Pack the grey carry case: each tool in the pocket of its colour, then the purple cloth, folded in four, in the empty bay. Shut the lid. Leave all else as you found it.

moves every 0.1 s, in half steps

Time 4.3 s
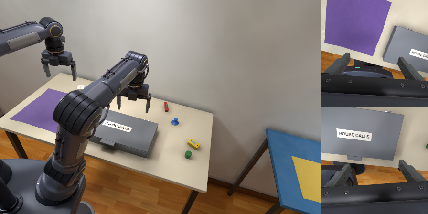C540 R490650417500600500600500495110e461591344 L403643453500600500600500495110e349596397

R499498498 L499498498
R499496498 L497496497
R497488497e500490500 L497488497e500490500
R497476497e500478500 L497478497e500476500
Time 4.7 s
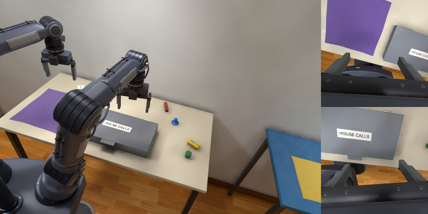C540 R490648417500600500600500495110e461591345 L403642453500600500600500495110e349596397

R496466498e500464500 L499466498e500466500
R499456498e500458500 L497458500e500460500
R499448498e500456500 L497448500e501458502
R499444498e501458502 L497444497e501458502
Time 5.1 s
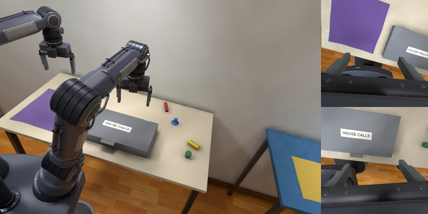C540 R490638417500600500600500495110e461583344 L403632453500600500600500495110e350588397

R496450498e500458500 L497450497e501458502
R497454497e500458500 L499456498e500458500
R499456498e500458500 L499458498e500458500
R499458498e500458500 L499458498e500458500
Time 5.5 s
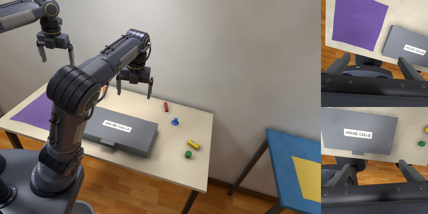C540 R490629417500600500600500495110e461574345 L403623453500600500600500495110e350579397

R497458497e500458500 L497458497e500458500
R497454497e500456500 L497454497e500456500
R499456498e500456500 L497456497e500456500
R499456498e500456500 L499456498e500456500
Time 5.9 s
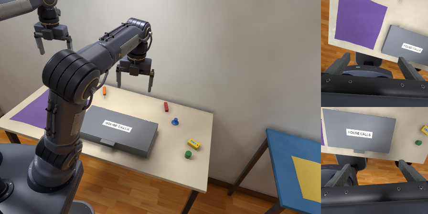C540 R490620417500600500600500495110e461565344 L403614453500600500600500495110e350570397

R497456497e500456500 L499456498e500456500
R496454498e500456500 L497456497e500456500
R496454498e500456500 L496454498e500456500
R499454498e500458500 L496454498e500458500
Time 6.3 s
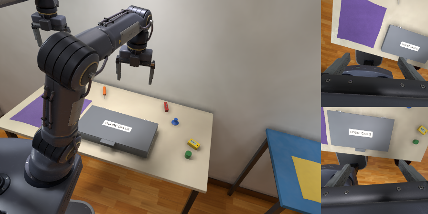C540 R490611417500600500600500495110e461555344 L403604453500600500600500495110e350560397

R499456498e500458500 L499458498e500458500
R497454497e500456500 L499456498e500458500
R497456497e500456500 L497456497e500456500
R497454497e500456500 L497454497e500456500
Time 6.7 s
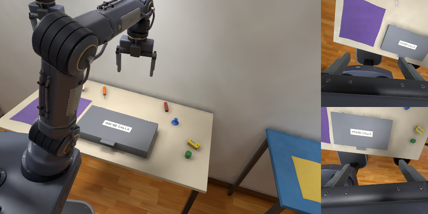C540 R490602417500600500600500495110e461546344 L403595453500600500600500495110e350551397

R497460497e500456500 L497460497e498456501
R499468498e500456500 L497468497e497456500
R499478498e500470500 L496480498e497468500
Re500486500 L499488498
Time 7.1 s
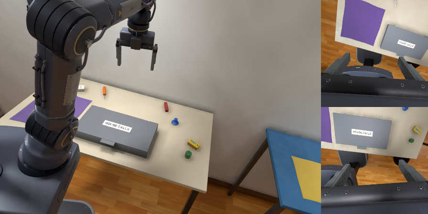C540 R490596417500600500600500495110e461538345 L403590453500600500600500495110e349543397

hold
hold
hold
E501500
E516503
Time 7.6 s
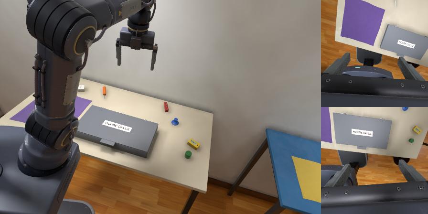C540 R490596417500600500600500495110e461538345 L403590453500600500600500495110e350543397

L496498498 E544509
E579517
E606522
E617524
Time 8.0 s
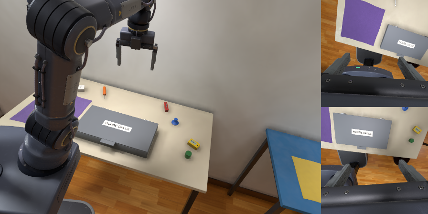C540 R490596417500600500600500495110e461538345 L403590453500600500600500495110e349543397

E609523
E582517
hold
hold
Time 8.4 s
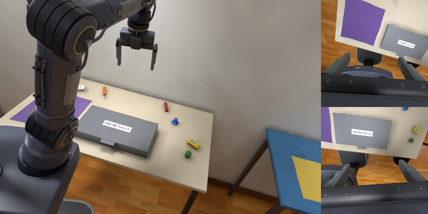C540 R490596417500600500600500495110e461538345 L403590453500600500600500495110e349543397

hold
hold
hold
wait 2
B500497497
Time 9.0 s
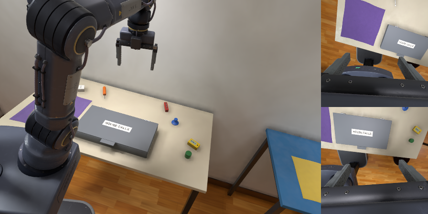C540 R490596417500600500600500495110e461538345 L403589453500600500600500495110e349543397

B498486488
B496470475
B494457464
B493448456
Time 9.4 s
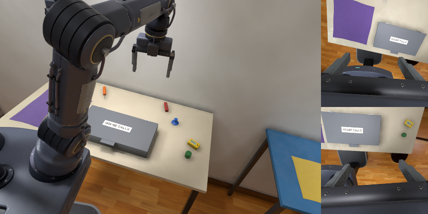C540 R509596406500600500599500487110e471538338 L425590449500600500599500487110e364542397

B492445453
B492447455
B494457463
B496472476
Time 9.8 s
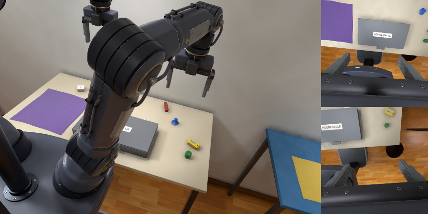C540 R536596386499600500597501476110e491538322 L458589439499600500597501476110e391542395

hold
hold
hold
hold
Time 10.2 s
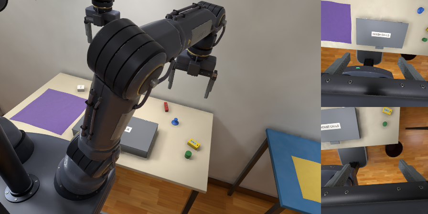C540 R535596386500600500597500475110e493538320 L458589439500600500597500475110e394542394

hold
hold
hold
hold
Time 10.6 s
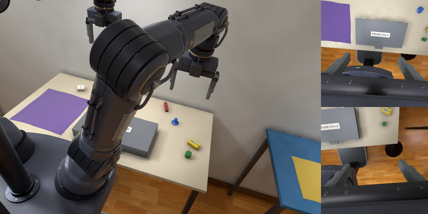C540 R537596385500600500597500475110e493538320 L459589438500600500597500475110e395543394

hold
hold
R498502500500498500460 L497502497500502500462
R500522518500488500460 L498524490503510503500
R503544538500478500460 L498548484506522507500
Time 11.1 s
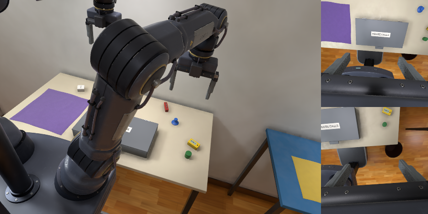C540 R537598387500600500598500478105e494538321 L459591438499600501596501472110e395542394

R505564552500470500460 L500568477508530508500
R507572560500464500460 L500578473511534510500
R508578564502460500472 L501582471511536510500
R508578566502460500500 L501582471509536510500
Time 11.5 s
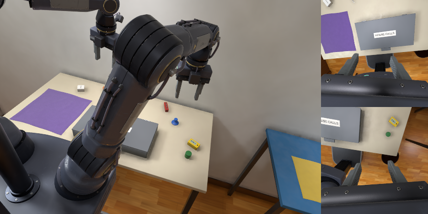C540 R539612399499600500600501503053e501539333 L459607433493599508587510451072e394541392

R508578566502462500500 L501584471509536512500
R508578566501462498500 L501582473511538512500
R508578564501462498500 L501580473511536510500
R508576564502462500500 L501582473509536510500
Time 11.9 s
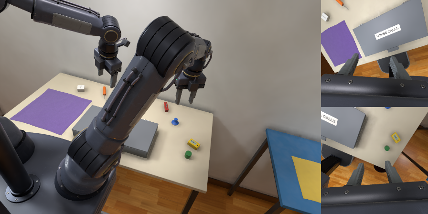C540 R541629413500600500595500530048e509543347 L460625428488598518570521431072e397542390

R508578566502462500500 L501584471509536510500
R508578566502462500500 L501582473509536510500
R506576566502462500500 L501580473509536510500
R508576566502460500500 L503582472511536510500
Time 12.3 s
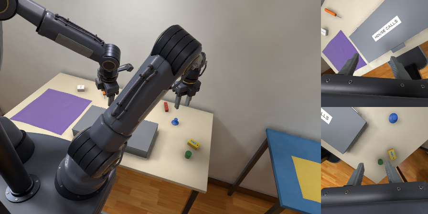C540 R543646427499600500583501555048e517551363 L461643422486595527547531417072e405544390

R508576566501460498500 L503582472511536510500
R508578566500462498500 L503582472511538512500
R508576566500462500500 L502580475509536512500
R508576564502462500500 L504580474509536510500
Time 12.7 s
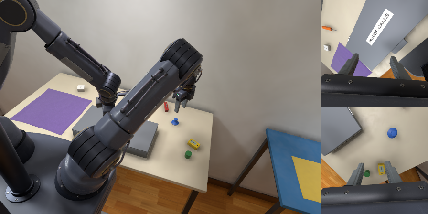C540 R546663441499600499564501576048e523565377 L462660417487592538521540411072e416549387

R508576564502462500500 L503580472509536510500
R508578566502462500500 L505582470511536510500
R510574564502464500500 L504580474511534510500
R509572560501464498500 L504578474509534510500
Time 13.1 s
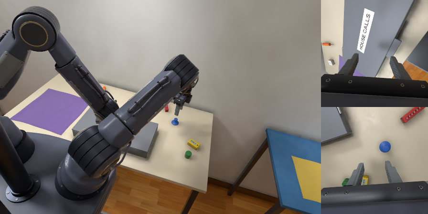C540 R548679455499600500541501591048e526582390 L463677412491588547495547412072e430557380

R507560552501470498500 L502566477506530509500
R503542538502478500500 L502546483505522505500
R500520518502488500500 L500522490
R500506506 L499508494502504500500
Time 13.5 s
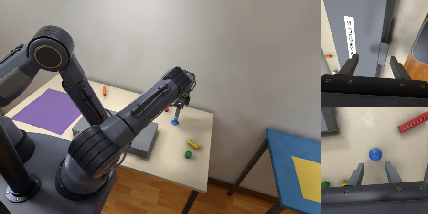C540 R549689463499600500525501597048e526596397 L464688408495585552479550416072e439565373

hold
hold
hold
hold
R497496497
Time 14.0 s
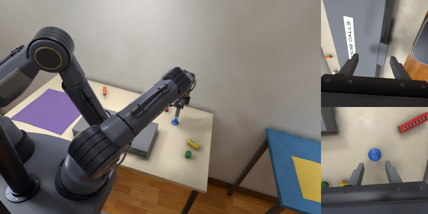C540 R550689463500600500525500597048e526596397 L464688408496585552478550416072e439565373

L498496499
R498496499
R498496499
hold
hold
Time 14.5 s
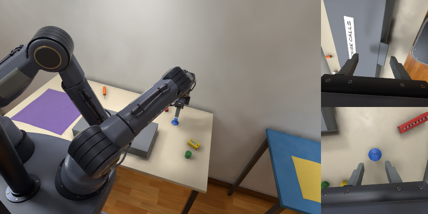C540 R549689463500600500525500597048e526595397 L464688408496585552479550416072e439565373

R498520499 L497518511
R498540499 L497536521500502500500
R498554499 L497542528
R498550500 L496534526
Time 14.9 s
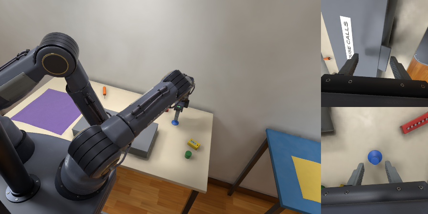C540 R550696463500600500525500597048e526600398 L464694412496585552478550416072e442570374

R496542499 L496502517498500500500
R498534499500500498460 L498470509496500501500
R498518499500500498460 L499450504494500501500
R498506499502500500460 L500444508494500501500
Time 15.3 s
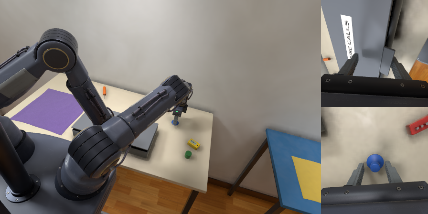C540 R549704463500600499525501597048e525606400 L464691414495587550477547415073e439567379

R498498500502500500500 L501432514492500502500
R498498499500500500466 L505418521490500502500
L508412531490500500500
L510412541490500500460
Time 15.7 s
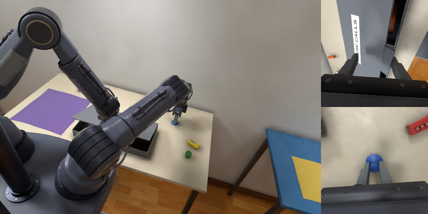C540 R549704463500600500525500597020e526606400 L465675418493590543476541412073e426557389

L510414549488500503460
L511416553488500503460
L512424557488500503500
R500494498 L514426565486500503464
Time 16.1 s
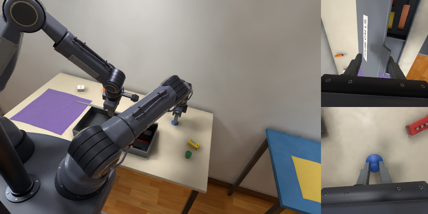C540 R549704463500600500525500597020e526606400 L468658429492593535476533409050e414553398

R500468498 L516440570486500503500
R497438497 L517448576486500503500
R496418483 L518458580486500503500
R495416464 L519468584488500503500
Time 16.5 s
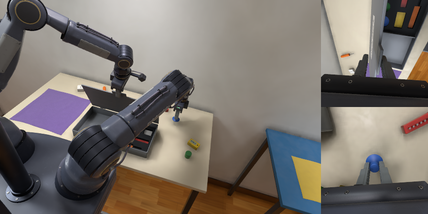C540 R549694462500600500525500597020e526597397 L472648445489596525475522406028e411557407

R494440434 L518480580490500502500
R493468407 L518486574490500502500
R492490395 L515494560492500502500
R492496395 L511498551494500501500
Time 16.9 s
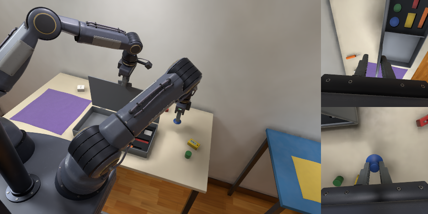C540 R548686446500600500525499597020e529580385 L476645460486597518475514404028e416568415

R492498393 L509500545496500501500
R492498393 L509502545496500499500
R493498397 L508504541496500499500
R492498393 L508506539496500501500
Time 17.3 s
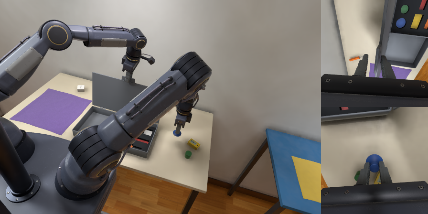C540 R547686424500600500525500597020e530569373 L479645470486598514474510404028e421578419

R492498393 L503504522
R492498395 L500500506
R491498399
R492498403 L498498499500500500500
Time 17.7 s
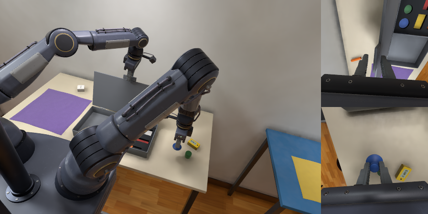C540 R545686402500600500525500597020e530562361 L479646473485598513474509404028e424583420

R494498419
R495498439
R496498466
hold
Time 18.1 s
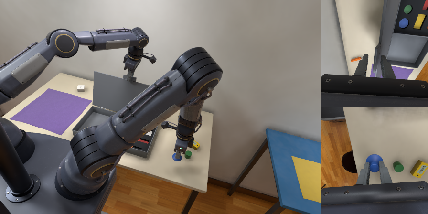C540 R545686389500600500525500597020e529559354 L480646473485598513474509404028e424583420

hold
hold
hold
hold
L495498497
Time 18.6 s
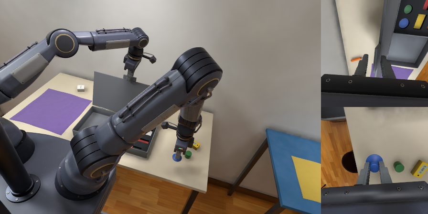C540 R545686389500600500525500597020e529559354 L480646473485598513474509404028e424583420

hold
L495498497
hold
hold
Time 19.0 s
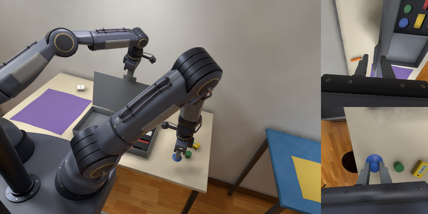C540 R545686389500600500525500597020e529559354 L479646473485598513474509404028e424583420

R474498519500508500500 L500466494
R449498542500518500500 L504436483
R430498557500524500500 L497436455
R423498563500526500500 L482458426500500500516
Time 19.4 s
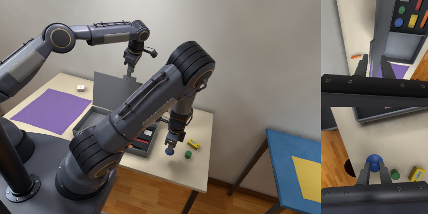C540 R534686398500600500537500593020e526558361 L480636467485598513474509404028e423578417

R418498566500528500500 L457482420500492498500
R414498569502530500500 L437500429499480496500
R417498570502530500500 L422518451499470496500
R415498571500530500500 L412526468501464496500
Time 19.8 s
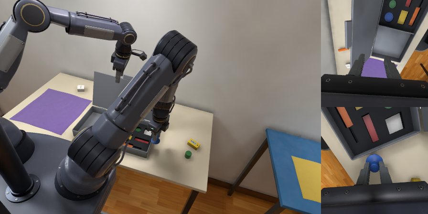C540 R517686413500600500556500583020e517558374 L466637455486598511490510401044e409560413

R415498571500530500500 L407528476500462494500e427460498
R413498571500530500500e451512560 L405528476499462494500
R416500568500530500500 L406528478499462494500
R418502568500530500500 L408528478499462496500
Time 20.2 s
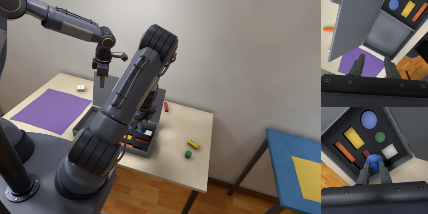C540 R500686428500600500573500568020e506560387 L447643450488599508518510402044e394552411

R418508568502530500500 L408528478499462496500
R418516568502530500500 L408528478501462496500
R433520554500524500500 L408528478500462494500
R449520542500518502500 L406528478500462494500
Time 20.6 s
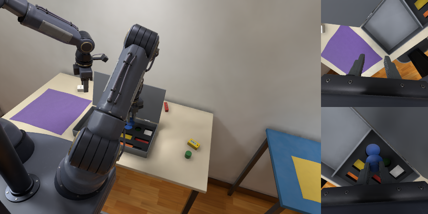C540 R485690441501600499585500553020e494565398 L428650446490599505545509411044e382547407

R472512521502510501500 L410526477499462496500
R489504507 L410526477499462496500
L408528478501462496500
R500498498500500500500 L408530478501462496500
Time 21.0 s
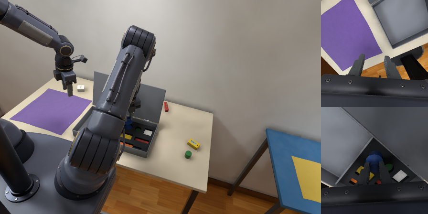C540 R483691443500600500586500551020e492567401 L409656442493600502568507427044e372544403

L408528478501462496500
L410528479500462494500
L412528479500464494500
L408528478499462496500
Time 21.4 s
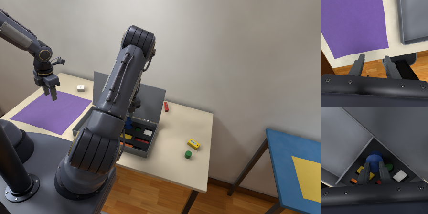C540 R482691443500600500586500550020e492567401 L390662438496600501585503448044e363542399

L410528479501462496500
L415526480501464496500
L427522481501470496500
L443518485500476498500
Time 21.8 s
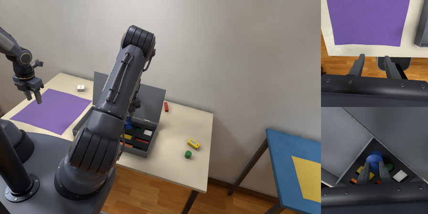C540 R482691443500600500586500550020e492567401 L373668435500600501595500470044e356542397

L467510490500486498500
L486502495500494500500
hold
hold
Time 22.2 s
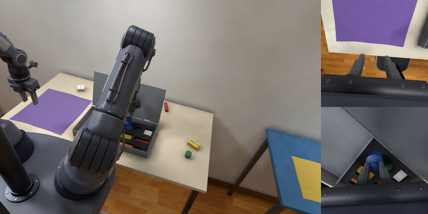C540 R482691443500600500586500550020e492567401 L370669434500600500597500474044e355543396

hold
hold
R501500498 L502500500
R503500497 L504500501
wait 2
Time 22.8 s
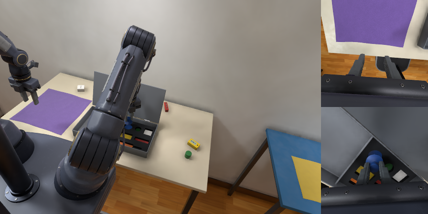C540 R483691443500600500586500550020e492567401 L371669435500600500597500474044e355543397

hold
R501516498
R501532498
R501536498
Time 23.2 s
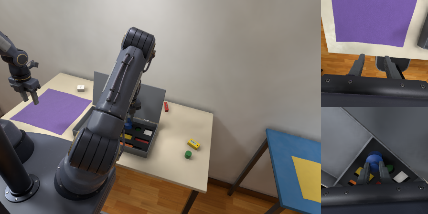C540 R483694443500600500586500551020e492569403 L371669434500600500597500474044e355543397

R501524498
R501518498
R501516498
R500516498
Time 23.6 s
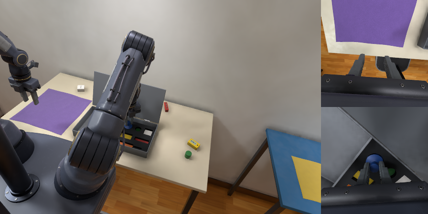C540 R483699443500600500586500551020e492573405 L371669434500600500597500474044e355543397

R500514498
hold
R501502498
hold
hold
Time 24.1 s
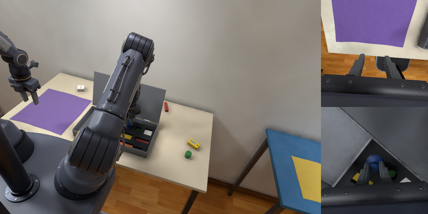C540 R483701443500600500586500551020e491574406 L371669434500600500597500474044e355543397

R500498498498500500515
R500498498498500500509
hold
hold
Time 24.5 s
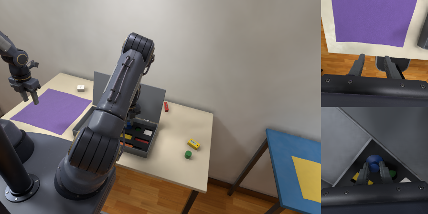C540 R483701443500600499586500550030e492574406 L371669434500600500597500474044e355543397

hold
hold
R500494498
R501468498
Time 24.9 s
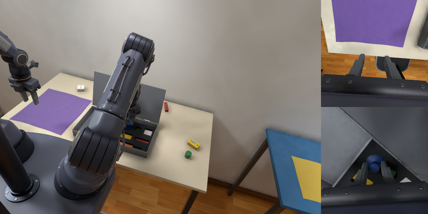C540 R483701443500600499586500551029e492574406 L371669434500600500597500474044e355543397

R498440490
R490432459
R481444424
R476460405
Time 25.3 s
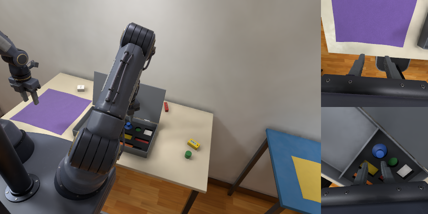C540 R481689435500600500586500550029e491563397 L371669434500600500597500474044e355543397

R475470399
R475474399
R475472399
R480478419
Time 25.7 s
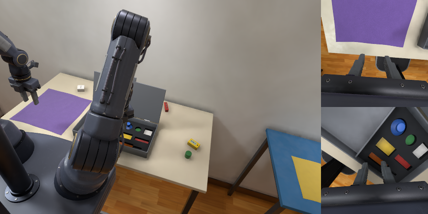C540 R476683415500600500586500550029e486552388 L371669434500600500597500474044e355543397

R484484438
R494492467
R499496486
hold
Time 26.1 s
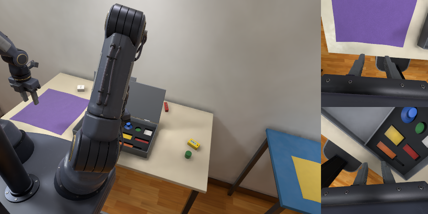C540 R474681407500600500586500550029e484549384 L371669434500600500597500474044e355543397

hold
B501500500
B509500500
B524501500
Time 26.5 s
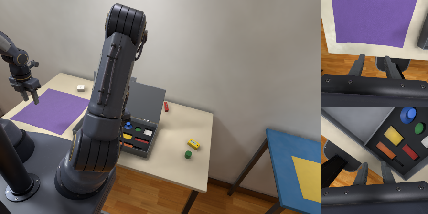C540 R474681408500600500586500551029e485549385 L371668436500600501597500474044e355543398

B540502499
B549503499
B551503499
R500500500 B543502499
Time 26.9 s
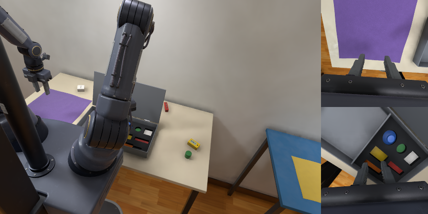C540 R478681429500600499586500550029e488549403 L375669457500600500597500474044e359543417

B530501499
hold
hold
hold
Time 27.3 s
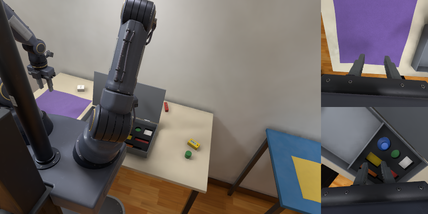C540 R479681433500600499587500550029e490548410 L376668461500600500596500474044e361543423

hold
hold
hold
hold
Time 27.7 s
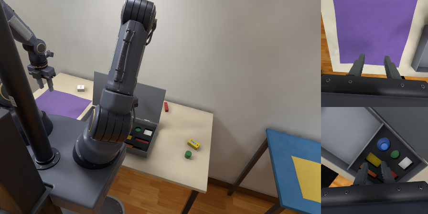C540 R479681433500600499587500550029e490549410 L377669461500600500596500474044e361543424

R505498497500502500521 L502500501500500500524
R532492490500508500500 L510508524500494500500
R566488483500518500500 L519516549500488500500
R593486476500524500500 L526524572500482500500
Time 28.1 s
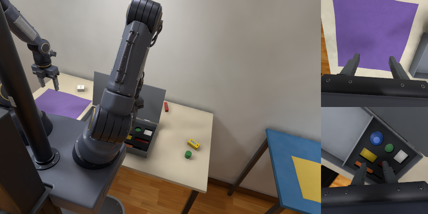C540 R488680431500600499590500543044e495548407 L379671468500600500598500479068e363545429

R605484473502528500500 L529530583500480500500
R610482470502530500500 L531532589502480500500
R610482470500530500500 L530532587502480500500
R610482470500530500500 L530532587502480500500
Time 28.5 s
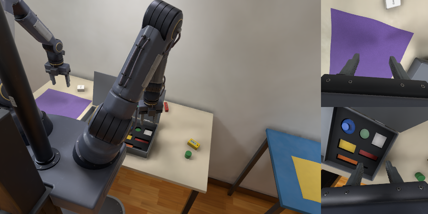C540 R511676425499600500597501523050e508546395 L386678487500600500600500494068e370554443

R612482471500530498500 L531532589500478500500
R612482471500530498500 L531532591500478500500
R609482472500530498500 L531532589502480500500
R608484470500530500500 L530532585502480500500
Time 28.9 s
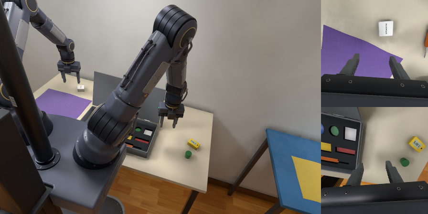C540 R534673419500600500600500501050e516546385 L393685506500600499600500509068e378566455

R610482470500530500500 L527530582502480500500
R609482472500528500500 L523524566502484500500
R605482473500528498500 L517516549502488500500
R583488477500522498500 L508508525
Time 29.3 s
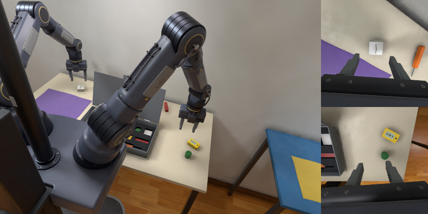C540 R557669414500600500598500480050e521548381 L397690519500600500598500520068e383577463

R565490481500518498500
R532494490
R509496496502504500500
hold
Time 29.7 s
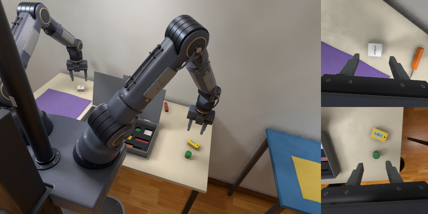C540 R563669412500600501597500474050e524550381 L398690519500600500598500520068e383578463

hold
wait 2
L498498499
R496500499
hold
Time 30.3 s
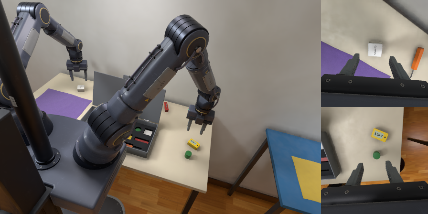C540 R562669412500600501597500474050e524549381 L397690519500600500598500520068e383578463

L498500499
R500498500
hold
L500510498500498500500
L501532498500496500500
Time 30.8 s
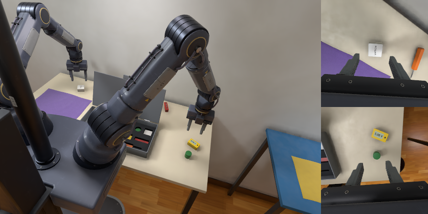C540 R563669412500600501597500474050e524549381 L397691519500600500598500520068e383579463

L501548498500496500500
L500552500
L498548500
L500542498
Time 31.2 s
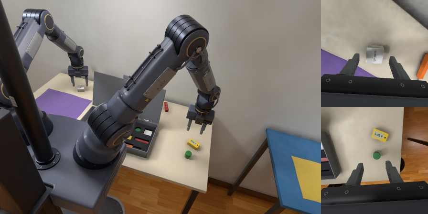C540 R563669412500600501597500474050e524549381 L398701519500600500598500522068e385586467

L500530498
L500512498
hold
hold
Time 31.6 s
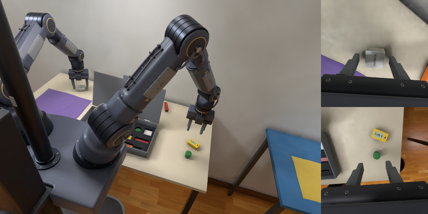C540 R563669412500600501597500474050e524549381 L398705519500600500598500522068e385589468

L498498499500498500460
L498498499500498500460
L498498499500500500460
L500498498500500500460
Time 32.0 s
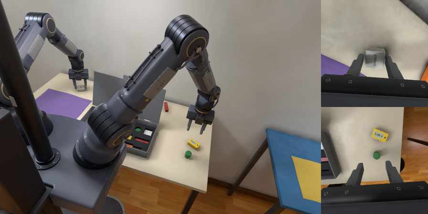C540 R563669412500600501597500474050e524549381 L398705519500600500597500522043e385589468

L500498498500500500460
L500500498500500500490
L498500499500500500490
L498500500500500500490
hold
L500500498
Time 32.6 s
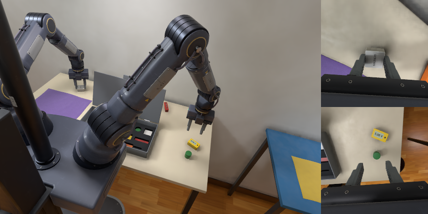C540 R563669412500600501597500474050e524549381 L398705519500600500597500523041e385589468

hold
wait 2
L498466499
L499432494
L507410478502502500500
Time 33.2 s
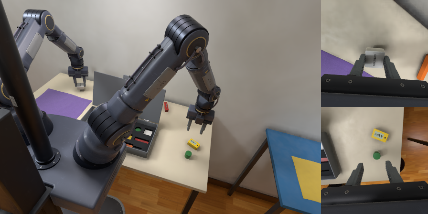C540 R563669412500600500597500474050e524549381 L398699519500600500597500523041e385584466

L512418451500504500500
L522444422500508500500
L527478402500510500500
L532496389500510500500
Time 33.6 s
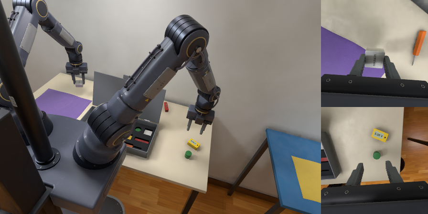C540 R563669412500600501597500474050e524549381 L402687504500600501598500518041e386568457

L530498391498510500500
L532498389498510499500
L534498390500510498500
L544498396500510500500
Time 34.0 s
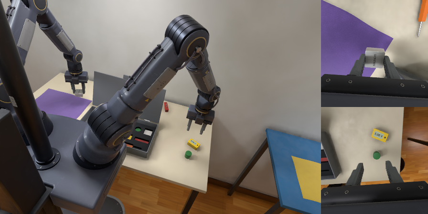C540 R563669412500600500597500474050e524550381 L409687482500600501599499511041e390559449

L558500403500512500500
L576500417498512500500
L586500433498512500500
R498498499 L598498446500510500500
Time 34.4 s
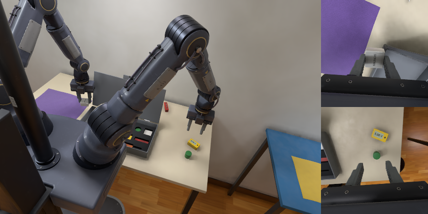C540 R563669412500600501597500474050e524550381 L423687464500600500600500502041e404556441

L605498457500510498500
L607498465500510498500
L603500468500510500500
L607500467500510500500
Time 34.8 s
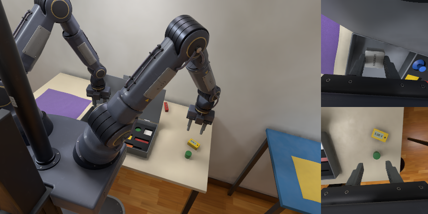C540 R563669412500600501597500474050e524549381 L446687456500600500600500495041e418558434

L605498467500510498500e554522476
L609498466500510498500e552524477
L605498467501510498500e552526477
L609498464501510498500
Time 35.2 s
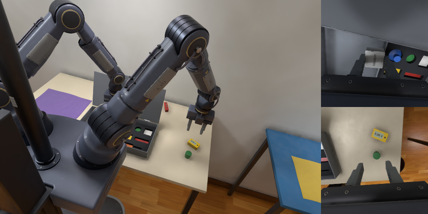C540 R563669412500600501597500474050e523549381 L469687449500600500599500488041e430563429

L605498467500510500500
L605500467500510500500
L607502467500510498500
L603510468500510498500
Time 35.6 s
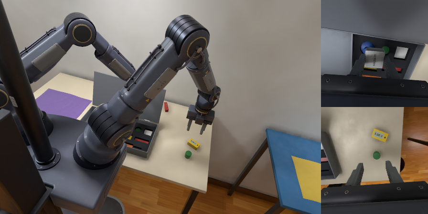C540 R563669412500600501597500474050e524549381 L492688442500600500598500481041e441572423

L597518469500510498500
L580522473502508500500
L559518479501506498500
L528510489
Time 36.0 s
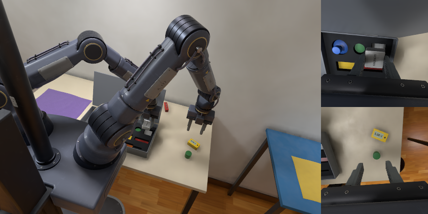C540 R563669412500600501597500474050e523549381 L509692436500600500597500475041e450583419

L507502496
hold
L498498499
L498502499
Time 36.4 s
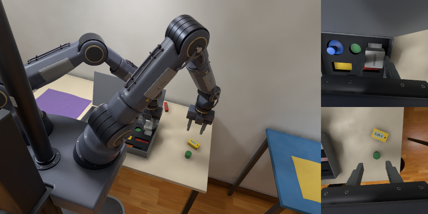C540 R563669412500600501597500474050e523549381 L510692436501600500597499474041e451584419

L498516499500502502500
L498530499
L498532499
L498524500
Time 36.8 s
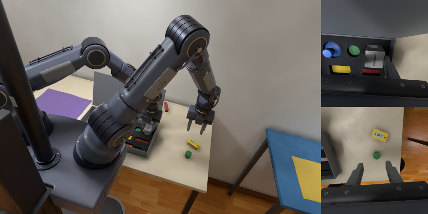C540 R563669412500600501597500474050e524549381 L510697436500600500596500474041e452588419

L498518499
L498516499
L498516499
L498514499
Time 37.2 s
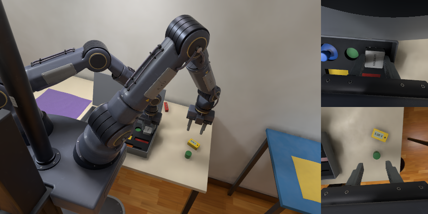C540 R563669412500600501597500474050e523549381 L510702436500600500596500474041e453591419

L498508499
hold
hold
hold
L498498499500500500514
L498498499500500500508
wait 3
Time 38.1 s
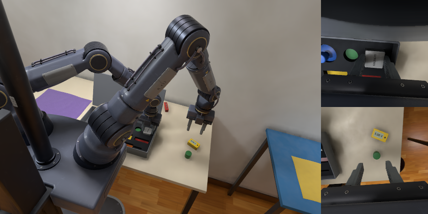C540 R563669412500600501597500474050e524549381 L510703436500600500596500474041e454592419

hold
hold
hold
L498480499
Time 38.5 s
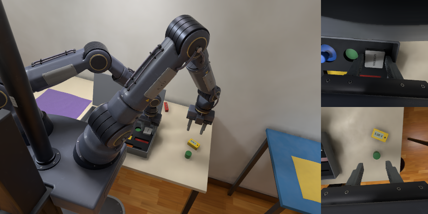C540 R563669412500600501597500474050e524549381 L510703436500600500596500474049e454592419

L496448501
L477434506500498500500
L440444515500494500503
L409468525500492500500
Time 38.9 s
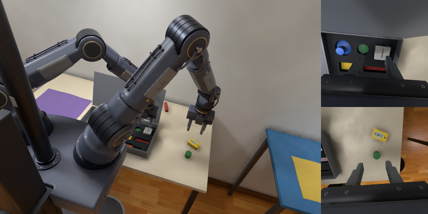C540 R563669412500600501597500474050e524549381 L502691438500600500597500476049e449581420

L394486531500492500500
L390496532500492500495
L388498531500490500500
L390498532500490500500
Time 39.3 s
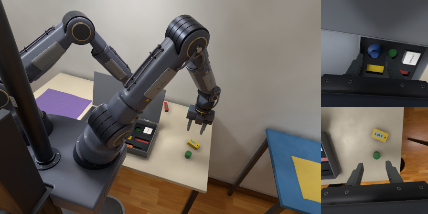C540 R563669412500600501597500474050e524549381 L480691445500600500598500483049e438570425

L389498532499492502505
L390498532498492500500
L388500531500490500500
L390500530500490500500
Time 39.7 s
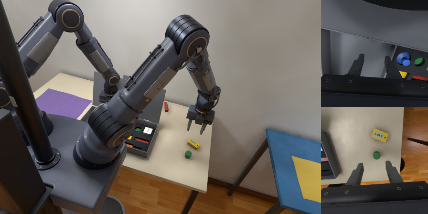C540 R563669412500600501597500474050e524549381 L457691452500600500599500489047e427563433

L390498532500492502500
L390498532500492502500
L390498530500490500500
L390500530500490500500
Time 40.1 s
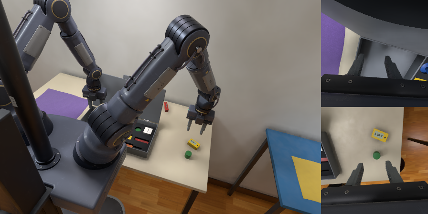C540 R563669412500600501597500474050e524549381 L435690459500600500600500496047e414559439

L389500532500490500500
L392500538500490500500
L401498550500490500500
L420498568500490502500
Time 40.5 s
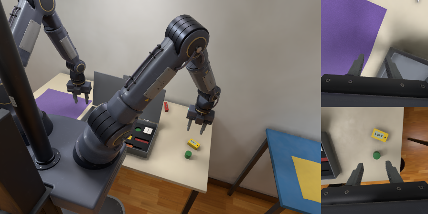C540 R563669412500600501597500474050e524549381 L414691469500600499600500503047e399558446

L448498589500488502500
L481500604500488500500
L505500610500490500500e483542537
L519498607500492500500
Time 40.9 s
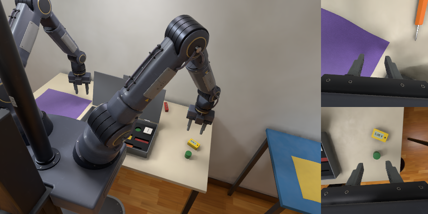C540 R563669412500600501597500474050e524550381 L411691491500600499599500510047e391565453

L527498607502492500500
L530498608502490500500
L531500606502490500500
L544502592502490500500
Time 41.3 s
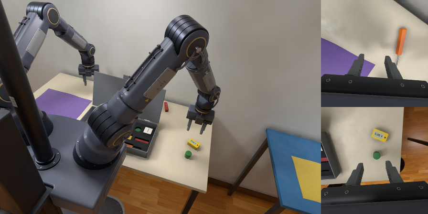C540 R563669412500600501597500474050e523550381 L418691513500600499599500517047e394576460

L568504572502490500500
L579504544502490500500
L572504517
L548502500502496500500
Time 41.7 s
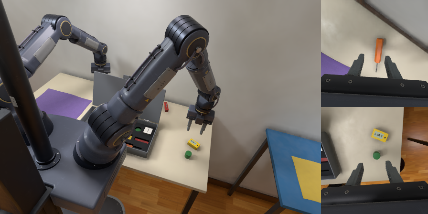C540 R563669412500600501597500474050e523550381 L433692521500600500597500522047e403587463

L522500497
hold
hold
hold
L500522498
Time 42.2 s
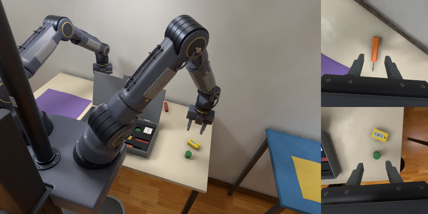C540 R563669412500600501597500474050e523550381 L434692521500600500597500523047e405588463

L501544498
L501554498
L500550500
L498544499
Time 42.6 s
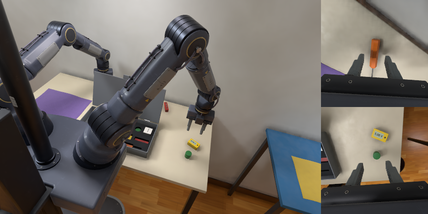C540 R563669412500600501597500474050e523550381 L435702521500600500597500523047e407595465

L497538497
L498522499
hold
hold
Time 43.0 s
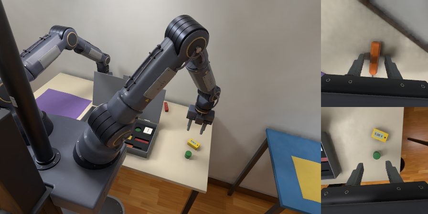C540 R563669412500600501597500474050e523550381 L435707520500600500597500523047e407599466

L498498499500500500460
L500498498500500500460
L500498498500500500460
hold
L498498499500500500464
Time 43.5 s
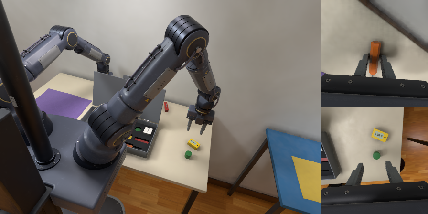C540 R563669412500600501597500474050e523550381 L435707520500600500597500523021e407599466

hold
hold
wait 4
L498466499
L495432497
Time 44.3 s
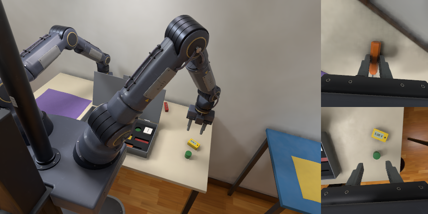C540 R563669412500600501597500474050e523550381 L435705520500600500597500523020e407597465

L482410484500496500500
L461418467498492500500
L436444450500486500500
L418478436500482500500
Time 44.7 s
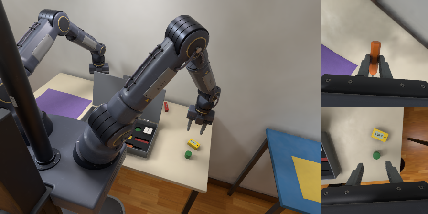C540 R563669412500600501597500474050e523550381 L428689515500600500596500529020e402580461

L409496426500480500500
L409498426498478500500
L411498428498480500500
L413498425500480500500
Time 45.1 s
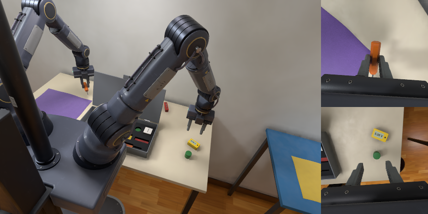C540 R563669412500600501597500474050e523550381 L409689500500600500591500542020e392568456

L425498416500476500500
L449498406500474500500
L496500402498474500500
L538498408498474500500
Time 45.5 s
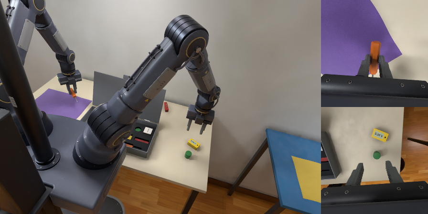C540 R562669412500600501597500474050e523550381 L399689482501600500582499558020e389560449

L570498416500476500500
L584500425500478500500
L589500428500480500500
L588498430500480498500
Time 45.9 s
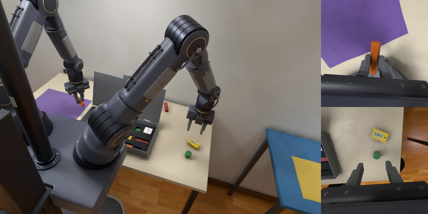C540 R563669412500600501597500474050e524550381 L416689466500600501571500571020e405557441

L589498428500480498500
L589500428498480500500
L588500430500482500500
L589498430500480498500
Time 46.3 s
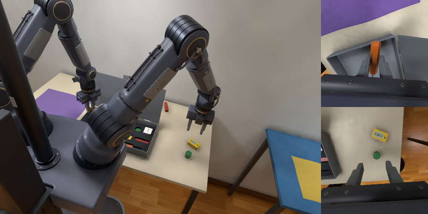C540 R563669412500600501597500474050e523550381 L434689451500600500560500580020e421556429

L587498428500480498500
L586498431500480498500
L587500428500480500500e556510426
L588500430500480500500
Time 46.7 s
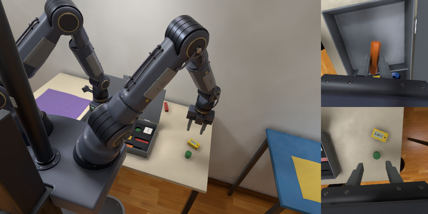C540 R563669412500600501597500474050e523549381 L453689436500600500547500588020e434558413

L589500430500480500500
L589502430500480498500
L584508431500482498500
L576516435500482498500
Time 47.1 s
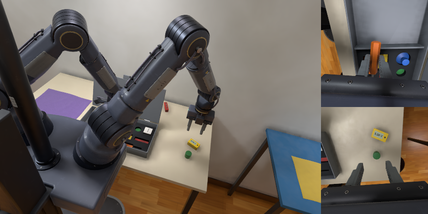C540 R563669412500600501597500474050e524549381 L472690421500600500534500594020e443563396

L563520447500484500500
L546520461500488500500
L526512479500494498500
hold
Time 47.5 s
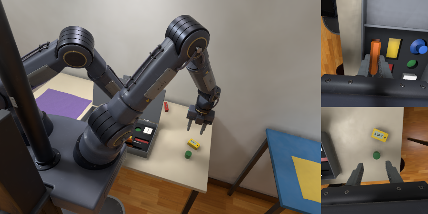C540 R563669412500600501597500474050e523549381 L482694413500600500526500597020e449569387

hold
hold
L500518500
L500534502
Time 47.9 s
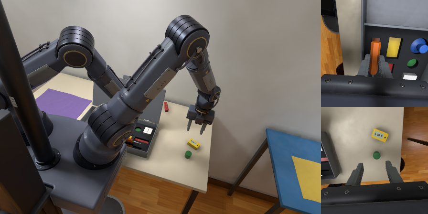C540 R563669412500600501597500474050e523549381 L482695413500600500526500597020e449570388

L500534502
L500524500500498500500
L500518498
L498516499
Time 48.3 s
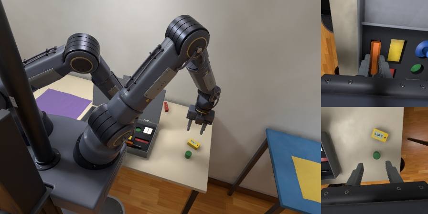C540 R563669412500600501597500474050e524549381 L483702413500600500525500597020e452575389

L498510499
hold
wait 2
L498498499500500500514
L498498499500500500509
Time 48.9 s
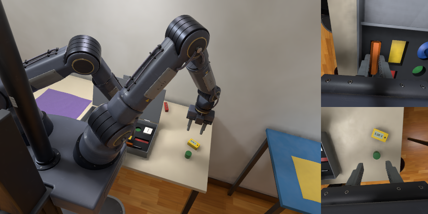C540 R563669412500600501597500474050e523549381 L483703413500600500525500597020e453576390

hold
hold
hold
hold
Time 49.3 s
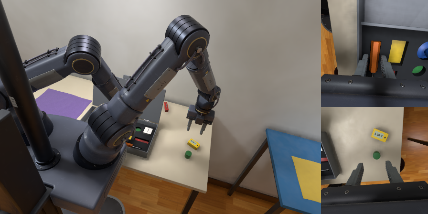C540 R563669412500600501597500474050e524549381 L483703413500600500525500597029e453576390

R493502512500498498496 L496482501
R483508539500494498500 L496450501
R476516568500492500500 L481430507500508500522
R470520584500490500506 L457436517500518500500
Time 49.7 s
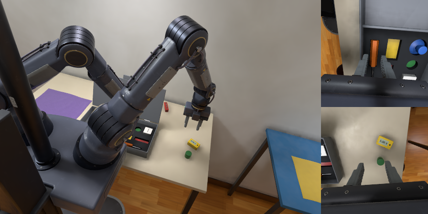C540 R560671422500600500598500478046e524551386 L480693414500600500529500596029e449569389

R466524593500488500500 L433452529500528500500
R466524593500488500500 L416470536500534500500
R466524593500488500500 L408478538500538500500
R464522596500488500500 L407480538500540502500
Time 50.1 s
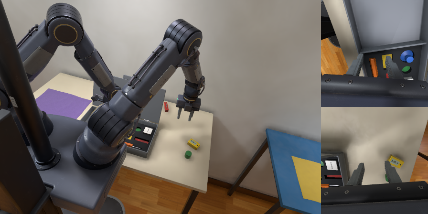C540 R553677442500600499599500487046e524557399 L463687422500600500551500586051e439558399

R465522598502488500500 L407480538502540501500
R466524595502488500500 L407480538500538500500
R468524593502488500500 L407480538500538500500
R468522593500486500500 L409482540500538500500
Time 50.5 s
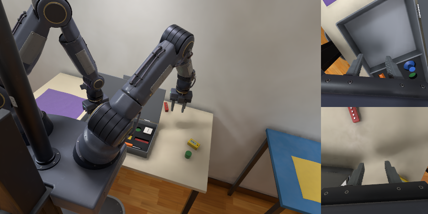C540 R547682462500600500600500496046e522566412 L444683431501600500574500568051e426551411

R466524595500486498500 L407482540500538502500
R464524596501488498500 L407482540500538502500
R466524593502488500500 L407480538500538502500
R469522590502488500500 L408480538500538500500
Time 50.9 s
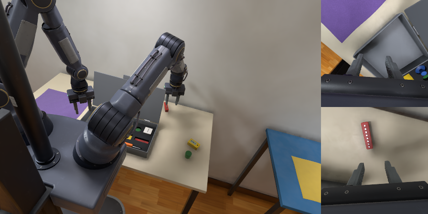C540 R540687483500600499600500505046e518578424 L425679440500600500589500545051e411546421

R473520579500490500500 L409480540500538500500
R476514562500492500500 L409482540500538500500
R485508539 L407480538500538502500
R492502517502498500500 L408480538502538501500e404492512
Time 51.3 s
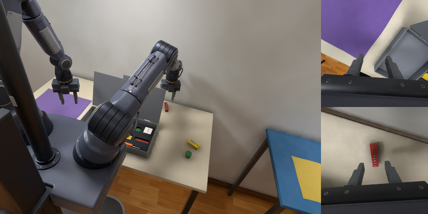C540 R536691494500600499599500510046e515589432 L406675448500600500598500518051e392543426

L408480538502538500500e403496506
L408482538500538500500e409498500
L411482539500538502500
L411480539500538502500
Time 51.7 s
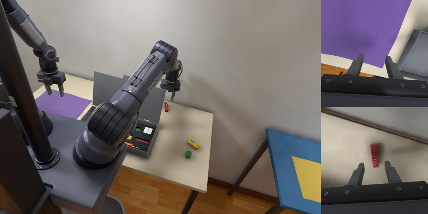C540 R536690495500600499599500510046e515589432 L388671457501600500600499490051e372542426

L420482535500534502500
L435486527500526500500
L459492517500518500500
L481494507
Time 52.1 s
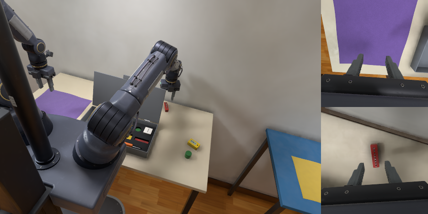C540 R536690495500600499599500510046e515589432 L376669462501600500597499474051e362543424

hold
hold
hold
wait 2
R501498498 L501500498
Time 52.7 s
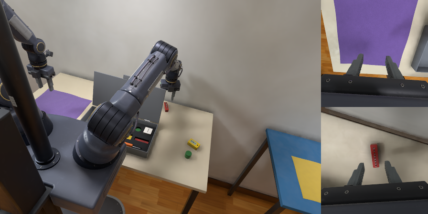C540 R536690495500600499599500510046e515589432 L376669462501600500597499474051e362543424

hold
R501498498 L501500498
hold
hold
R500520498500498500500
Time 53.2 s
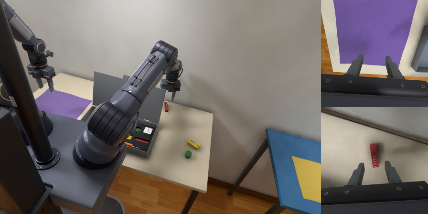C540 R536691495500600500599500511046e515589432 L376669462500600500597500474051e362543424

R500542498500496500500
R501556498
R502550500502498501500
R500546498
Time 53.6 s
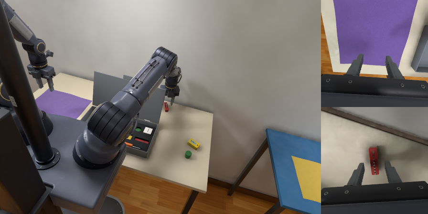C540 R537701495500600500599500513046e516596434 L376669462501600500597499474051e362543424

R498536499
R497522497
R500506498
hold
R500496498500500500460
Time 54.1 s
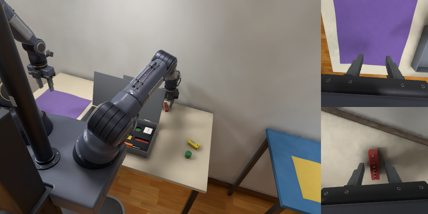C540 R537706494500600500599500513046e516600435 L376669462501600500597499474051e362543424

R500498498500500500460
R500498498500500500460
hold
R500498498500500500461
hold
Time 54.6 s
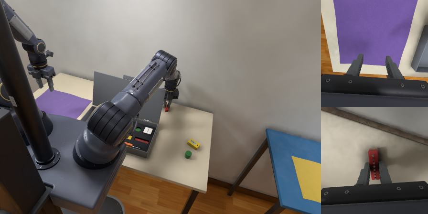C540 R537706494500600500599500513019e516600435 L376669462501600500597499474051e362543424

hold
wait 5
R500464498
R501428496
R507408478500494498500
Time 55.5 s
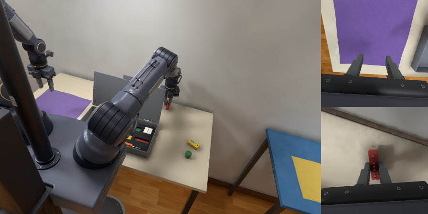C540 R537698495500600500599500513019e516594434 L376669462500600500597500474051e362543424

R515420453500486500500
R526448425500476500500
R536476400500468500500
R540496389500466500500
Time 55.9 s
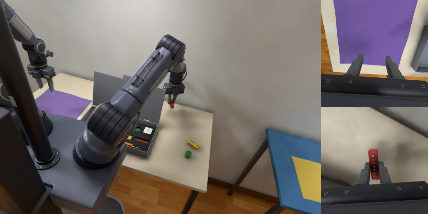C540 R542687480500600500596500528019e521578423 L376669462501600500597499474051e362543424

R538498389500466500500
R539498387500464500500
R535498388500464500500
R518498392498464500500
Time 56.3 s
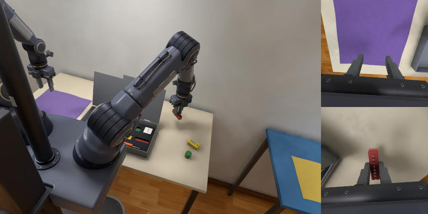C540 R550687457500600501586499552019e529570409 L376669462501600500597499474051e362543424

R495498400498462500500
R465498412500460500500
R437498423500460500500
R412498440500462500500
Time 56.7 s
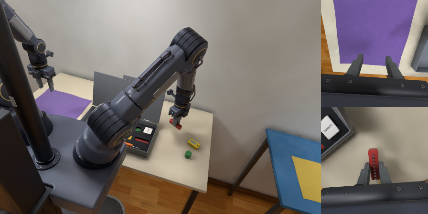C540 R544687438500600501567499574019e530562399 L376669462500600500597500474051e362543424

R398498449500464500500
R393500453500466500500
R392502455500466500500
R394508455498466500500
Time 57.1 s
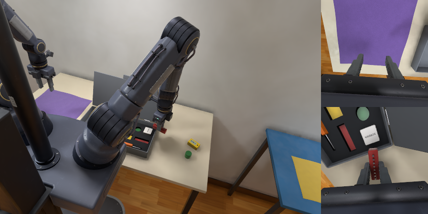C540 R522688429500600501546499589019e521556400 L376669462500600500597500474051e362543424

R398516458498468500500
R417522465500472500500
R440520474500480500500
R467512484500488500500
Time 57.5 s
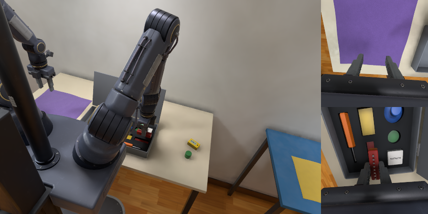C540 R504692422500600501528499596019e507556411 L376669462500600500597500474051e362543424

hold
hold
hold
R500498498
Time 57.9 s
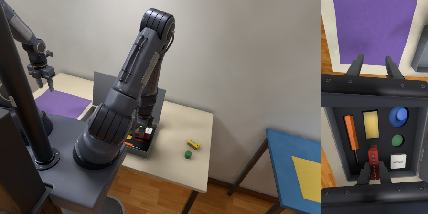C540 R503692421500600501526499597019e505556413 L376669462501600500597499474051e362543424

hold
R500508498
R501526498498500500500
R501536498
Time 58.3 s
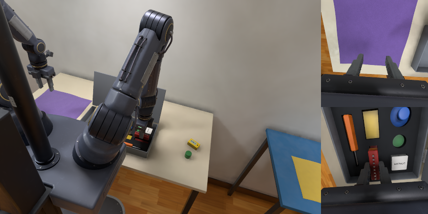C540 R503696421500600500526500597019e505558416 L376669462501600500597499474051e362543424

R501530498
R500522498
R500518498
R500516498
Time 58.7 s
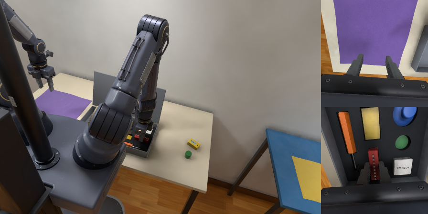C540 R503701421500600500526500597019e502563422 L376669462501600500597499474051e362543424

R500516500
R500512498
hold
hold
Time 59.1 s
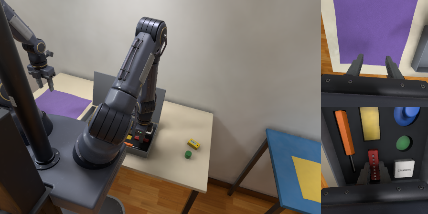C540 R503703421500600500526500597019e501566425 L376669462501600500597499474051e362543424

hold
R500500498500500500515
R500500498500500500508
hold
hold
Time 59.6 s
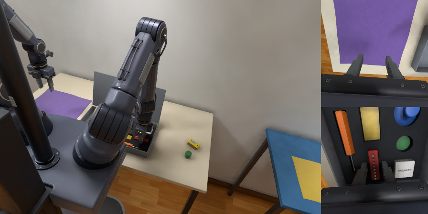C540 R503703421500600500526500597034e501566425 L376669462501600500597499474051e362543424

hold
hold
hold
hold
R501482498
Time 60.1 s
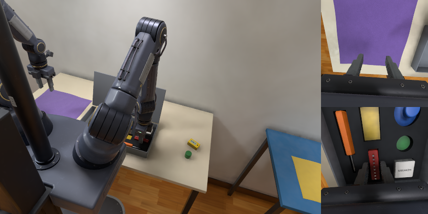C540 R503703421500600500526500597027e501566425 L376669462501600500597499474051e362543424

R501450498
R521436493500504500531
R556446484500510500500
R587468476500516500500
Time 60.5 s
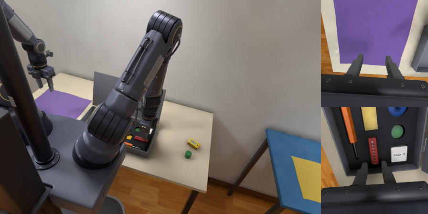C540 R510691419500600500530500595038e511556410 L376669462501600500597499474051e362543424

R605484473500520500500
R606496471500520500500
R608498470500520500500
R608498469502520500500
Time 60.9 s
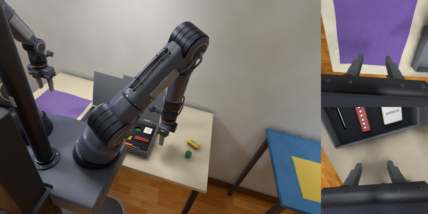C540 R532690413500600500543500590058e528557392 L376669462501600500597499474051e362543424

R606498471502520500500
R606498471500522500500
R602498472500520500500
R592498472500518500500
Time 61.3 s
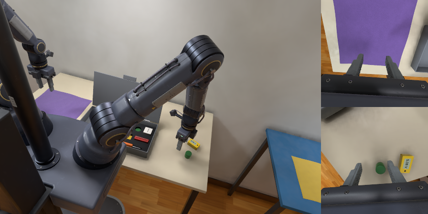C540 R554690407500600500556500583058e537560379 L376669462501600500597499474051e362543424

R573500477500514500500
R546500486500510498500
R519498495
hold
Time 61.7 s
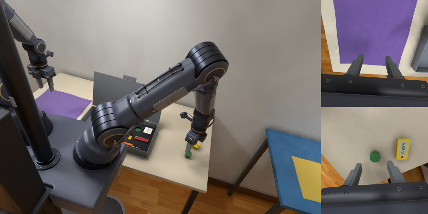C540 R563690405500600500561500579058e540563375 L376669462500600500597500474051e362543424

hold
hold
hold
R500520500
R500542500
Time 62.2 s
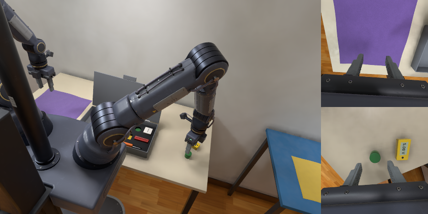C540 R563693405500600500561500579058e541564376 L376669462500600500597500474051e362543424

R500552500
R498550499
R498544499
R498538500
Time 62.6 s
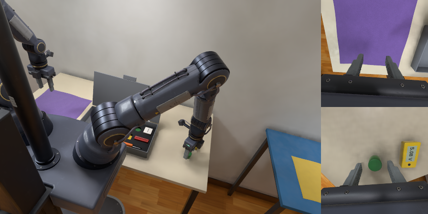C540 R563703405500600500561500579058e545571380 L376669462500600500597500474051e362543424

R500520500
R500506498502500500500
hold
R498498499500500500460
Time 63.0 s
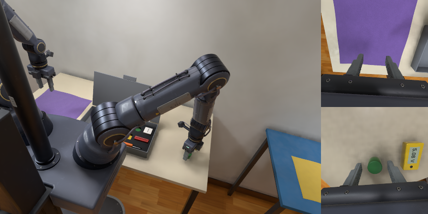C540 R563705405500600501561500579058e547574381 L376669462500600500597500474051e362543424

R498498499500500500460
R498498499500500500460
hold
R500498498500500500460
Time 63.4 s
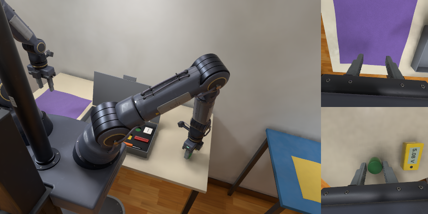C540 R563705405500600500561500579031e546574381 L376669462500600500597500474051e362543424

R500498498500500500463
hold
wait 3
R500468498e484476496
R496438501
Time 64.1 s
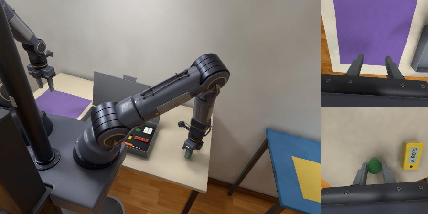C540 R563703405500600500561500579031e545572381 L376669462500600500597500474051e362543424

R484418508500502500500
R467418515500504500500
R439444528500508500500
R417472540500514500500
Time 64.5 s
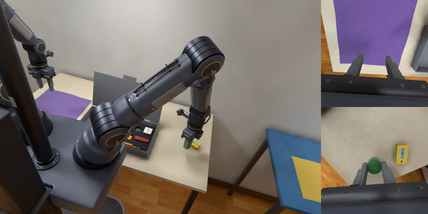C540 R556688409500600501563499577031e536560379 L376669462500600500597500474051e362543424

R405492547500516500500
R407496546500516500500
R405498547500516500500
R405498547500516500500
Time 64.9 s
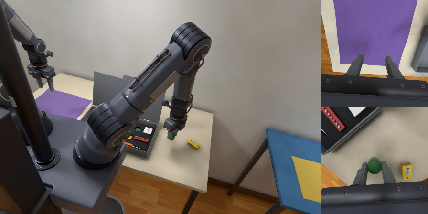C540 R537687419501600500572499570031e528556390 L376669462500600500597500474051e362543424

R403500547500516502500
R407500546499516502500
R406500545498516500500
R405504547500516500500
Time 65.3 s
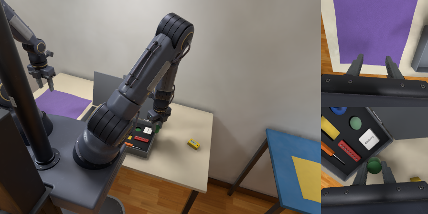C540 R518687429500600499579500561031e516555403 L376669462500600500597500474051e362543424

R408512544502516500500
R416518542500514500500
R430520534500512500500
R449518525500508502500
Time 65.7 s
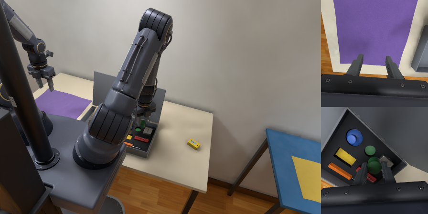C540 R500691438501600499585500552031e503557416 L376669462500600500597500474051e362543424

R474510511
hold
hold
R500498498500502500500
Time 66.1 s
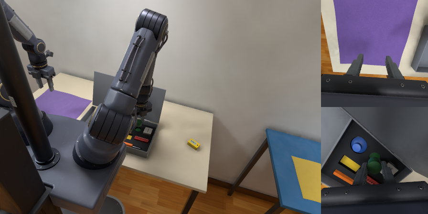C540 R497692440500600500586500551031e501558418 L376669462501600500597499474051e362543424

hold
hold
R501516498
R501534498
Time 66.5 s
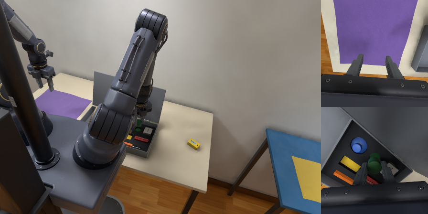C540 R497693440500600500587500550031e500559419 L376669462501600500597499474051e362543424

R501534498502500500500
R502524500
R500518498
R500516498
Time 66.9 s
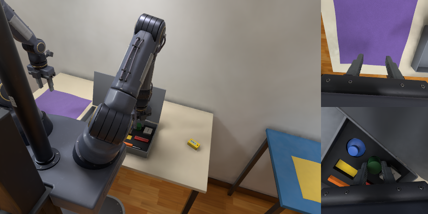C540 R497700440500600500587500550031e500564424 L376669462501600500597499474051e362543424

R500516498
R501514498
R500510498
hold
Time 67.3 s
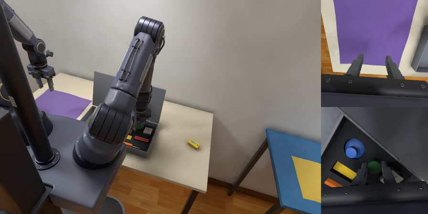C540 R497703440500600500587500550031e499567426 L376669462501600500597499474051e362543424

hold
hold
R501498498500500500515
R501498498500500500508
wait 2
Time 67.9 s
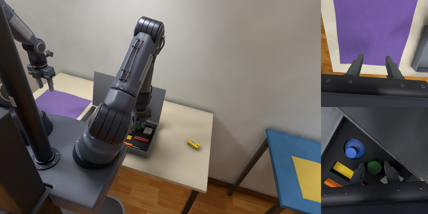C540 R497703440500600500587500550046e499567426 L376669462501600500597499474051e362543424

R500482500
R502450500
R523434494500496500521
R562444484500492500500
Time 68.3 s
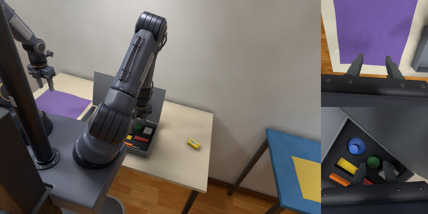C540 R498694440500600500586500551039e502560419 L376669462501600500597499474051e362543424

R595470478500488500500
R610488476500486500500
R611498476500486500500
R611500474500486500500
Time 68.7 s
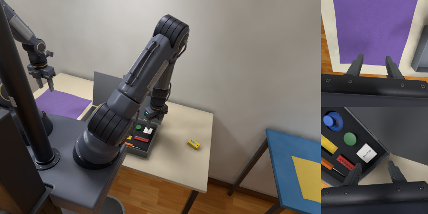C540 R519691435500600500581500559060e518559407 L376669462501600500597499474051e362543424

R613498473500486498500
R613498473500486498500
R610498476500486500500
R611498476500486500500
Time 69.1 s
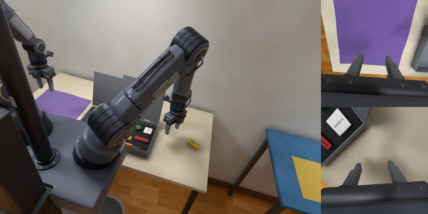C540 R543691430500600500574500567060e532562395 L376669462501600500597499474051e362543424

R611498476500486500500
R611498474500484500500
R597498477502486500500
R576500483501490498500
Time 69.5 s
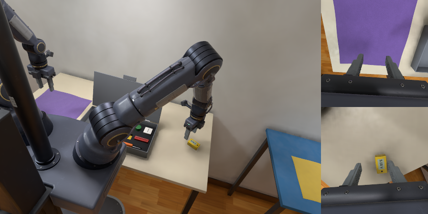C540 R566690425500600500567500574060e541568386 L376669462501600500597499474051e362543424

R547500490500494498500
R521498495
hold
hold
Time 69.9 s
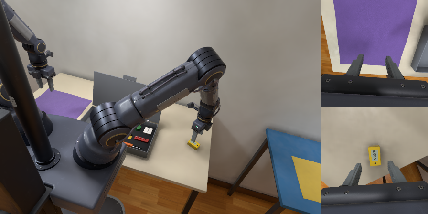C540 R572690423500600500565500576060e543570385 L376669462500600500597500474051e362543424

hold
hold
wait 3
R496520501
R496542501502498501500
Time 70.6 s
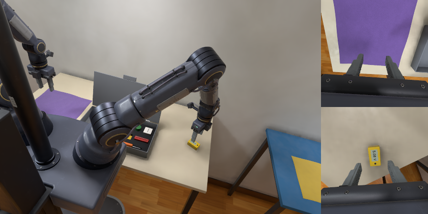C540 R572692423500600500565500576060e543571385 L376669462500600500597500474051e362543424

R498552499
R500548498
R498542499
R498536499
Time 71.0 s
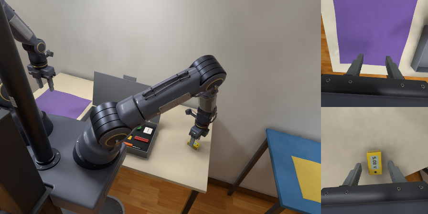C540 R572703424499600501564500577060e547578388 L376669462500600500597500474051e362543424

R500520498
hold
hold
R498498499500500500460
R498498499500500500460
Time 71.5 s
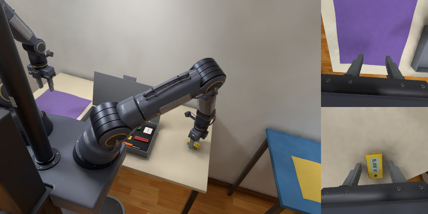C540 R572705424500600501564500577060e548581389 L376669462500600500597500474051e362543424

R498498499500500500460
hold
R500498498500500500460
R500498498500500500462
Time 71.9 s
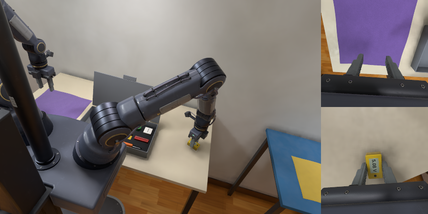C540 R572705423500600500564500577033e548580389 L376669462500600500597500474051e362543424

hold
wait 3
R498466500
R496434499
R479412499500498498500
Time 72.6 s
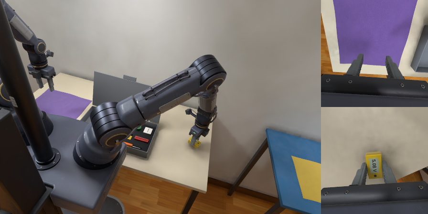C540 R572699424500600501564500577033e546576387 L376669462500600500597500474051e362543424

R456418499500494500500
R426442502500490500500
R401476500498486500500
R389494501500484500500
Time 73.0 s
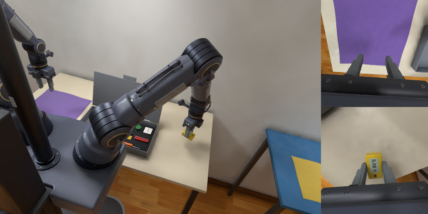C540 R558687424500600500559500581033e538564385 L376669462500600500597500474051e362543424

R389498501500484500500
R389498501500486500500
R389498501500486500500
R387498502500484500500
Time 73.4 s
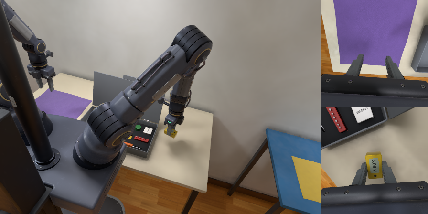C540 R535687425501600500550499587033e529558391 L376669462500600500597500474051e362543424

R387498502500484500500
R389498501498484500500
R391500501498486500500
R388502499500486502500
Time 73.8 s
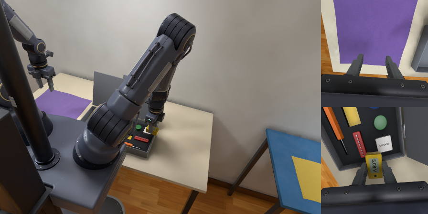C540 R512687426501600500540500592033e517554401 L376669462500600500597500474051e362543424

R390504499500484502500
R393510500500484500500
R397518501500486500500
R418520500500488500500
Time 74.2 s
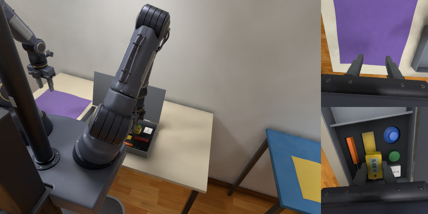C540 R490689427501600500530500595033e499554414 L376669462500600500597500474051e362543424

R440518499500490500500
R468512498
R489504499
hold
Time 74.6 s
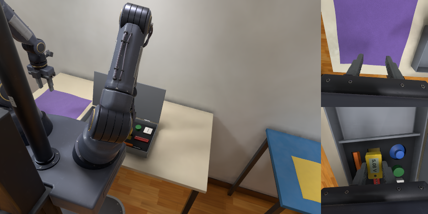C540 R482692427501600500526500597033e488556420 L376669462501600500597499474051e362543424

hold
hold
hold
R501500498
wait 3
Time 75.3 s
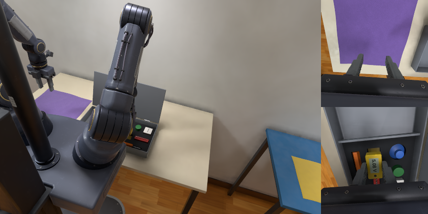C540 R482692427501600500526500597033e488556420 L376669462501600500597499474051e362543424

R501516498
R502532500500500502500
R500532500
R502524500
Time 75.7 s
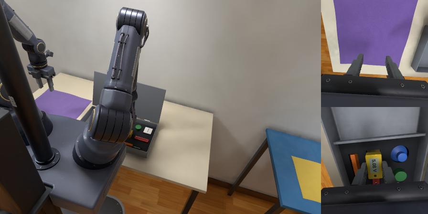C540 R482698427500600500526500597033e484561425 L376669462501600500597499474051e362543424

R500518498
R500516498
R500516498500498500500
R501516498
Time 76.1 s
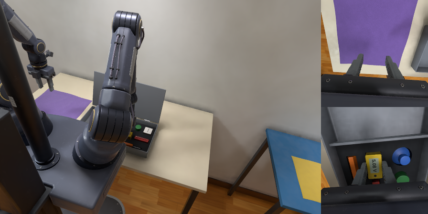C540 R482702427500600500525500597033e480564428 L376669462501600500597499474051e362543424

R501510498
hold
hold
hold
R501498498500500500514
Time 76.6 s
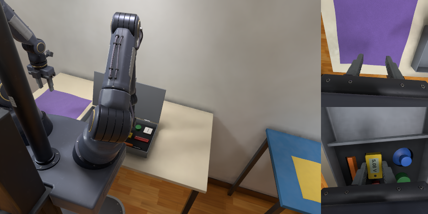C540 R482703427500600500525500597033e479566430 L376669462501600500597499474051e362543424

R501498498500500500508
R500500498
R500500498
hold
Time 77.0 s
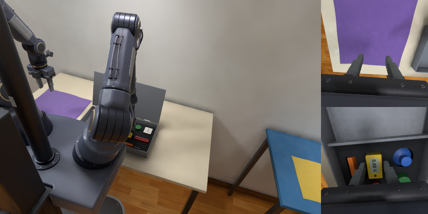C540 R482703427500600500525500597041e479566430 L376669462501600500597499474051e362543424

hold
R501486498
R501464498
R500444498
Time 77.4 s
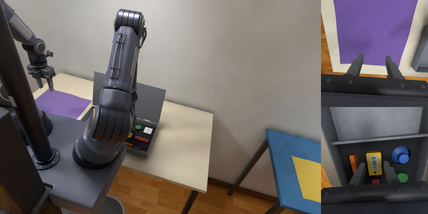C540 R482698427500600500525500597041e482563427 L376669462501600500597499474051e362543424

R500432498
R501434498
R501446498
R500466498
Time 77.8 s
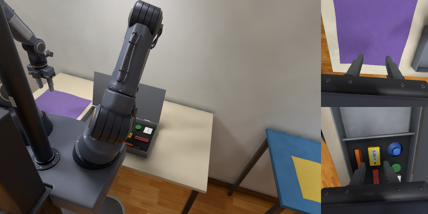C540 R482686427500600500525500597041e495552413 L376669462501600500597499474051e362543424

R500486498
hold
hold
B499503500
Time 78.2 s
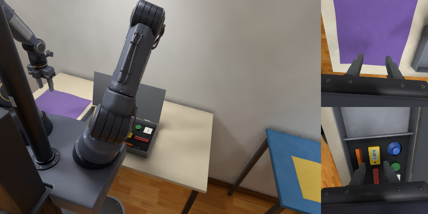C540 R482685427500600500525500597041e497551411 L376669462501600500597499474051e362543424

B494511500
B488523500
B482535499
B477545499
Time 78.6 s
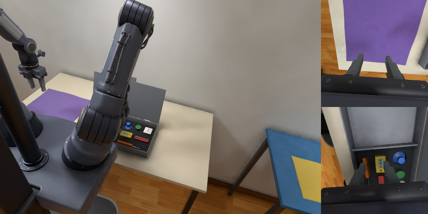C540 R471685424500600500525500597041e488551409 L365669459500600500597500474051e353543422

B473553499
B470557499
B471556499
R502500500 B471556499
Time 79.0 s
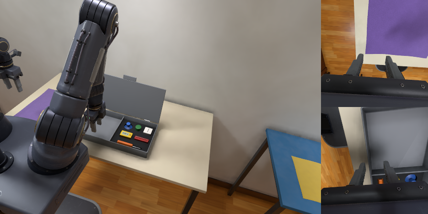C540 R445685418500600500526500597041e463551403 L339669454501600500596499473051e328543417

B474550500
B477544500
B483533500
B489522500
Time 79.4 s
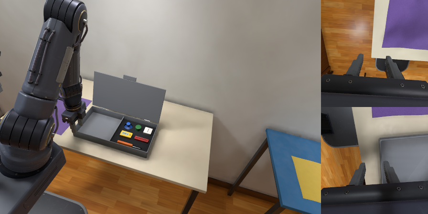C540 R426685414500600500525500597041e443551398 L320669450501600500596499474051e308543412

B495510500
hold
hold
hold
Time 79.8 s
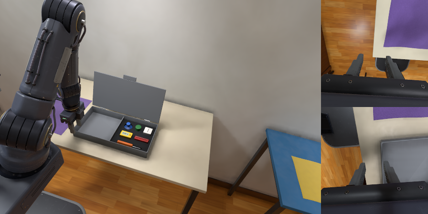C540 R425685414500600500526500597041e440551398 L320669450500600500596500473051e305543412

hold
hold
hold
hold
R485500504500512500500 L523508517500500500490
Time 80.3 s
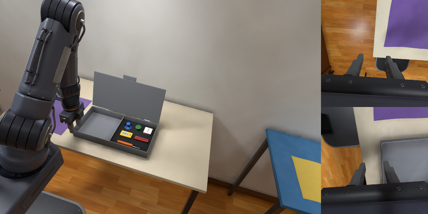C540 R425685414500600500526500597041e440551398 L319669450501600500596499473051e305543412

R468502510500524500500 L549518537
R457504517500532500500 L567528553
R451506519500536500500 L577532559
R449506517500538500500 L580532560
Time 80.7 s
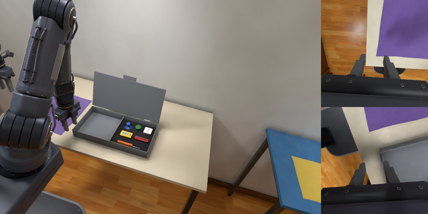C540 R417686417500600500545500589041e432552402 L332674459500600499596500474041e314548424

R447506520500538500500 L583532563
R449504519500538500500 L580532562
R447504520500540500500 L583534563
R447506518502538499500 L580534562
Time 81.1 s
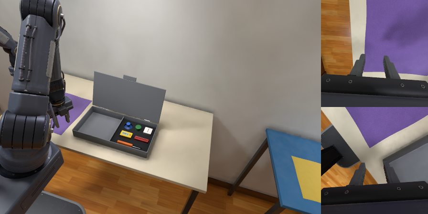C540 R406687422500600499569500573041e421553405 L349681473500600499596500474041e327558435

R447506518502538501500 L580532562
R447506520501538502500 L583532563
R449504519500538500500 L578530560502500501500
R447504520500538500500 L580530562
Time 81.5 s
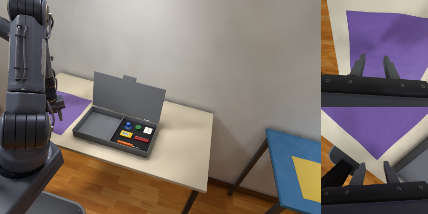C540 R395688426500600500586500551041e410555407 L366689486500600500596500474041e339570444

R447506518500538500500 L578526560
R449506519500538500500 L564520549
R449504519500538500500 L546512536
R447504520501540502500 L525506518
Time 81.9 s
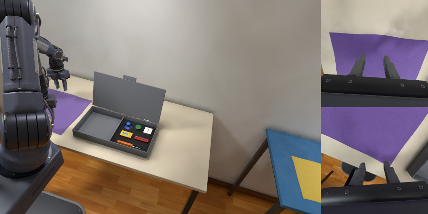C540 R384690431501600500597500525041e401558407 L379693497499600500596500473041e348582448

R449506517501538502500
R447508520502538499500
R449508519502538499500 L499498498
R449510519500538500500
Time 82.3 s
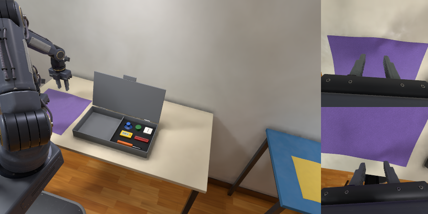C540 R373691435500600500600500497041e391562407 L380694497500600500596500473041e348583448

R453510516500536500500
R460508514500530500500
R471504509501522502500
R485502506501512502500
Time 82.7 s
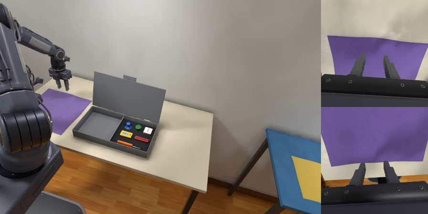C540 R365693439500600500597500475041e384566406 L380694498500600500596500473041e348583448

hold
hold
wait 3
L499496498
R501498496
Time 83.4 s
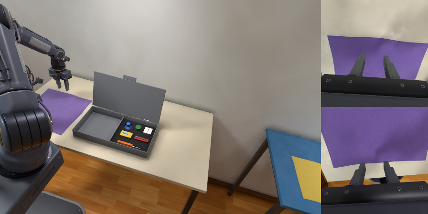C540 R364693439500600500596500474041e383566407 L380693498500600500596500473041e348583448

hold
R499498498
hold
R501504498 L502502499
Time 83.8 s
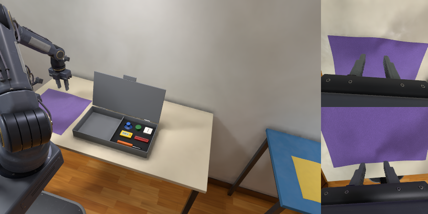C540 R364693439500600500596500474041e383566406 L380693498500600500596500473041e348582448

R501524498 L501524498
R502548499500502500500 L503548497
R501558502 L501560498
R500556500 L501554498499502498500
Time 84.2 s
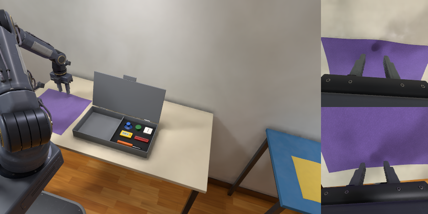C540 R364702439500600500596500473041e381572410 L381702498500600500596500473041e350588450

R499540498 L501540496
R501524498 L501522498
R501514498 L501514498
R501512498 L500510500
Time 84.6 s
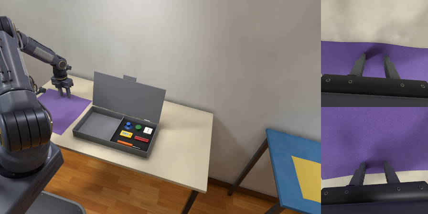C540 R364708439500600500596500473041e379577413 L381708497501600500596499473041e350593452

hold
R499504498502500499497 L501502498
hold
hold
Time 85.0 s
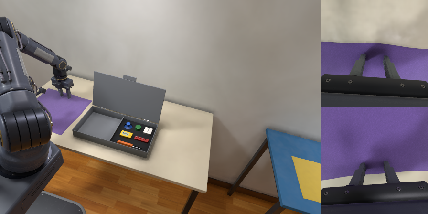C540 R364708439500600500596500473040e379578413 L381709497500600500596500473041e350594452

hold
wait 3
R501504498500500500493 L499504498500498500490
L499504498500498500490
R501504498500500500490 L501504498500500500490
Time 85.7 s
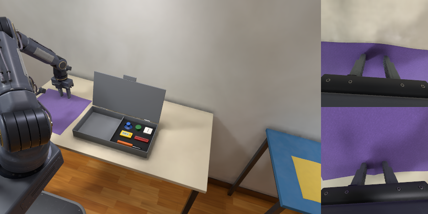C540 R364708439500600500596500473032e379578413 L381709498500600500596500473037e350594452

R501504498500500500493 L501504498500500500490
R501504498500500500490 L501504496500500500490
hold
R501504498500500500491 L499504496500502500490
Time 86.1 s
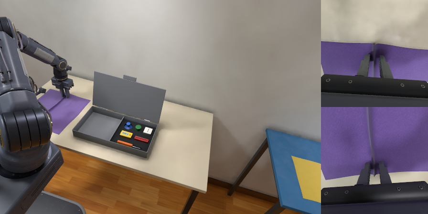C540 R364708440500600500596500473019e379578413 L381709498500600500596500473021e351594452

R501504498500500500491 L499504496500500500490
R501504498500500500496 L499504498500500500495
hold
R501504498500500500495 L499504496500500500495
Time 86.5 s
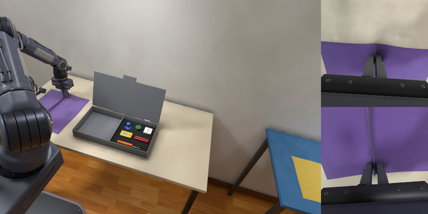C540 R364708440500600500596500473011e379578413 L381709498500600500596500473004e351594452

hold
hold
hold
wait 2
R496474499 L493472498
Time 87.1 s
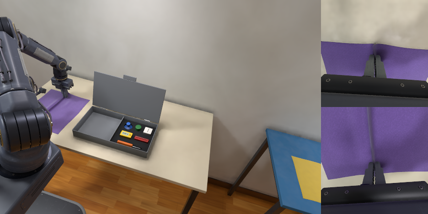C540 R364708440500600500596500473003e380578413 L381709498500600500596500473002e350594452

R484444502 L482442501
R463424508 L463422508500500500500
R445424510 L445424510
R430426516 L430426516
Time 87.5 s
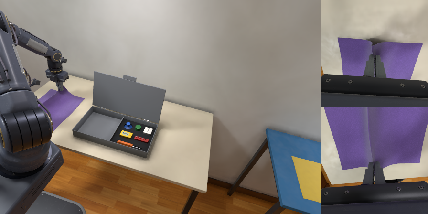C540 R357695441500600500596500473003e379570407 L373695499500600500596500473002e344583450

R424428520 L424428520
R423428520 L421428521
R422430518 L424428518
R430432516 L431430514
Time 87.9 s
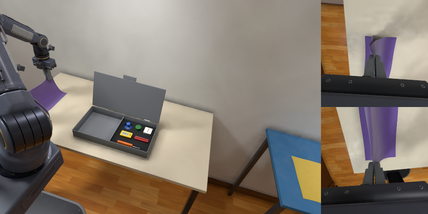C540 R341680446500600500596500473003e374567401 L357680504501600500596499473002e332573447

R445436512 L445434512
R484454502 L484454502
R527476491 L527476493
R566500483 L566500483
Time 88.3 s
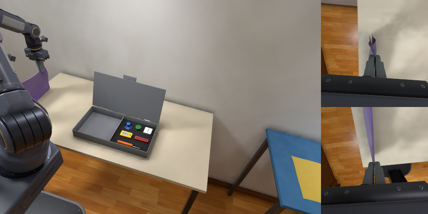C540 R336671447500600500596500473003e375564398 L353671505500600500596500473002e328568444

R585516478 L585516476
R594522473 L596524473
R594522473 L596524473
R594524473 L594524473
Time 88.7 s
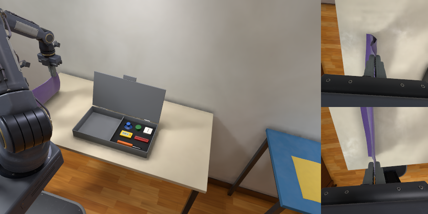C540 R355675442500600500596500473003e384558398 L371675500500600500596500473002e340571444

R592528474 L590526474
R589534475 L587534476
R587544476 L587544476
R583556477 L581554477
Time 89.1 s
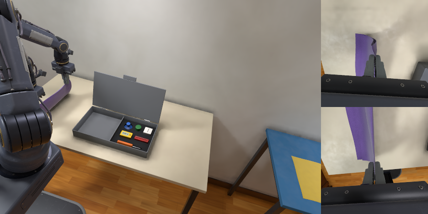C540 R373682437500600500596500473003e392556402 L390683495500600500596500473002e352578444

R577566478 L577564478
R569574480 L569574480
R560578483 L560578483
R549580483 L550580485
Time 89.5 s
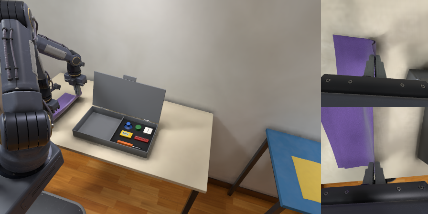C540 R388698433500600500596500473003e397564412 L404698491500600500596500473002e363591445

R540570486 L540572488
R523542492 L523542492
hold
hold
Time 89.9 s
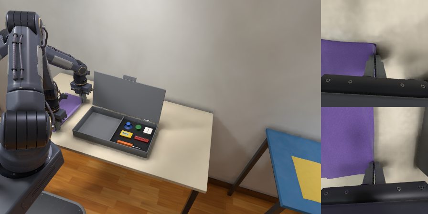C540 R394708432500600500596500473003e398572418 L410707490500600500596500473002e368600445

hold
L499500498
R499500498
L499500498
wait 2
R499498498500500500523 L499500498500500500524
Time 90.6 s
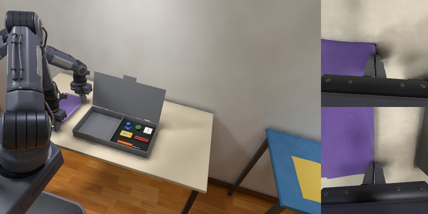C540 R393707432500600500596500473003e398572418 L410708490500600500596500473002e368600445

hold
hold
hold
hold
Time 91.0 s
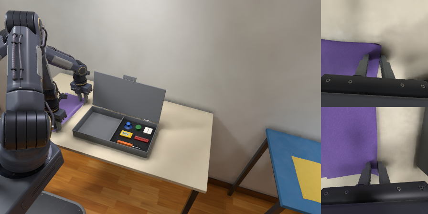C540 R393707432500600500596500473023e398572418 L410708490500600500596500473026e368600445

hold
hold
hold
R500482500 L498480499
R501452504 L495450497
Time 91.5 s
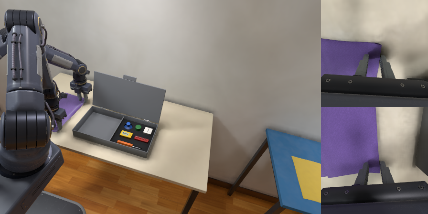C540 R394705432500600500596500473026e399571417 L410705490500600500596500473026e368599445

R502440508502492499512 L488438495500508500512
R504458514502478499500 L480456489500522500500
R505478517500468500500 L472476487500532500500
R504490522500464500500 L467490484500536500500
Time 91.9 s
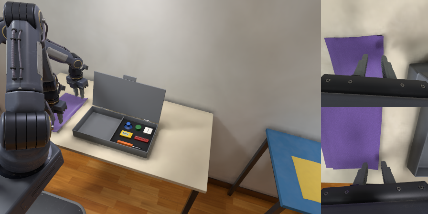C540 R394697435500600500599500489036e403564413 L405697488500600500591500458037e363589444

R504492522500462500500 L465494484500538500500
R504494524500462500500 L462494481500538500500
R506496523500462500500 L463494483500538500500
R506496523500462500500 L463496483500538500500
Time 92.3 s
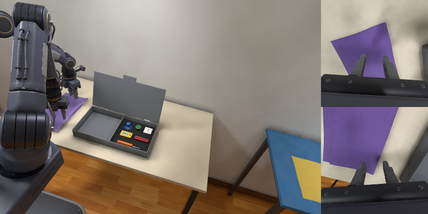C540 R396696440500600500599500517038e408564415 L398697485500600500576500434038e357584445

R506496523500462500500 L464496482500538500500
R504494524502462499500 L464494482500538500500
R505496526502462499500 L464494482500538500500
R504496524500462500500 L464496482501536502500
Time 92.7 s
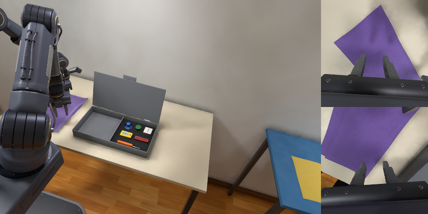C540 R397696446500600500590500543038e413566416 L390696481501600500555500416038e351580446

R506496523500464500500 L463496483501536502500
R506496521500464500500 L464496482500538500500
R504494524502462499500 L463494483498538501500
R504496524500462500500 L463494483500538500500
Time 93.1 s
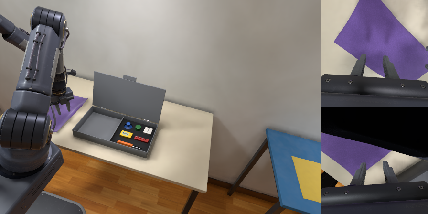C540 R398695451500600501575500566038e418568418 L383695478500600500530500405038e344577446

R506496523500462500500 L464496482500538500500
R507496525500462500500 L464496482500538500500
R506496523502462499500 L464496482500538500500
R506496521500464500500 L464494482500536500500
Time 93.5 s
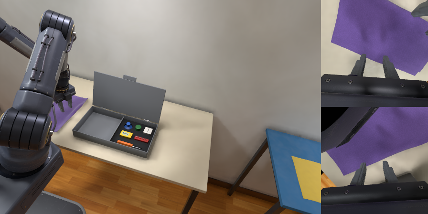C540 R399694456500600500554500584038e424570420 L375695475500600500503500400038e337574447

R506496523500462500500 L464496482500536500500
R506496523500464500500 L465496484500536500500
R504496522502468499500 L467496484501534502500
R502496516502474499500 L474496486501526502500
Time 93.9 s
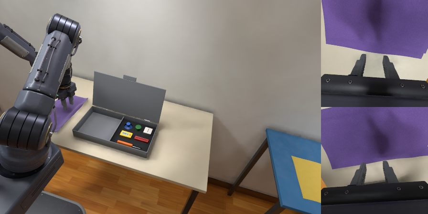C540 R400694461500600500532500595038e428573421 L368694472500600500478500402038e331572446

R502496508500482500500 L485496489500516500500
L493498496500508500500
hold
hold
hold
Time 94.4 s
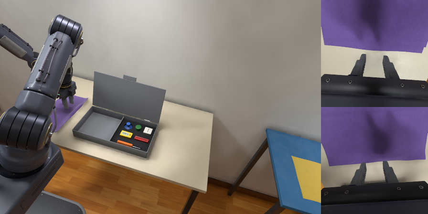C540 R400693462500600500527500596038e429574421 L367694471500600500473500404038e329571446

R502524501 L502524501
R505548505 L505548503
R507560504 L505560503
R506554500 L504554501499500498500
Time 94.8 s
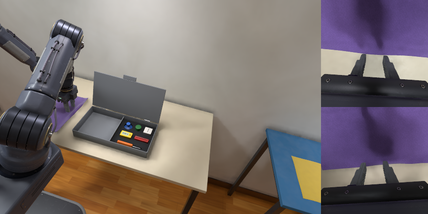C540 R401701463500600500527500596038e428580425 L367702472500600500473500404038e332577449

R501540498 L502540499
R499524498 L499524498
R500512500 L501512498
R501510498 L501510498
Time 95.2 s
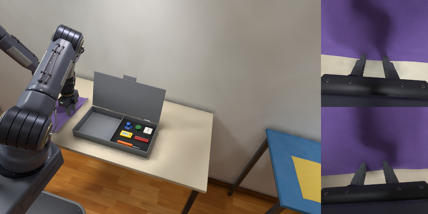C540 R401708463500600500527500596038e427584427 L367708472500600500473500404038e334582452

R501506498
hold
hold
R501504498500500500490 L499504498500498500490
R501504498500500500490 L499504498500498500490
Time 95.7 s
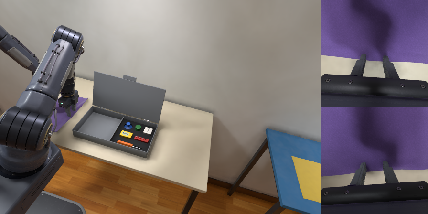C540 R401708463500600500527500596038e427585427 L368709472501600500473500404038e334582452

R501504498500500500490 L499504498500500500490
R501504498500500500490
R501504498500500500490 L499504498500500500490
R501504498500500500490 L499504498501500502490
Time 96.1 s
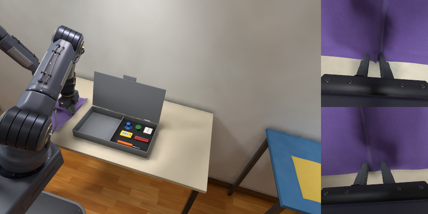C540 R401708463500600500527500596028e427585427 L368709473501600500473500404022e334582452

R501504498499500498490 L499504498501500502490
R501504498499500498490 L499504498500500500491
R499504496500500500491 L499504496500500500494
R499504496500500500492 L499504496500500500495
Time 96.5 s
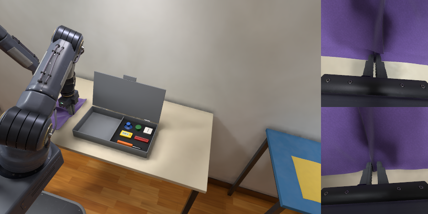C540 R401708463500600500527500596011e427585427 L368709472500600500473500404004e334582452

R501504496500500500495
hold
hold
hold
R501472498500500500490 L499472498
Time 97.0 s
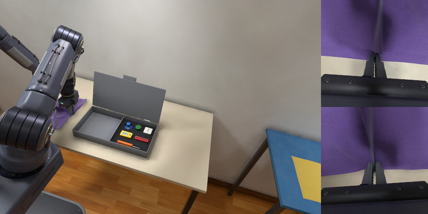C540 R401708463500600501527499596005e427585427 L368709472500600500473500404003e334582452

R501436498 L499436498
R499408498 L499406498500500500500
R499400496 L499398496
R499396498 L499396498
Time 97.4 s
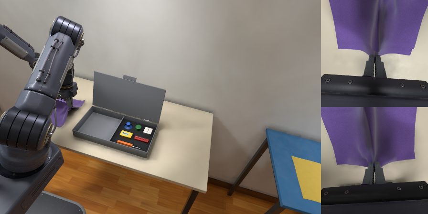C540 R401692463500600501527499596003e430573421 L368692472501600500473500404003e328571446

R501396498 L499398498
R501396498 L502396499
R507398496 L506396498
R529410491 L527410491
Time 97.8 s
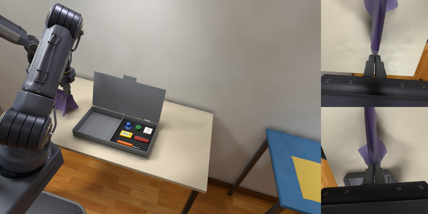C540 R402671463500600501527499596003e434562411 L368671472500600500473500404003e322559437

R554422486 L554422484
R579446479 L579446477
R593466476 L590466474500498500500
R599480474499498498500 L596482473
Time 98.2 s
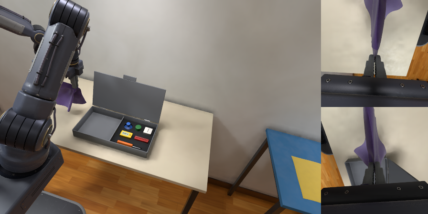C540 R417659459500600501527499596003e443554400 L383659468501600500474500404003e328556433

R598490472 L596490473
R600496472 L600496470
R600498472 L598498471
R598498473 L596500473500500500500
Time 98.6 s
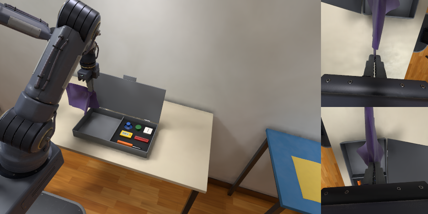C540 R437657454500600501526499597003e453552392 L403657463500600500474500403003e342559434

R598498472 L599500474
R599500474 L599500474
R591504478 L591504478
R571518496 L571518494
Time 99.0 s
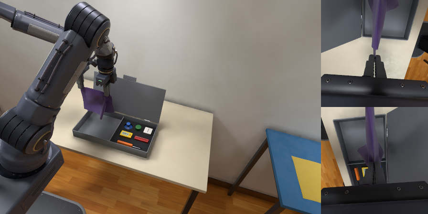C540 R458658448500600500526500597003e460552385 L424658458500600500474500403003e357566432

R548536517 L545536515
R525548531 L523548531
R510550532500500500500 L509552535
R504548522 L502550524
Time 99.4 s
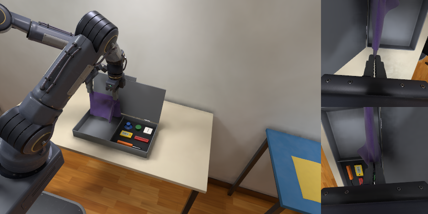C540 R465667454500600500526500597003e464559392 L431667462500600499474499403003e365576435

R500542508 L499542511
R498526501 L496526501
hold
hold
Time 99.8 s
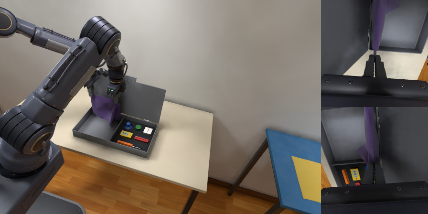C540 R465673455500600500526500597003e464563395 L431673464500600500474500403003e367579436

hold
hold
hold
L496498499
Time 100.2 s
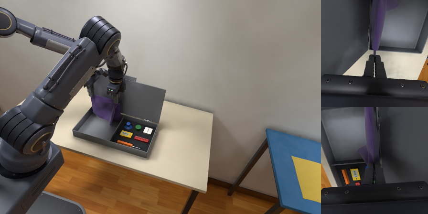C540 R465673455500600500526500597003e464563395 L431673464500600500474500403003e366579436

R496498499
L496496499
hold
hold
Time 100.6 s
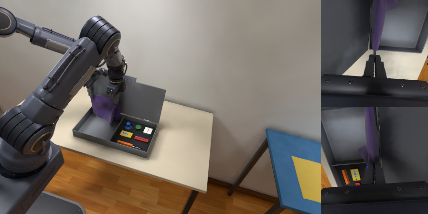C540 R465673455500600500526500597003e464563395 L431673464500600500474500403003e366579437

hold
hold
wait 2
R499498504515500496500 L497500503515500496500e498488494
R501498510532500490500 L498502509531500492500
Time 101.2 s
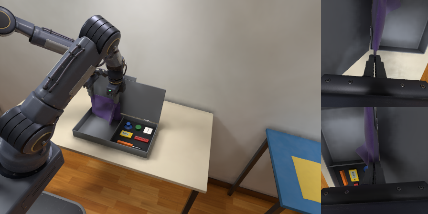C540 R465673456501600507526492596003e464562395 L431673465502600507474507404003e366578436

R503500510540500488500 L501502510541500489500
R503502512541500489500 L501504510541500489500
R503506512539500490500 L501506512541500489500
R501506512539500490500 L501506512539500490500
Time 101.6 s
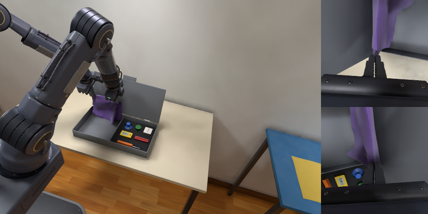C540 R466675458509593535524464590003e460557392 L432675467510593535476536410003e369570427

R496506507537500490500 L499504511537500490500
R495506505533500493500 L498504507533500493500
R500500506525500493500 L499504504526500495500
R505496503513502495500 L500500500514500496500
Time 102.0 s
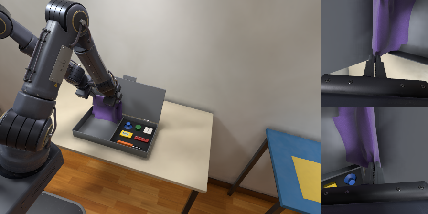C540 R466676460513583554522445580002e440555402 L432676469514584553478555419003e379567412

R504496501505502497500
hold
R499500498
hold
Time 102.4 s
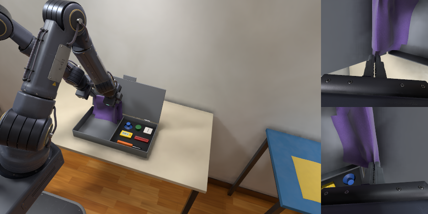C540 R466676460514583554522444580002e438555404 L432676469515583553478555420003e380567411

hold
hold
hold
R489514459 L488512462
R481528418498500499500 L480526423
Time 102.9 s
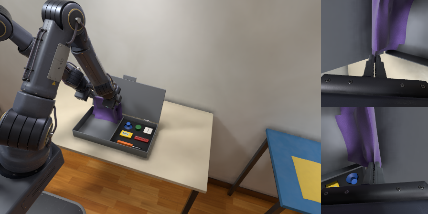C540 R465678455514583554522444580002e436555404 L431678464515583553478555420003e381567409

R477528394490500501500 L473530395490500503500
R477524394479500506500 L473524395479498506500
R476524399469500508500 L474524399469498508500
R475524405463500510500 L475526405465500509500
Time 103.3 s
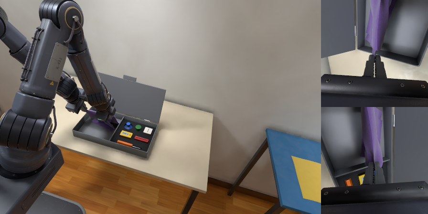C540 R460683434511591540524458588002e436554403 L426683443511591540477541412003e381564403

R478526417459500511500 L479526419461500510500
R485524434463500510500 L483522434463500510500
R493512465476500504500 L490512463475500507500
R496502486 L494504485
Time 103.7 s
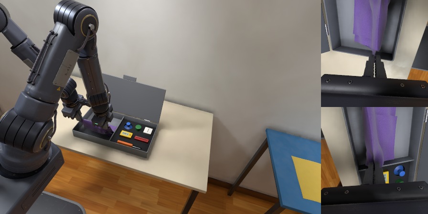C540 R458687423506598521526479594002e448553396 L424687432506598521475521406003e376565415

hold
hold
R500498500
R497492495496500501500 L497492495496500501500
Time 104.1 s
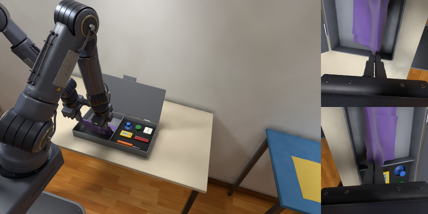C540 R458687423506598520525479594002e449553396 L424687432506598520475521406003e375566416

R494474485486500504500e563490438 L494474483486500504500
R493456475479500506500e573486415 L490458476479500506500
R489446466473500507500e553484416 L487448466473500507500
R481436449467500509500 L479438450467500509500
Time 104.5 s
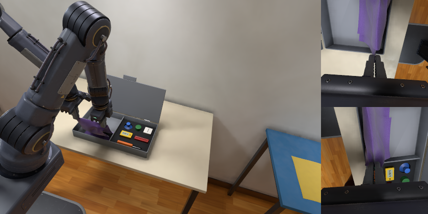C540 R456679417501600505526495596002e460550382 L422679426501600504474504403003e368564422

R475432434463500510500 L475432434463500510500
R474438422461498510500 L474438422461500510500
R475456418461500510500 L475456418463500510500
R475474420463500510500 L475476420463500510500
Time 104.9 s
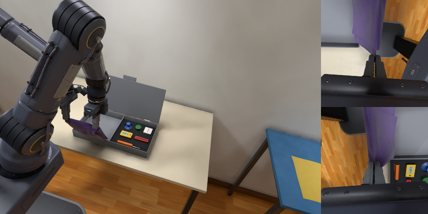C540 R451668402494598479525522594002e459546370 L417667411495597478475478406003e359562428

R478496429467500509500 L476498430467500509500
R484518446471500508500 L483520449471500508500
R491526465477500506500 L489528466477500506500
R496518485486500504500 L494518485
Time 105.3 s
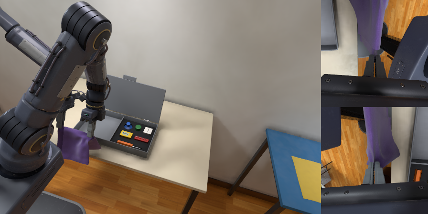C540 R448671392489592461523540589002e462549375 L414671401490591461477459412003e359568433

R497504495
hold
hold
L498500499
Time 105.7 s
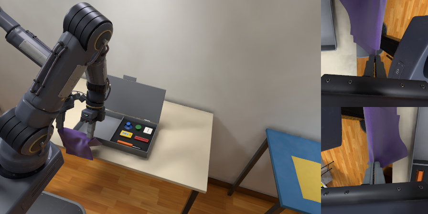C540 R448671392489591461523541588002e462550377 L414671401490591460476459412003e359569434

hold
hold
hold
hold
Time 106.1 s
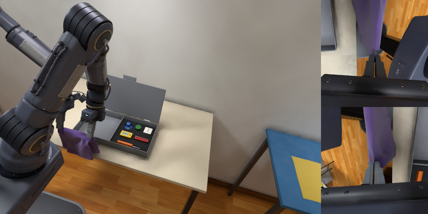C540 R448671392489591461523541588002e462550377 L414671401490591460477459412003e359569434

hold
hold
hold
hold
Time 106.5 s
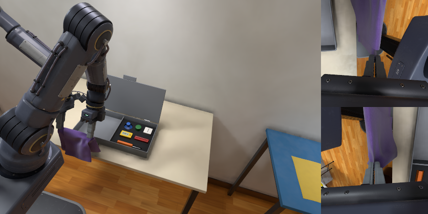C540 R448671392489591461523541588002e462550377 L414671401490591460477459412003e359569434

hold
hold
hold
hold
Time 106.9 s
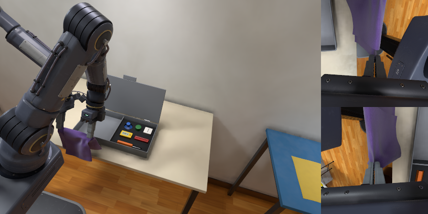C540 R448671392489591461523541588002e462550377 L414671401490591460477459412003e359569434

hold
hold
hold
hold
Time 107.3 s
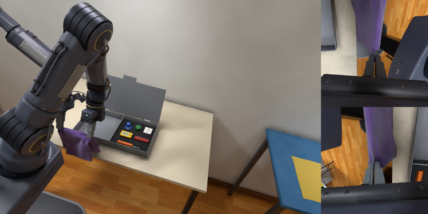C540 R448671392489591461523541588002e462550377 L414671401490591460477459412003e359569434

hold
hold
hold
hold
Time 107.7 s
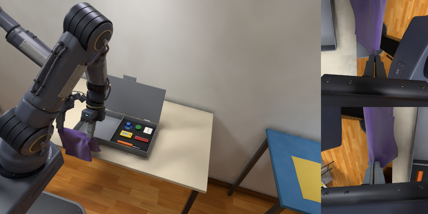C540 R448671392489591461523541588002e462550377 L414671401490591460477459412003e359569434

hold
hold
hold
hold
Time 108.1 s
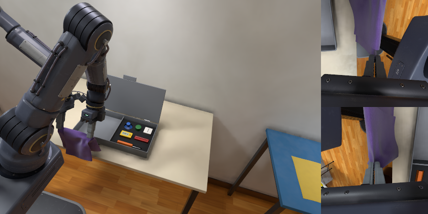C540 R448671392489591461523541588002e462550377 L414671401490591460477459412003e359569434

hold
hold
hold
hold
hold
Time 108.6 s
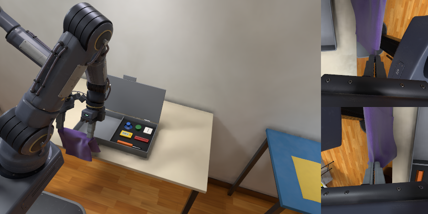C540 R448671392489591461523541588002e462550377 L414671401490591460477459412003e359569434

hold
hold
hold
R505500526505500497500 L505500526504502501500
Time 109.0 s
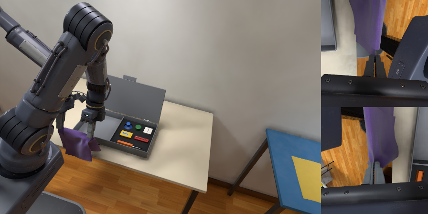C540 R448671392489591461523541588002e462550377 L414671401490591460477459412003e359569434

R513502557509500496500 L513504557508502500500
R520508584513500495500 L518510584512500497500
R522516593517500495500 L521516596517500495500
R524528601523500494500 L524528599523500494500
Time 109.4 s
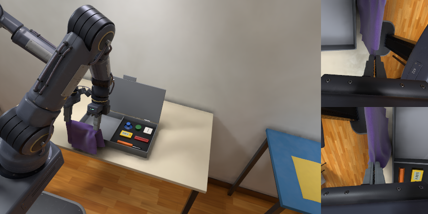C540 R452673408492595469525532591002e463553382 L418673417492594468475467409003e360571435

R524540599527500493500 L523540597527500493500
R525552597530500490500 L523552597531500492500
R524558591534500489500 L524558593533500491500
R525562587535500491500 L525564587535500491500
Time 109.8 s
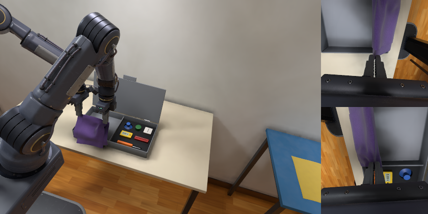C540 R458684428497599489526512596002e465560392 L424684437497599488474487404003e365576436

R525562580535500491500 L525564580535500491500
R524562570533500491500 L522562571533500491500
R519558559531500492500 L519558559529500492500
R513552544525500493500 L513552544525500493500
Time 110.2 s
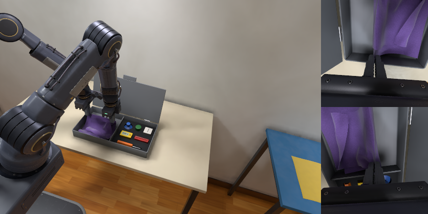C540 R463697443502599511526489596002e464568401 L429697452502600509474510404003e373583433

R508544531519500493500 L508544531519500495500
R505532517 L505532517
R502522508 L502524508
R501512502 L499512502
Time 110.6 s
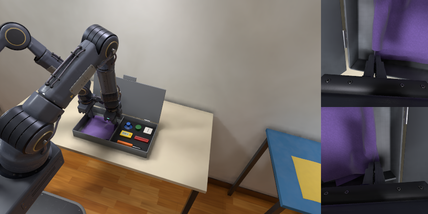C540 R464704448505598519525480595002e461573409 L430704457504598518475518405003e378588432

L498504501
hold
hold
R500500500500500500516 L498500499502500499515
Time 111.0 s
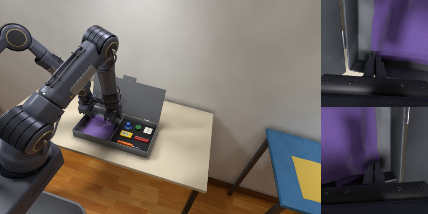C540 R464705448505598519525480595002e461574409 L431705457505598518475518405003e378588432

hold
hold
R498498499
hold
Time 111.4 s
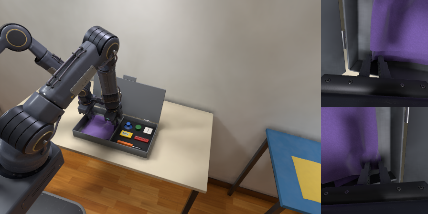C540 R465705448505598519525481595018e461574409 L430705457505598518475519405018e378588431

hold
hold
hold
R498464499 L498468499e484484508
R498428499500500500522 L495436497e472462505
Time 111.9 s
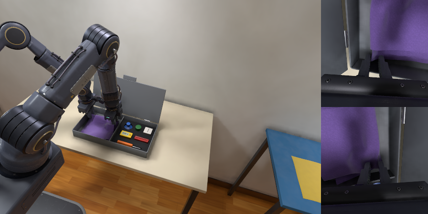C540 R465700448505598519525480595018e461572407 L430701457505598518475519405018e377587432

R502400501 L486414495e464440497
R507390502 L472410489500502500540e458430490
R512386507496500501500 L448420483498500501540
R517386510494500502500 L428434475498500501540
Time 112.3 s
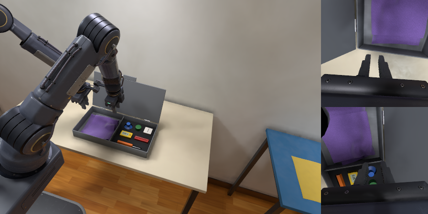C540 R467678449505598517526482595035e464560392 L423684455505598518474519405022e368572430

R520386513494500502500 L414446471500500500540
R522384513494500502500 L410448470500500500531
R521386511492500502500 L409448468
R522388513492500502500 L412450471
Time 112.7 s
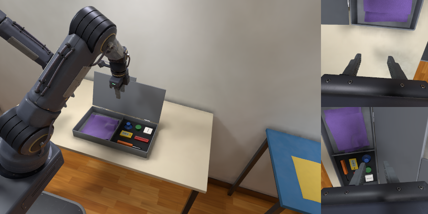C540 R472654452503599513526487596040e464553380 L405673449505598518474519405060e354557426

R522392519492500502500 L414452471
R523396531494500502500 L418452472
R525422558496500501500 L432460476
R527452582 L448470482
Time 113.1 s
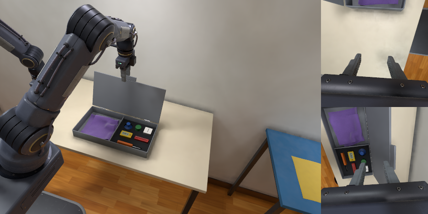C540 R477635461502600509526490596040e463552380 L389665444505598518474519405060e340547420

R524482583 L471486491
R517496566 L491494496
R509500535 L499498496
L499498496
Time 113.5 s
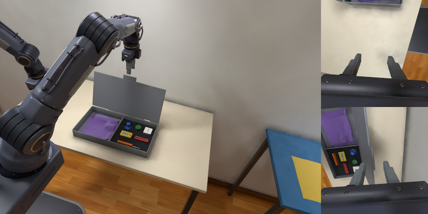C540 R481634472502600509526491596040e464559392 L387663443505598518474519405060e336546418

hold
hold
R498522501
R499546502499498498488
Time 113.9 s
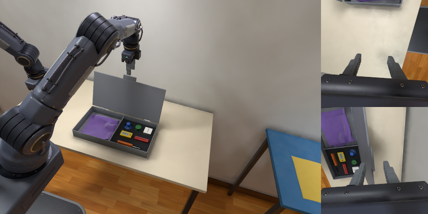C540 R480637473502600509526491596040e464560392 L387663443505598518474519405060e336546418

R499556496
R495544483502500499500
R487522452508500498500
R478502423512500497500
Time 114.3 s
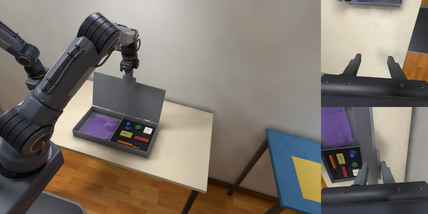C540 R479645467504599512525487596028e465559390 L387664443505598518474518405060e336546418

R474496408512500497500
R473504404512500497500
R473514404512500497500
R474522408512500497500
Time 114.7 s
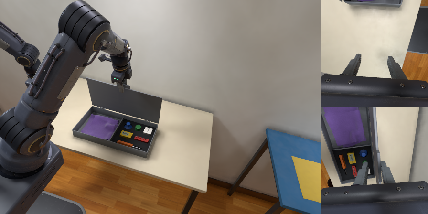C540 R474647447506598521525478594028e462548371 L387663443505598518474518405060e336546418

R475532411512500497500
R477542413514500496540
R479554421514500496540
R481560433514500496540
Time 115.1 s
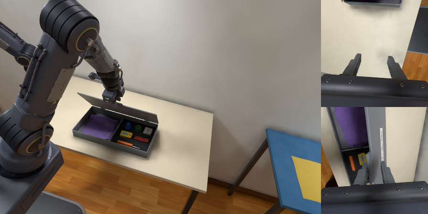C540 R470657430509595530524468592035e458543360 L387663443505598518474519405060e336546418

R486550454510500497540
R488536470506500498530
R493526479504500499500
R493524481504500499500
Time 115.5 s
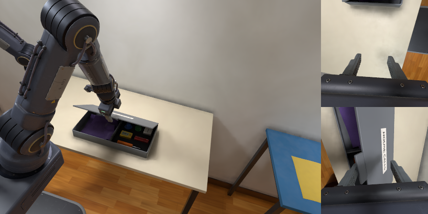C540 R468665424510593535524464590073e457543362 L387663443505598518474519405060e336546418

R494524483504500499500
R494524483504500499500
R489528482504500501500
R492528484504500499500
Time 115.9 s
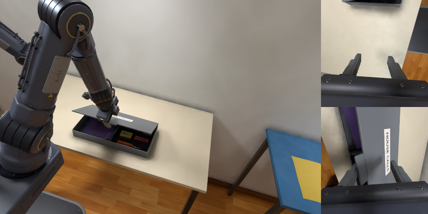C540 R466671421509592538523461589073e452543372 L387663443505598518474519405060e336546418

R496528485503500497500
R498528484505500497500
R498530484506500498500
R497534482506500498500
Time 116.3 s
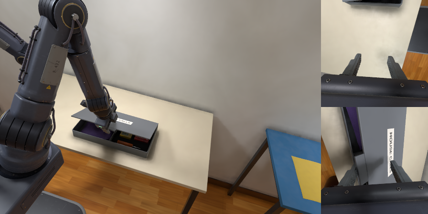C540 R466677418511590541523457588073e444546388 L387663443505598518474519405060e336546418

R497542482506502498500e489552585
R495550483505500497500
R496550486505500497500
R497544488506500498500
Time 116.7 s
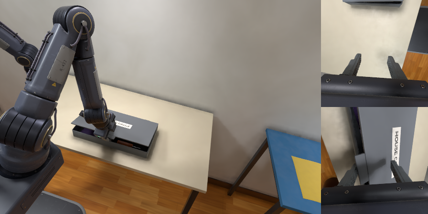C540 R465687415513589545522454586073e443559406 L387663443505598518474519405060e336546418

R496536493506500498500
R497528497504500499500
R497526497504500499500
R498524499
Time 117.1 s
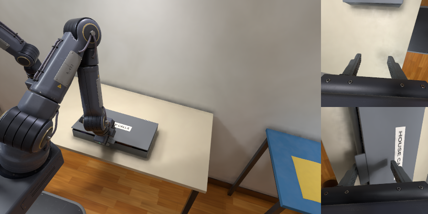C540 R465694414513587548522451584073e445570414 L387663443505598518474519405060e336546418

R498526499502500499500
R498522499
R498512499
hold
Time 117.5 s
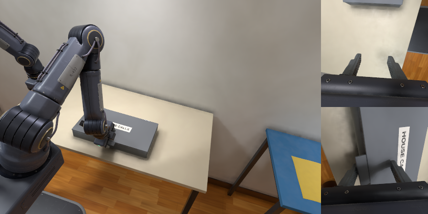C540 R465697414513587548522450584072e447576418 L387663443505598518474519405060e336546418

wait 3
R499500498
hold
hold
R496478486502500501500
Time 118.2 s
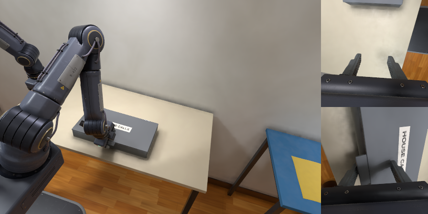C540 R465697414513587548522450584072e447576418 L387663443505598518474519405060e336546418

R495456474502500501538
R504432476497500503500
R511420487489500505500
R519420501485500504500
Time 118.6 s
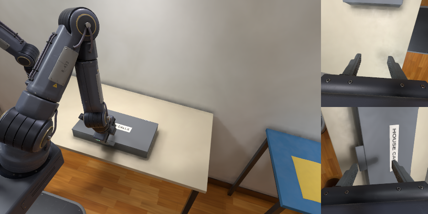C540 R466683410511589544523454586085e447559404 L387663443505598518474518405060e336546418

R521432511483500505500
R522444515483500505500e517430367
R521458509488500501500e525460396
R518470506492500500500e511480439
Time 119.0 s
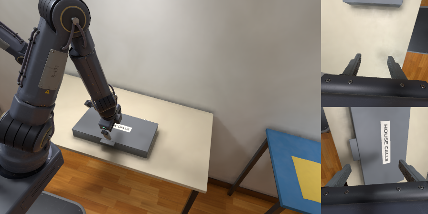C540 R471673413509593535524464590110e448544378 L387663443505598518474519405060e336546418

R512476505494500502500e492488475
R510476506494500502500e472490503
R507476504494500502500e459492517
R507476504494500502500e456494522
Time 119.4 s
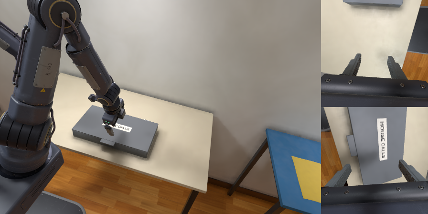C540 R473668414508595532524468591110e444541377 L387663443505598518474519405060e336546418

R510474506492500502500e452496523
R514466507490500503500
R512470505490500503500
R505484503
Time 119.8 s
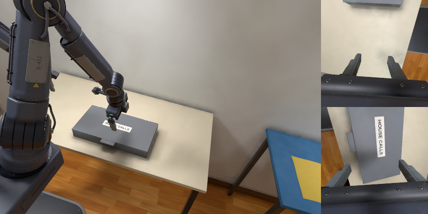C540 R476662416506596526525474593110e433540381 L387663443505598518474519405060e336546418

R500496500
hold
hold
hold
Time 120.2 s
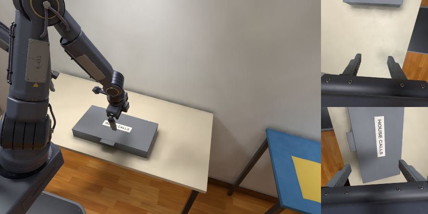C540 R476662416506597525525474593110e433541382 L387663443505598518474519405060e336546418

hold
R498498499
hold
hold
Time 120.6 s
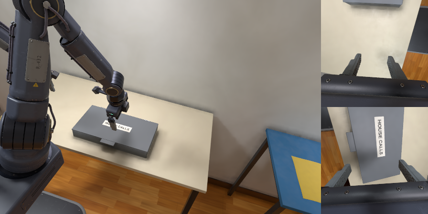C540 R476662416506597526525474593110e433541382 L387663443505598518474519405060e336546418

hold
hold
hold
hold
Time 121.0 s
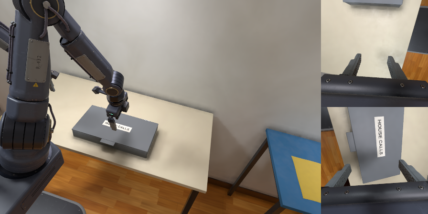C540 R476662416506597526525474593110e433541382 L387663443505598518474519405060e336546418

done
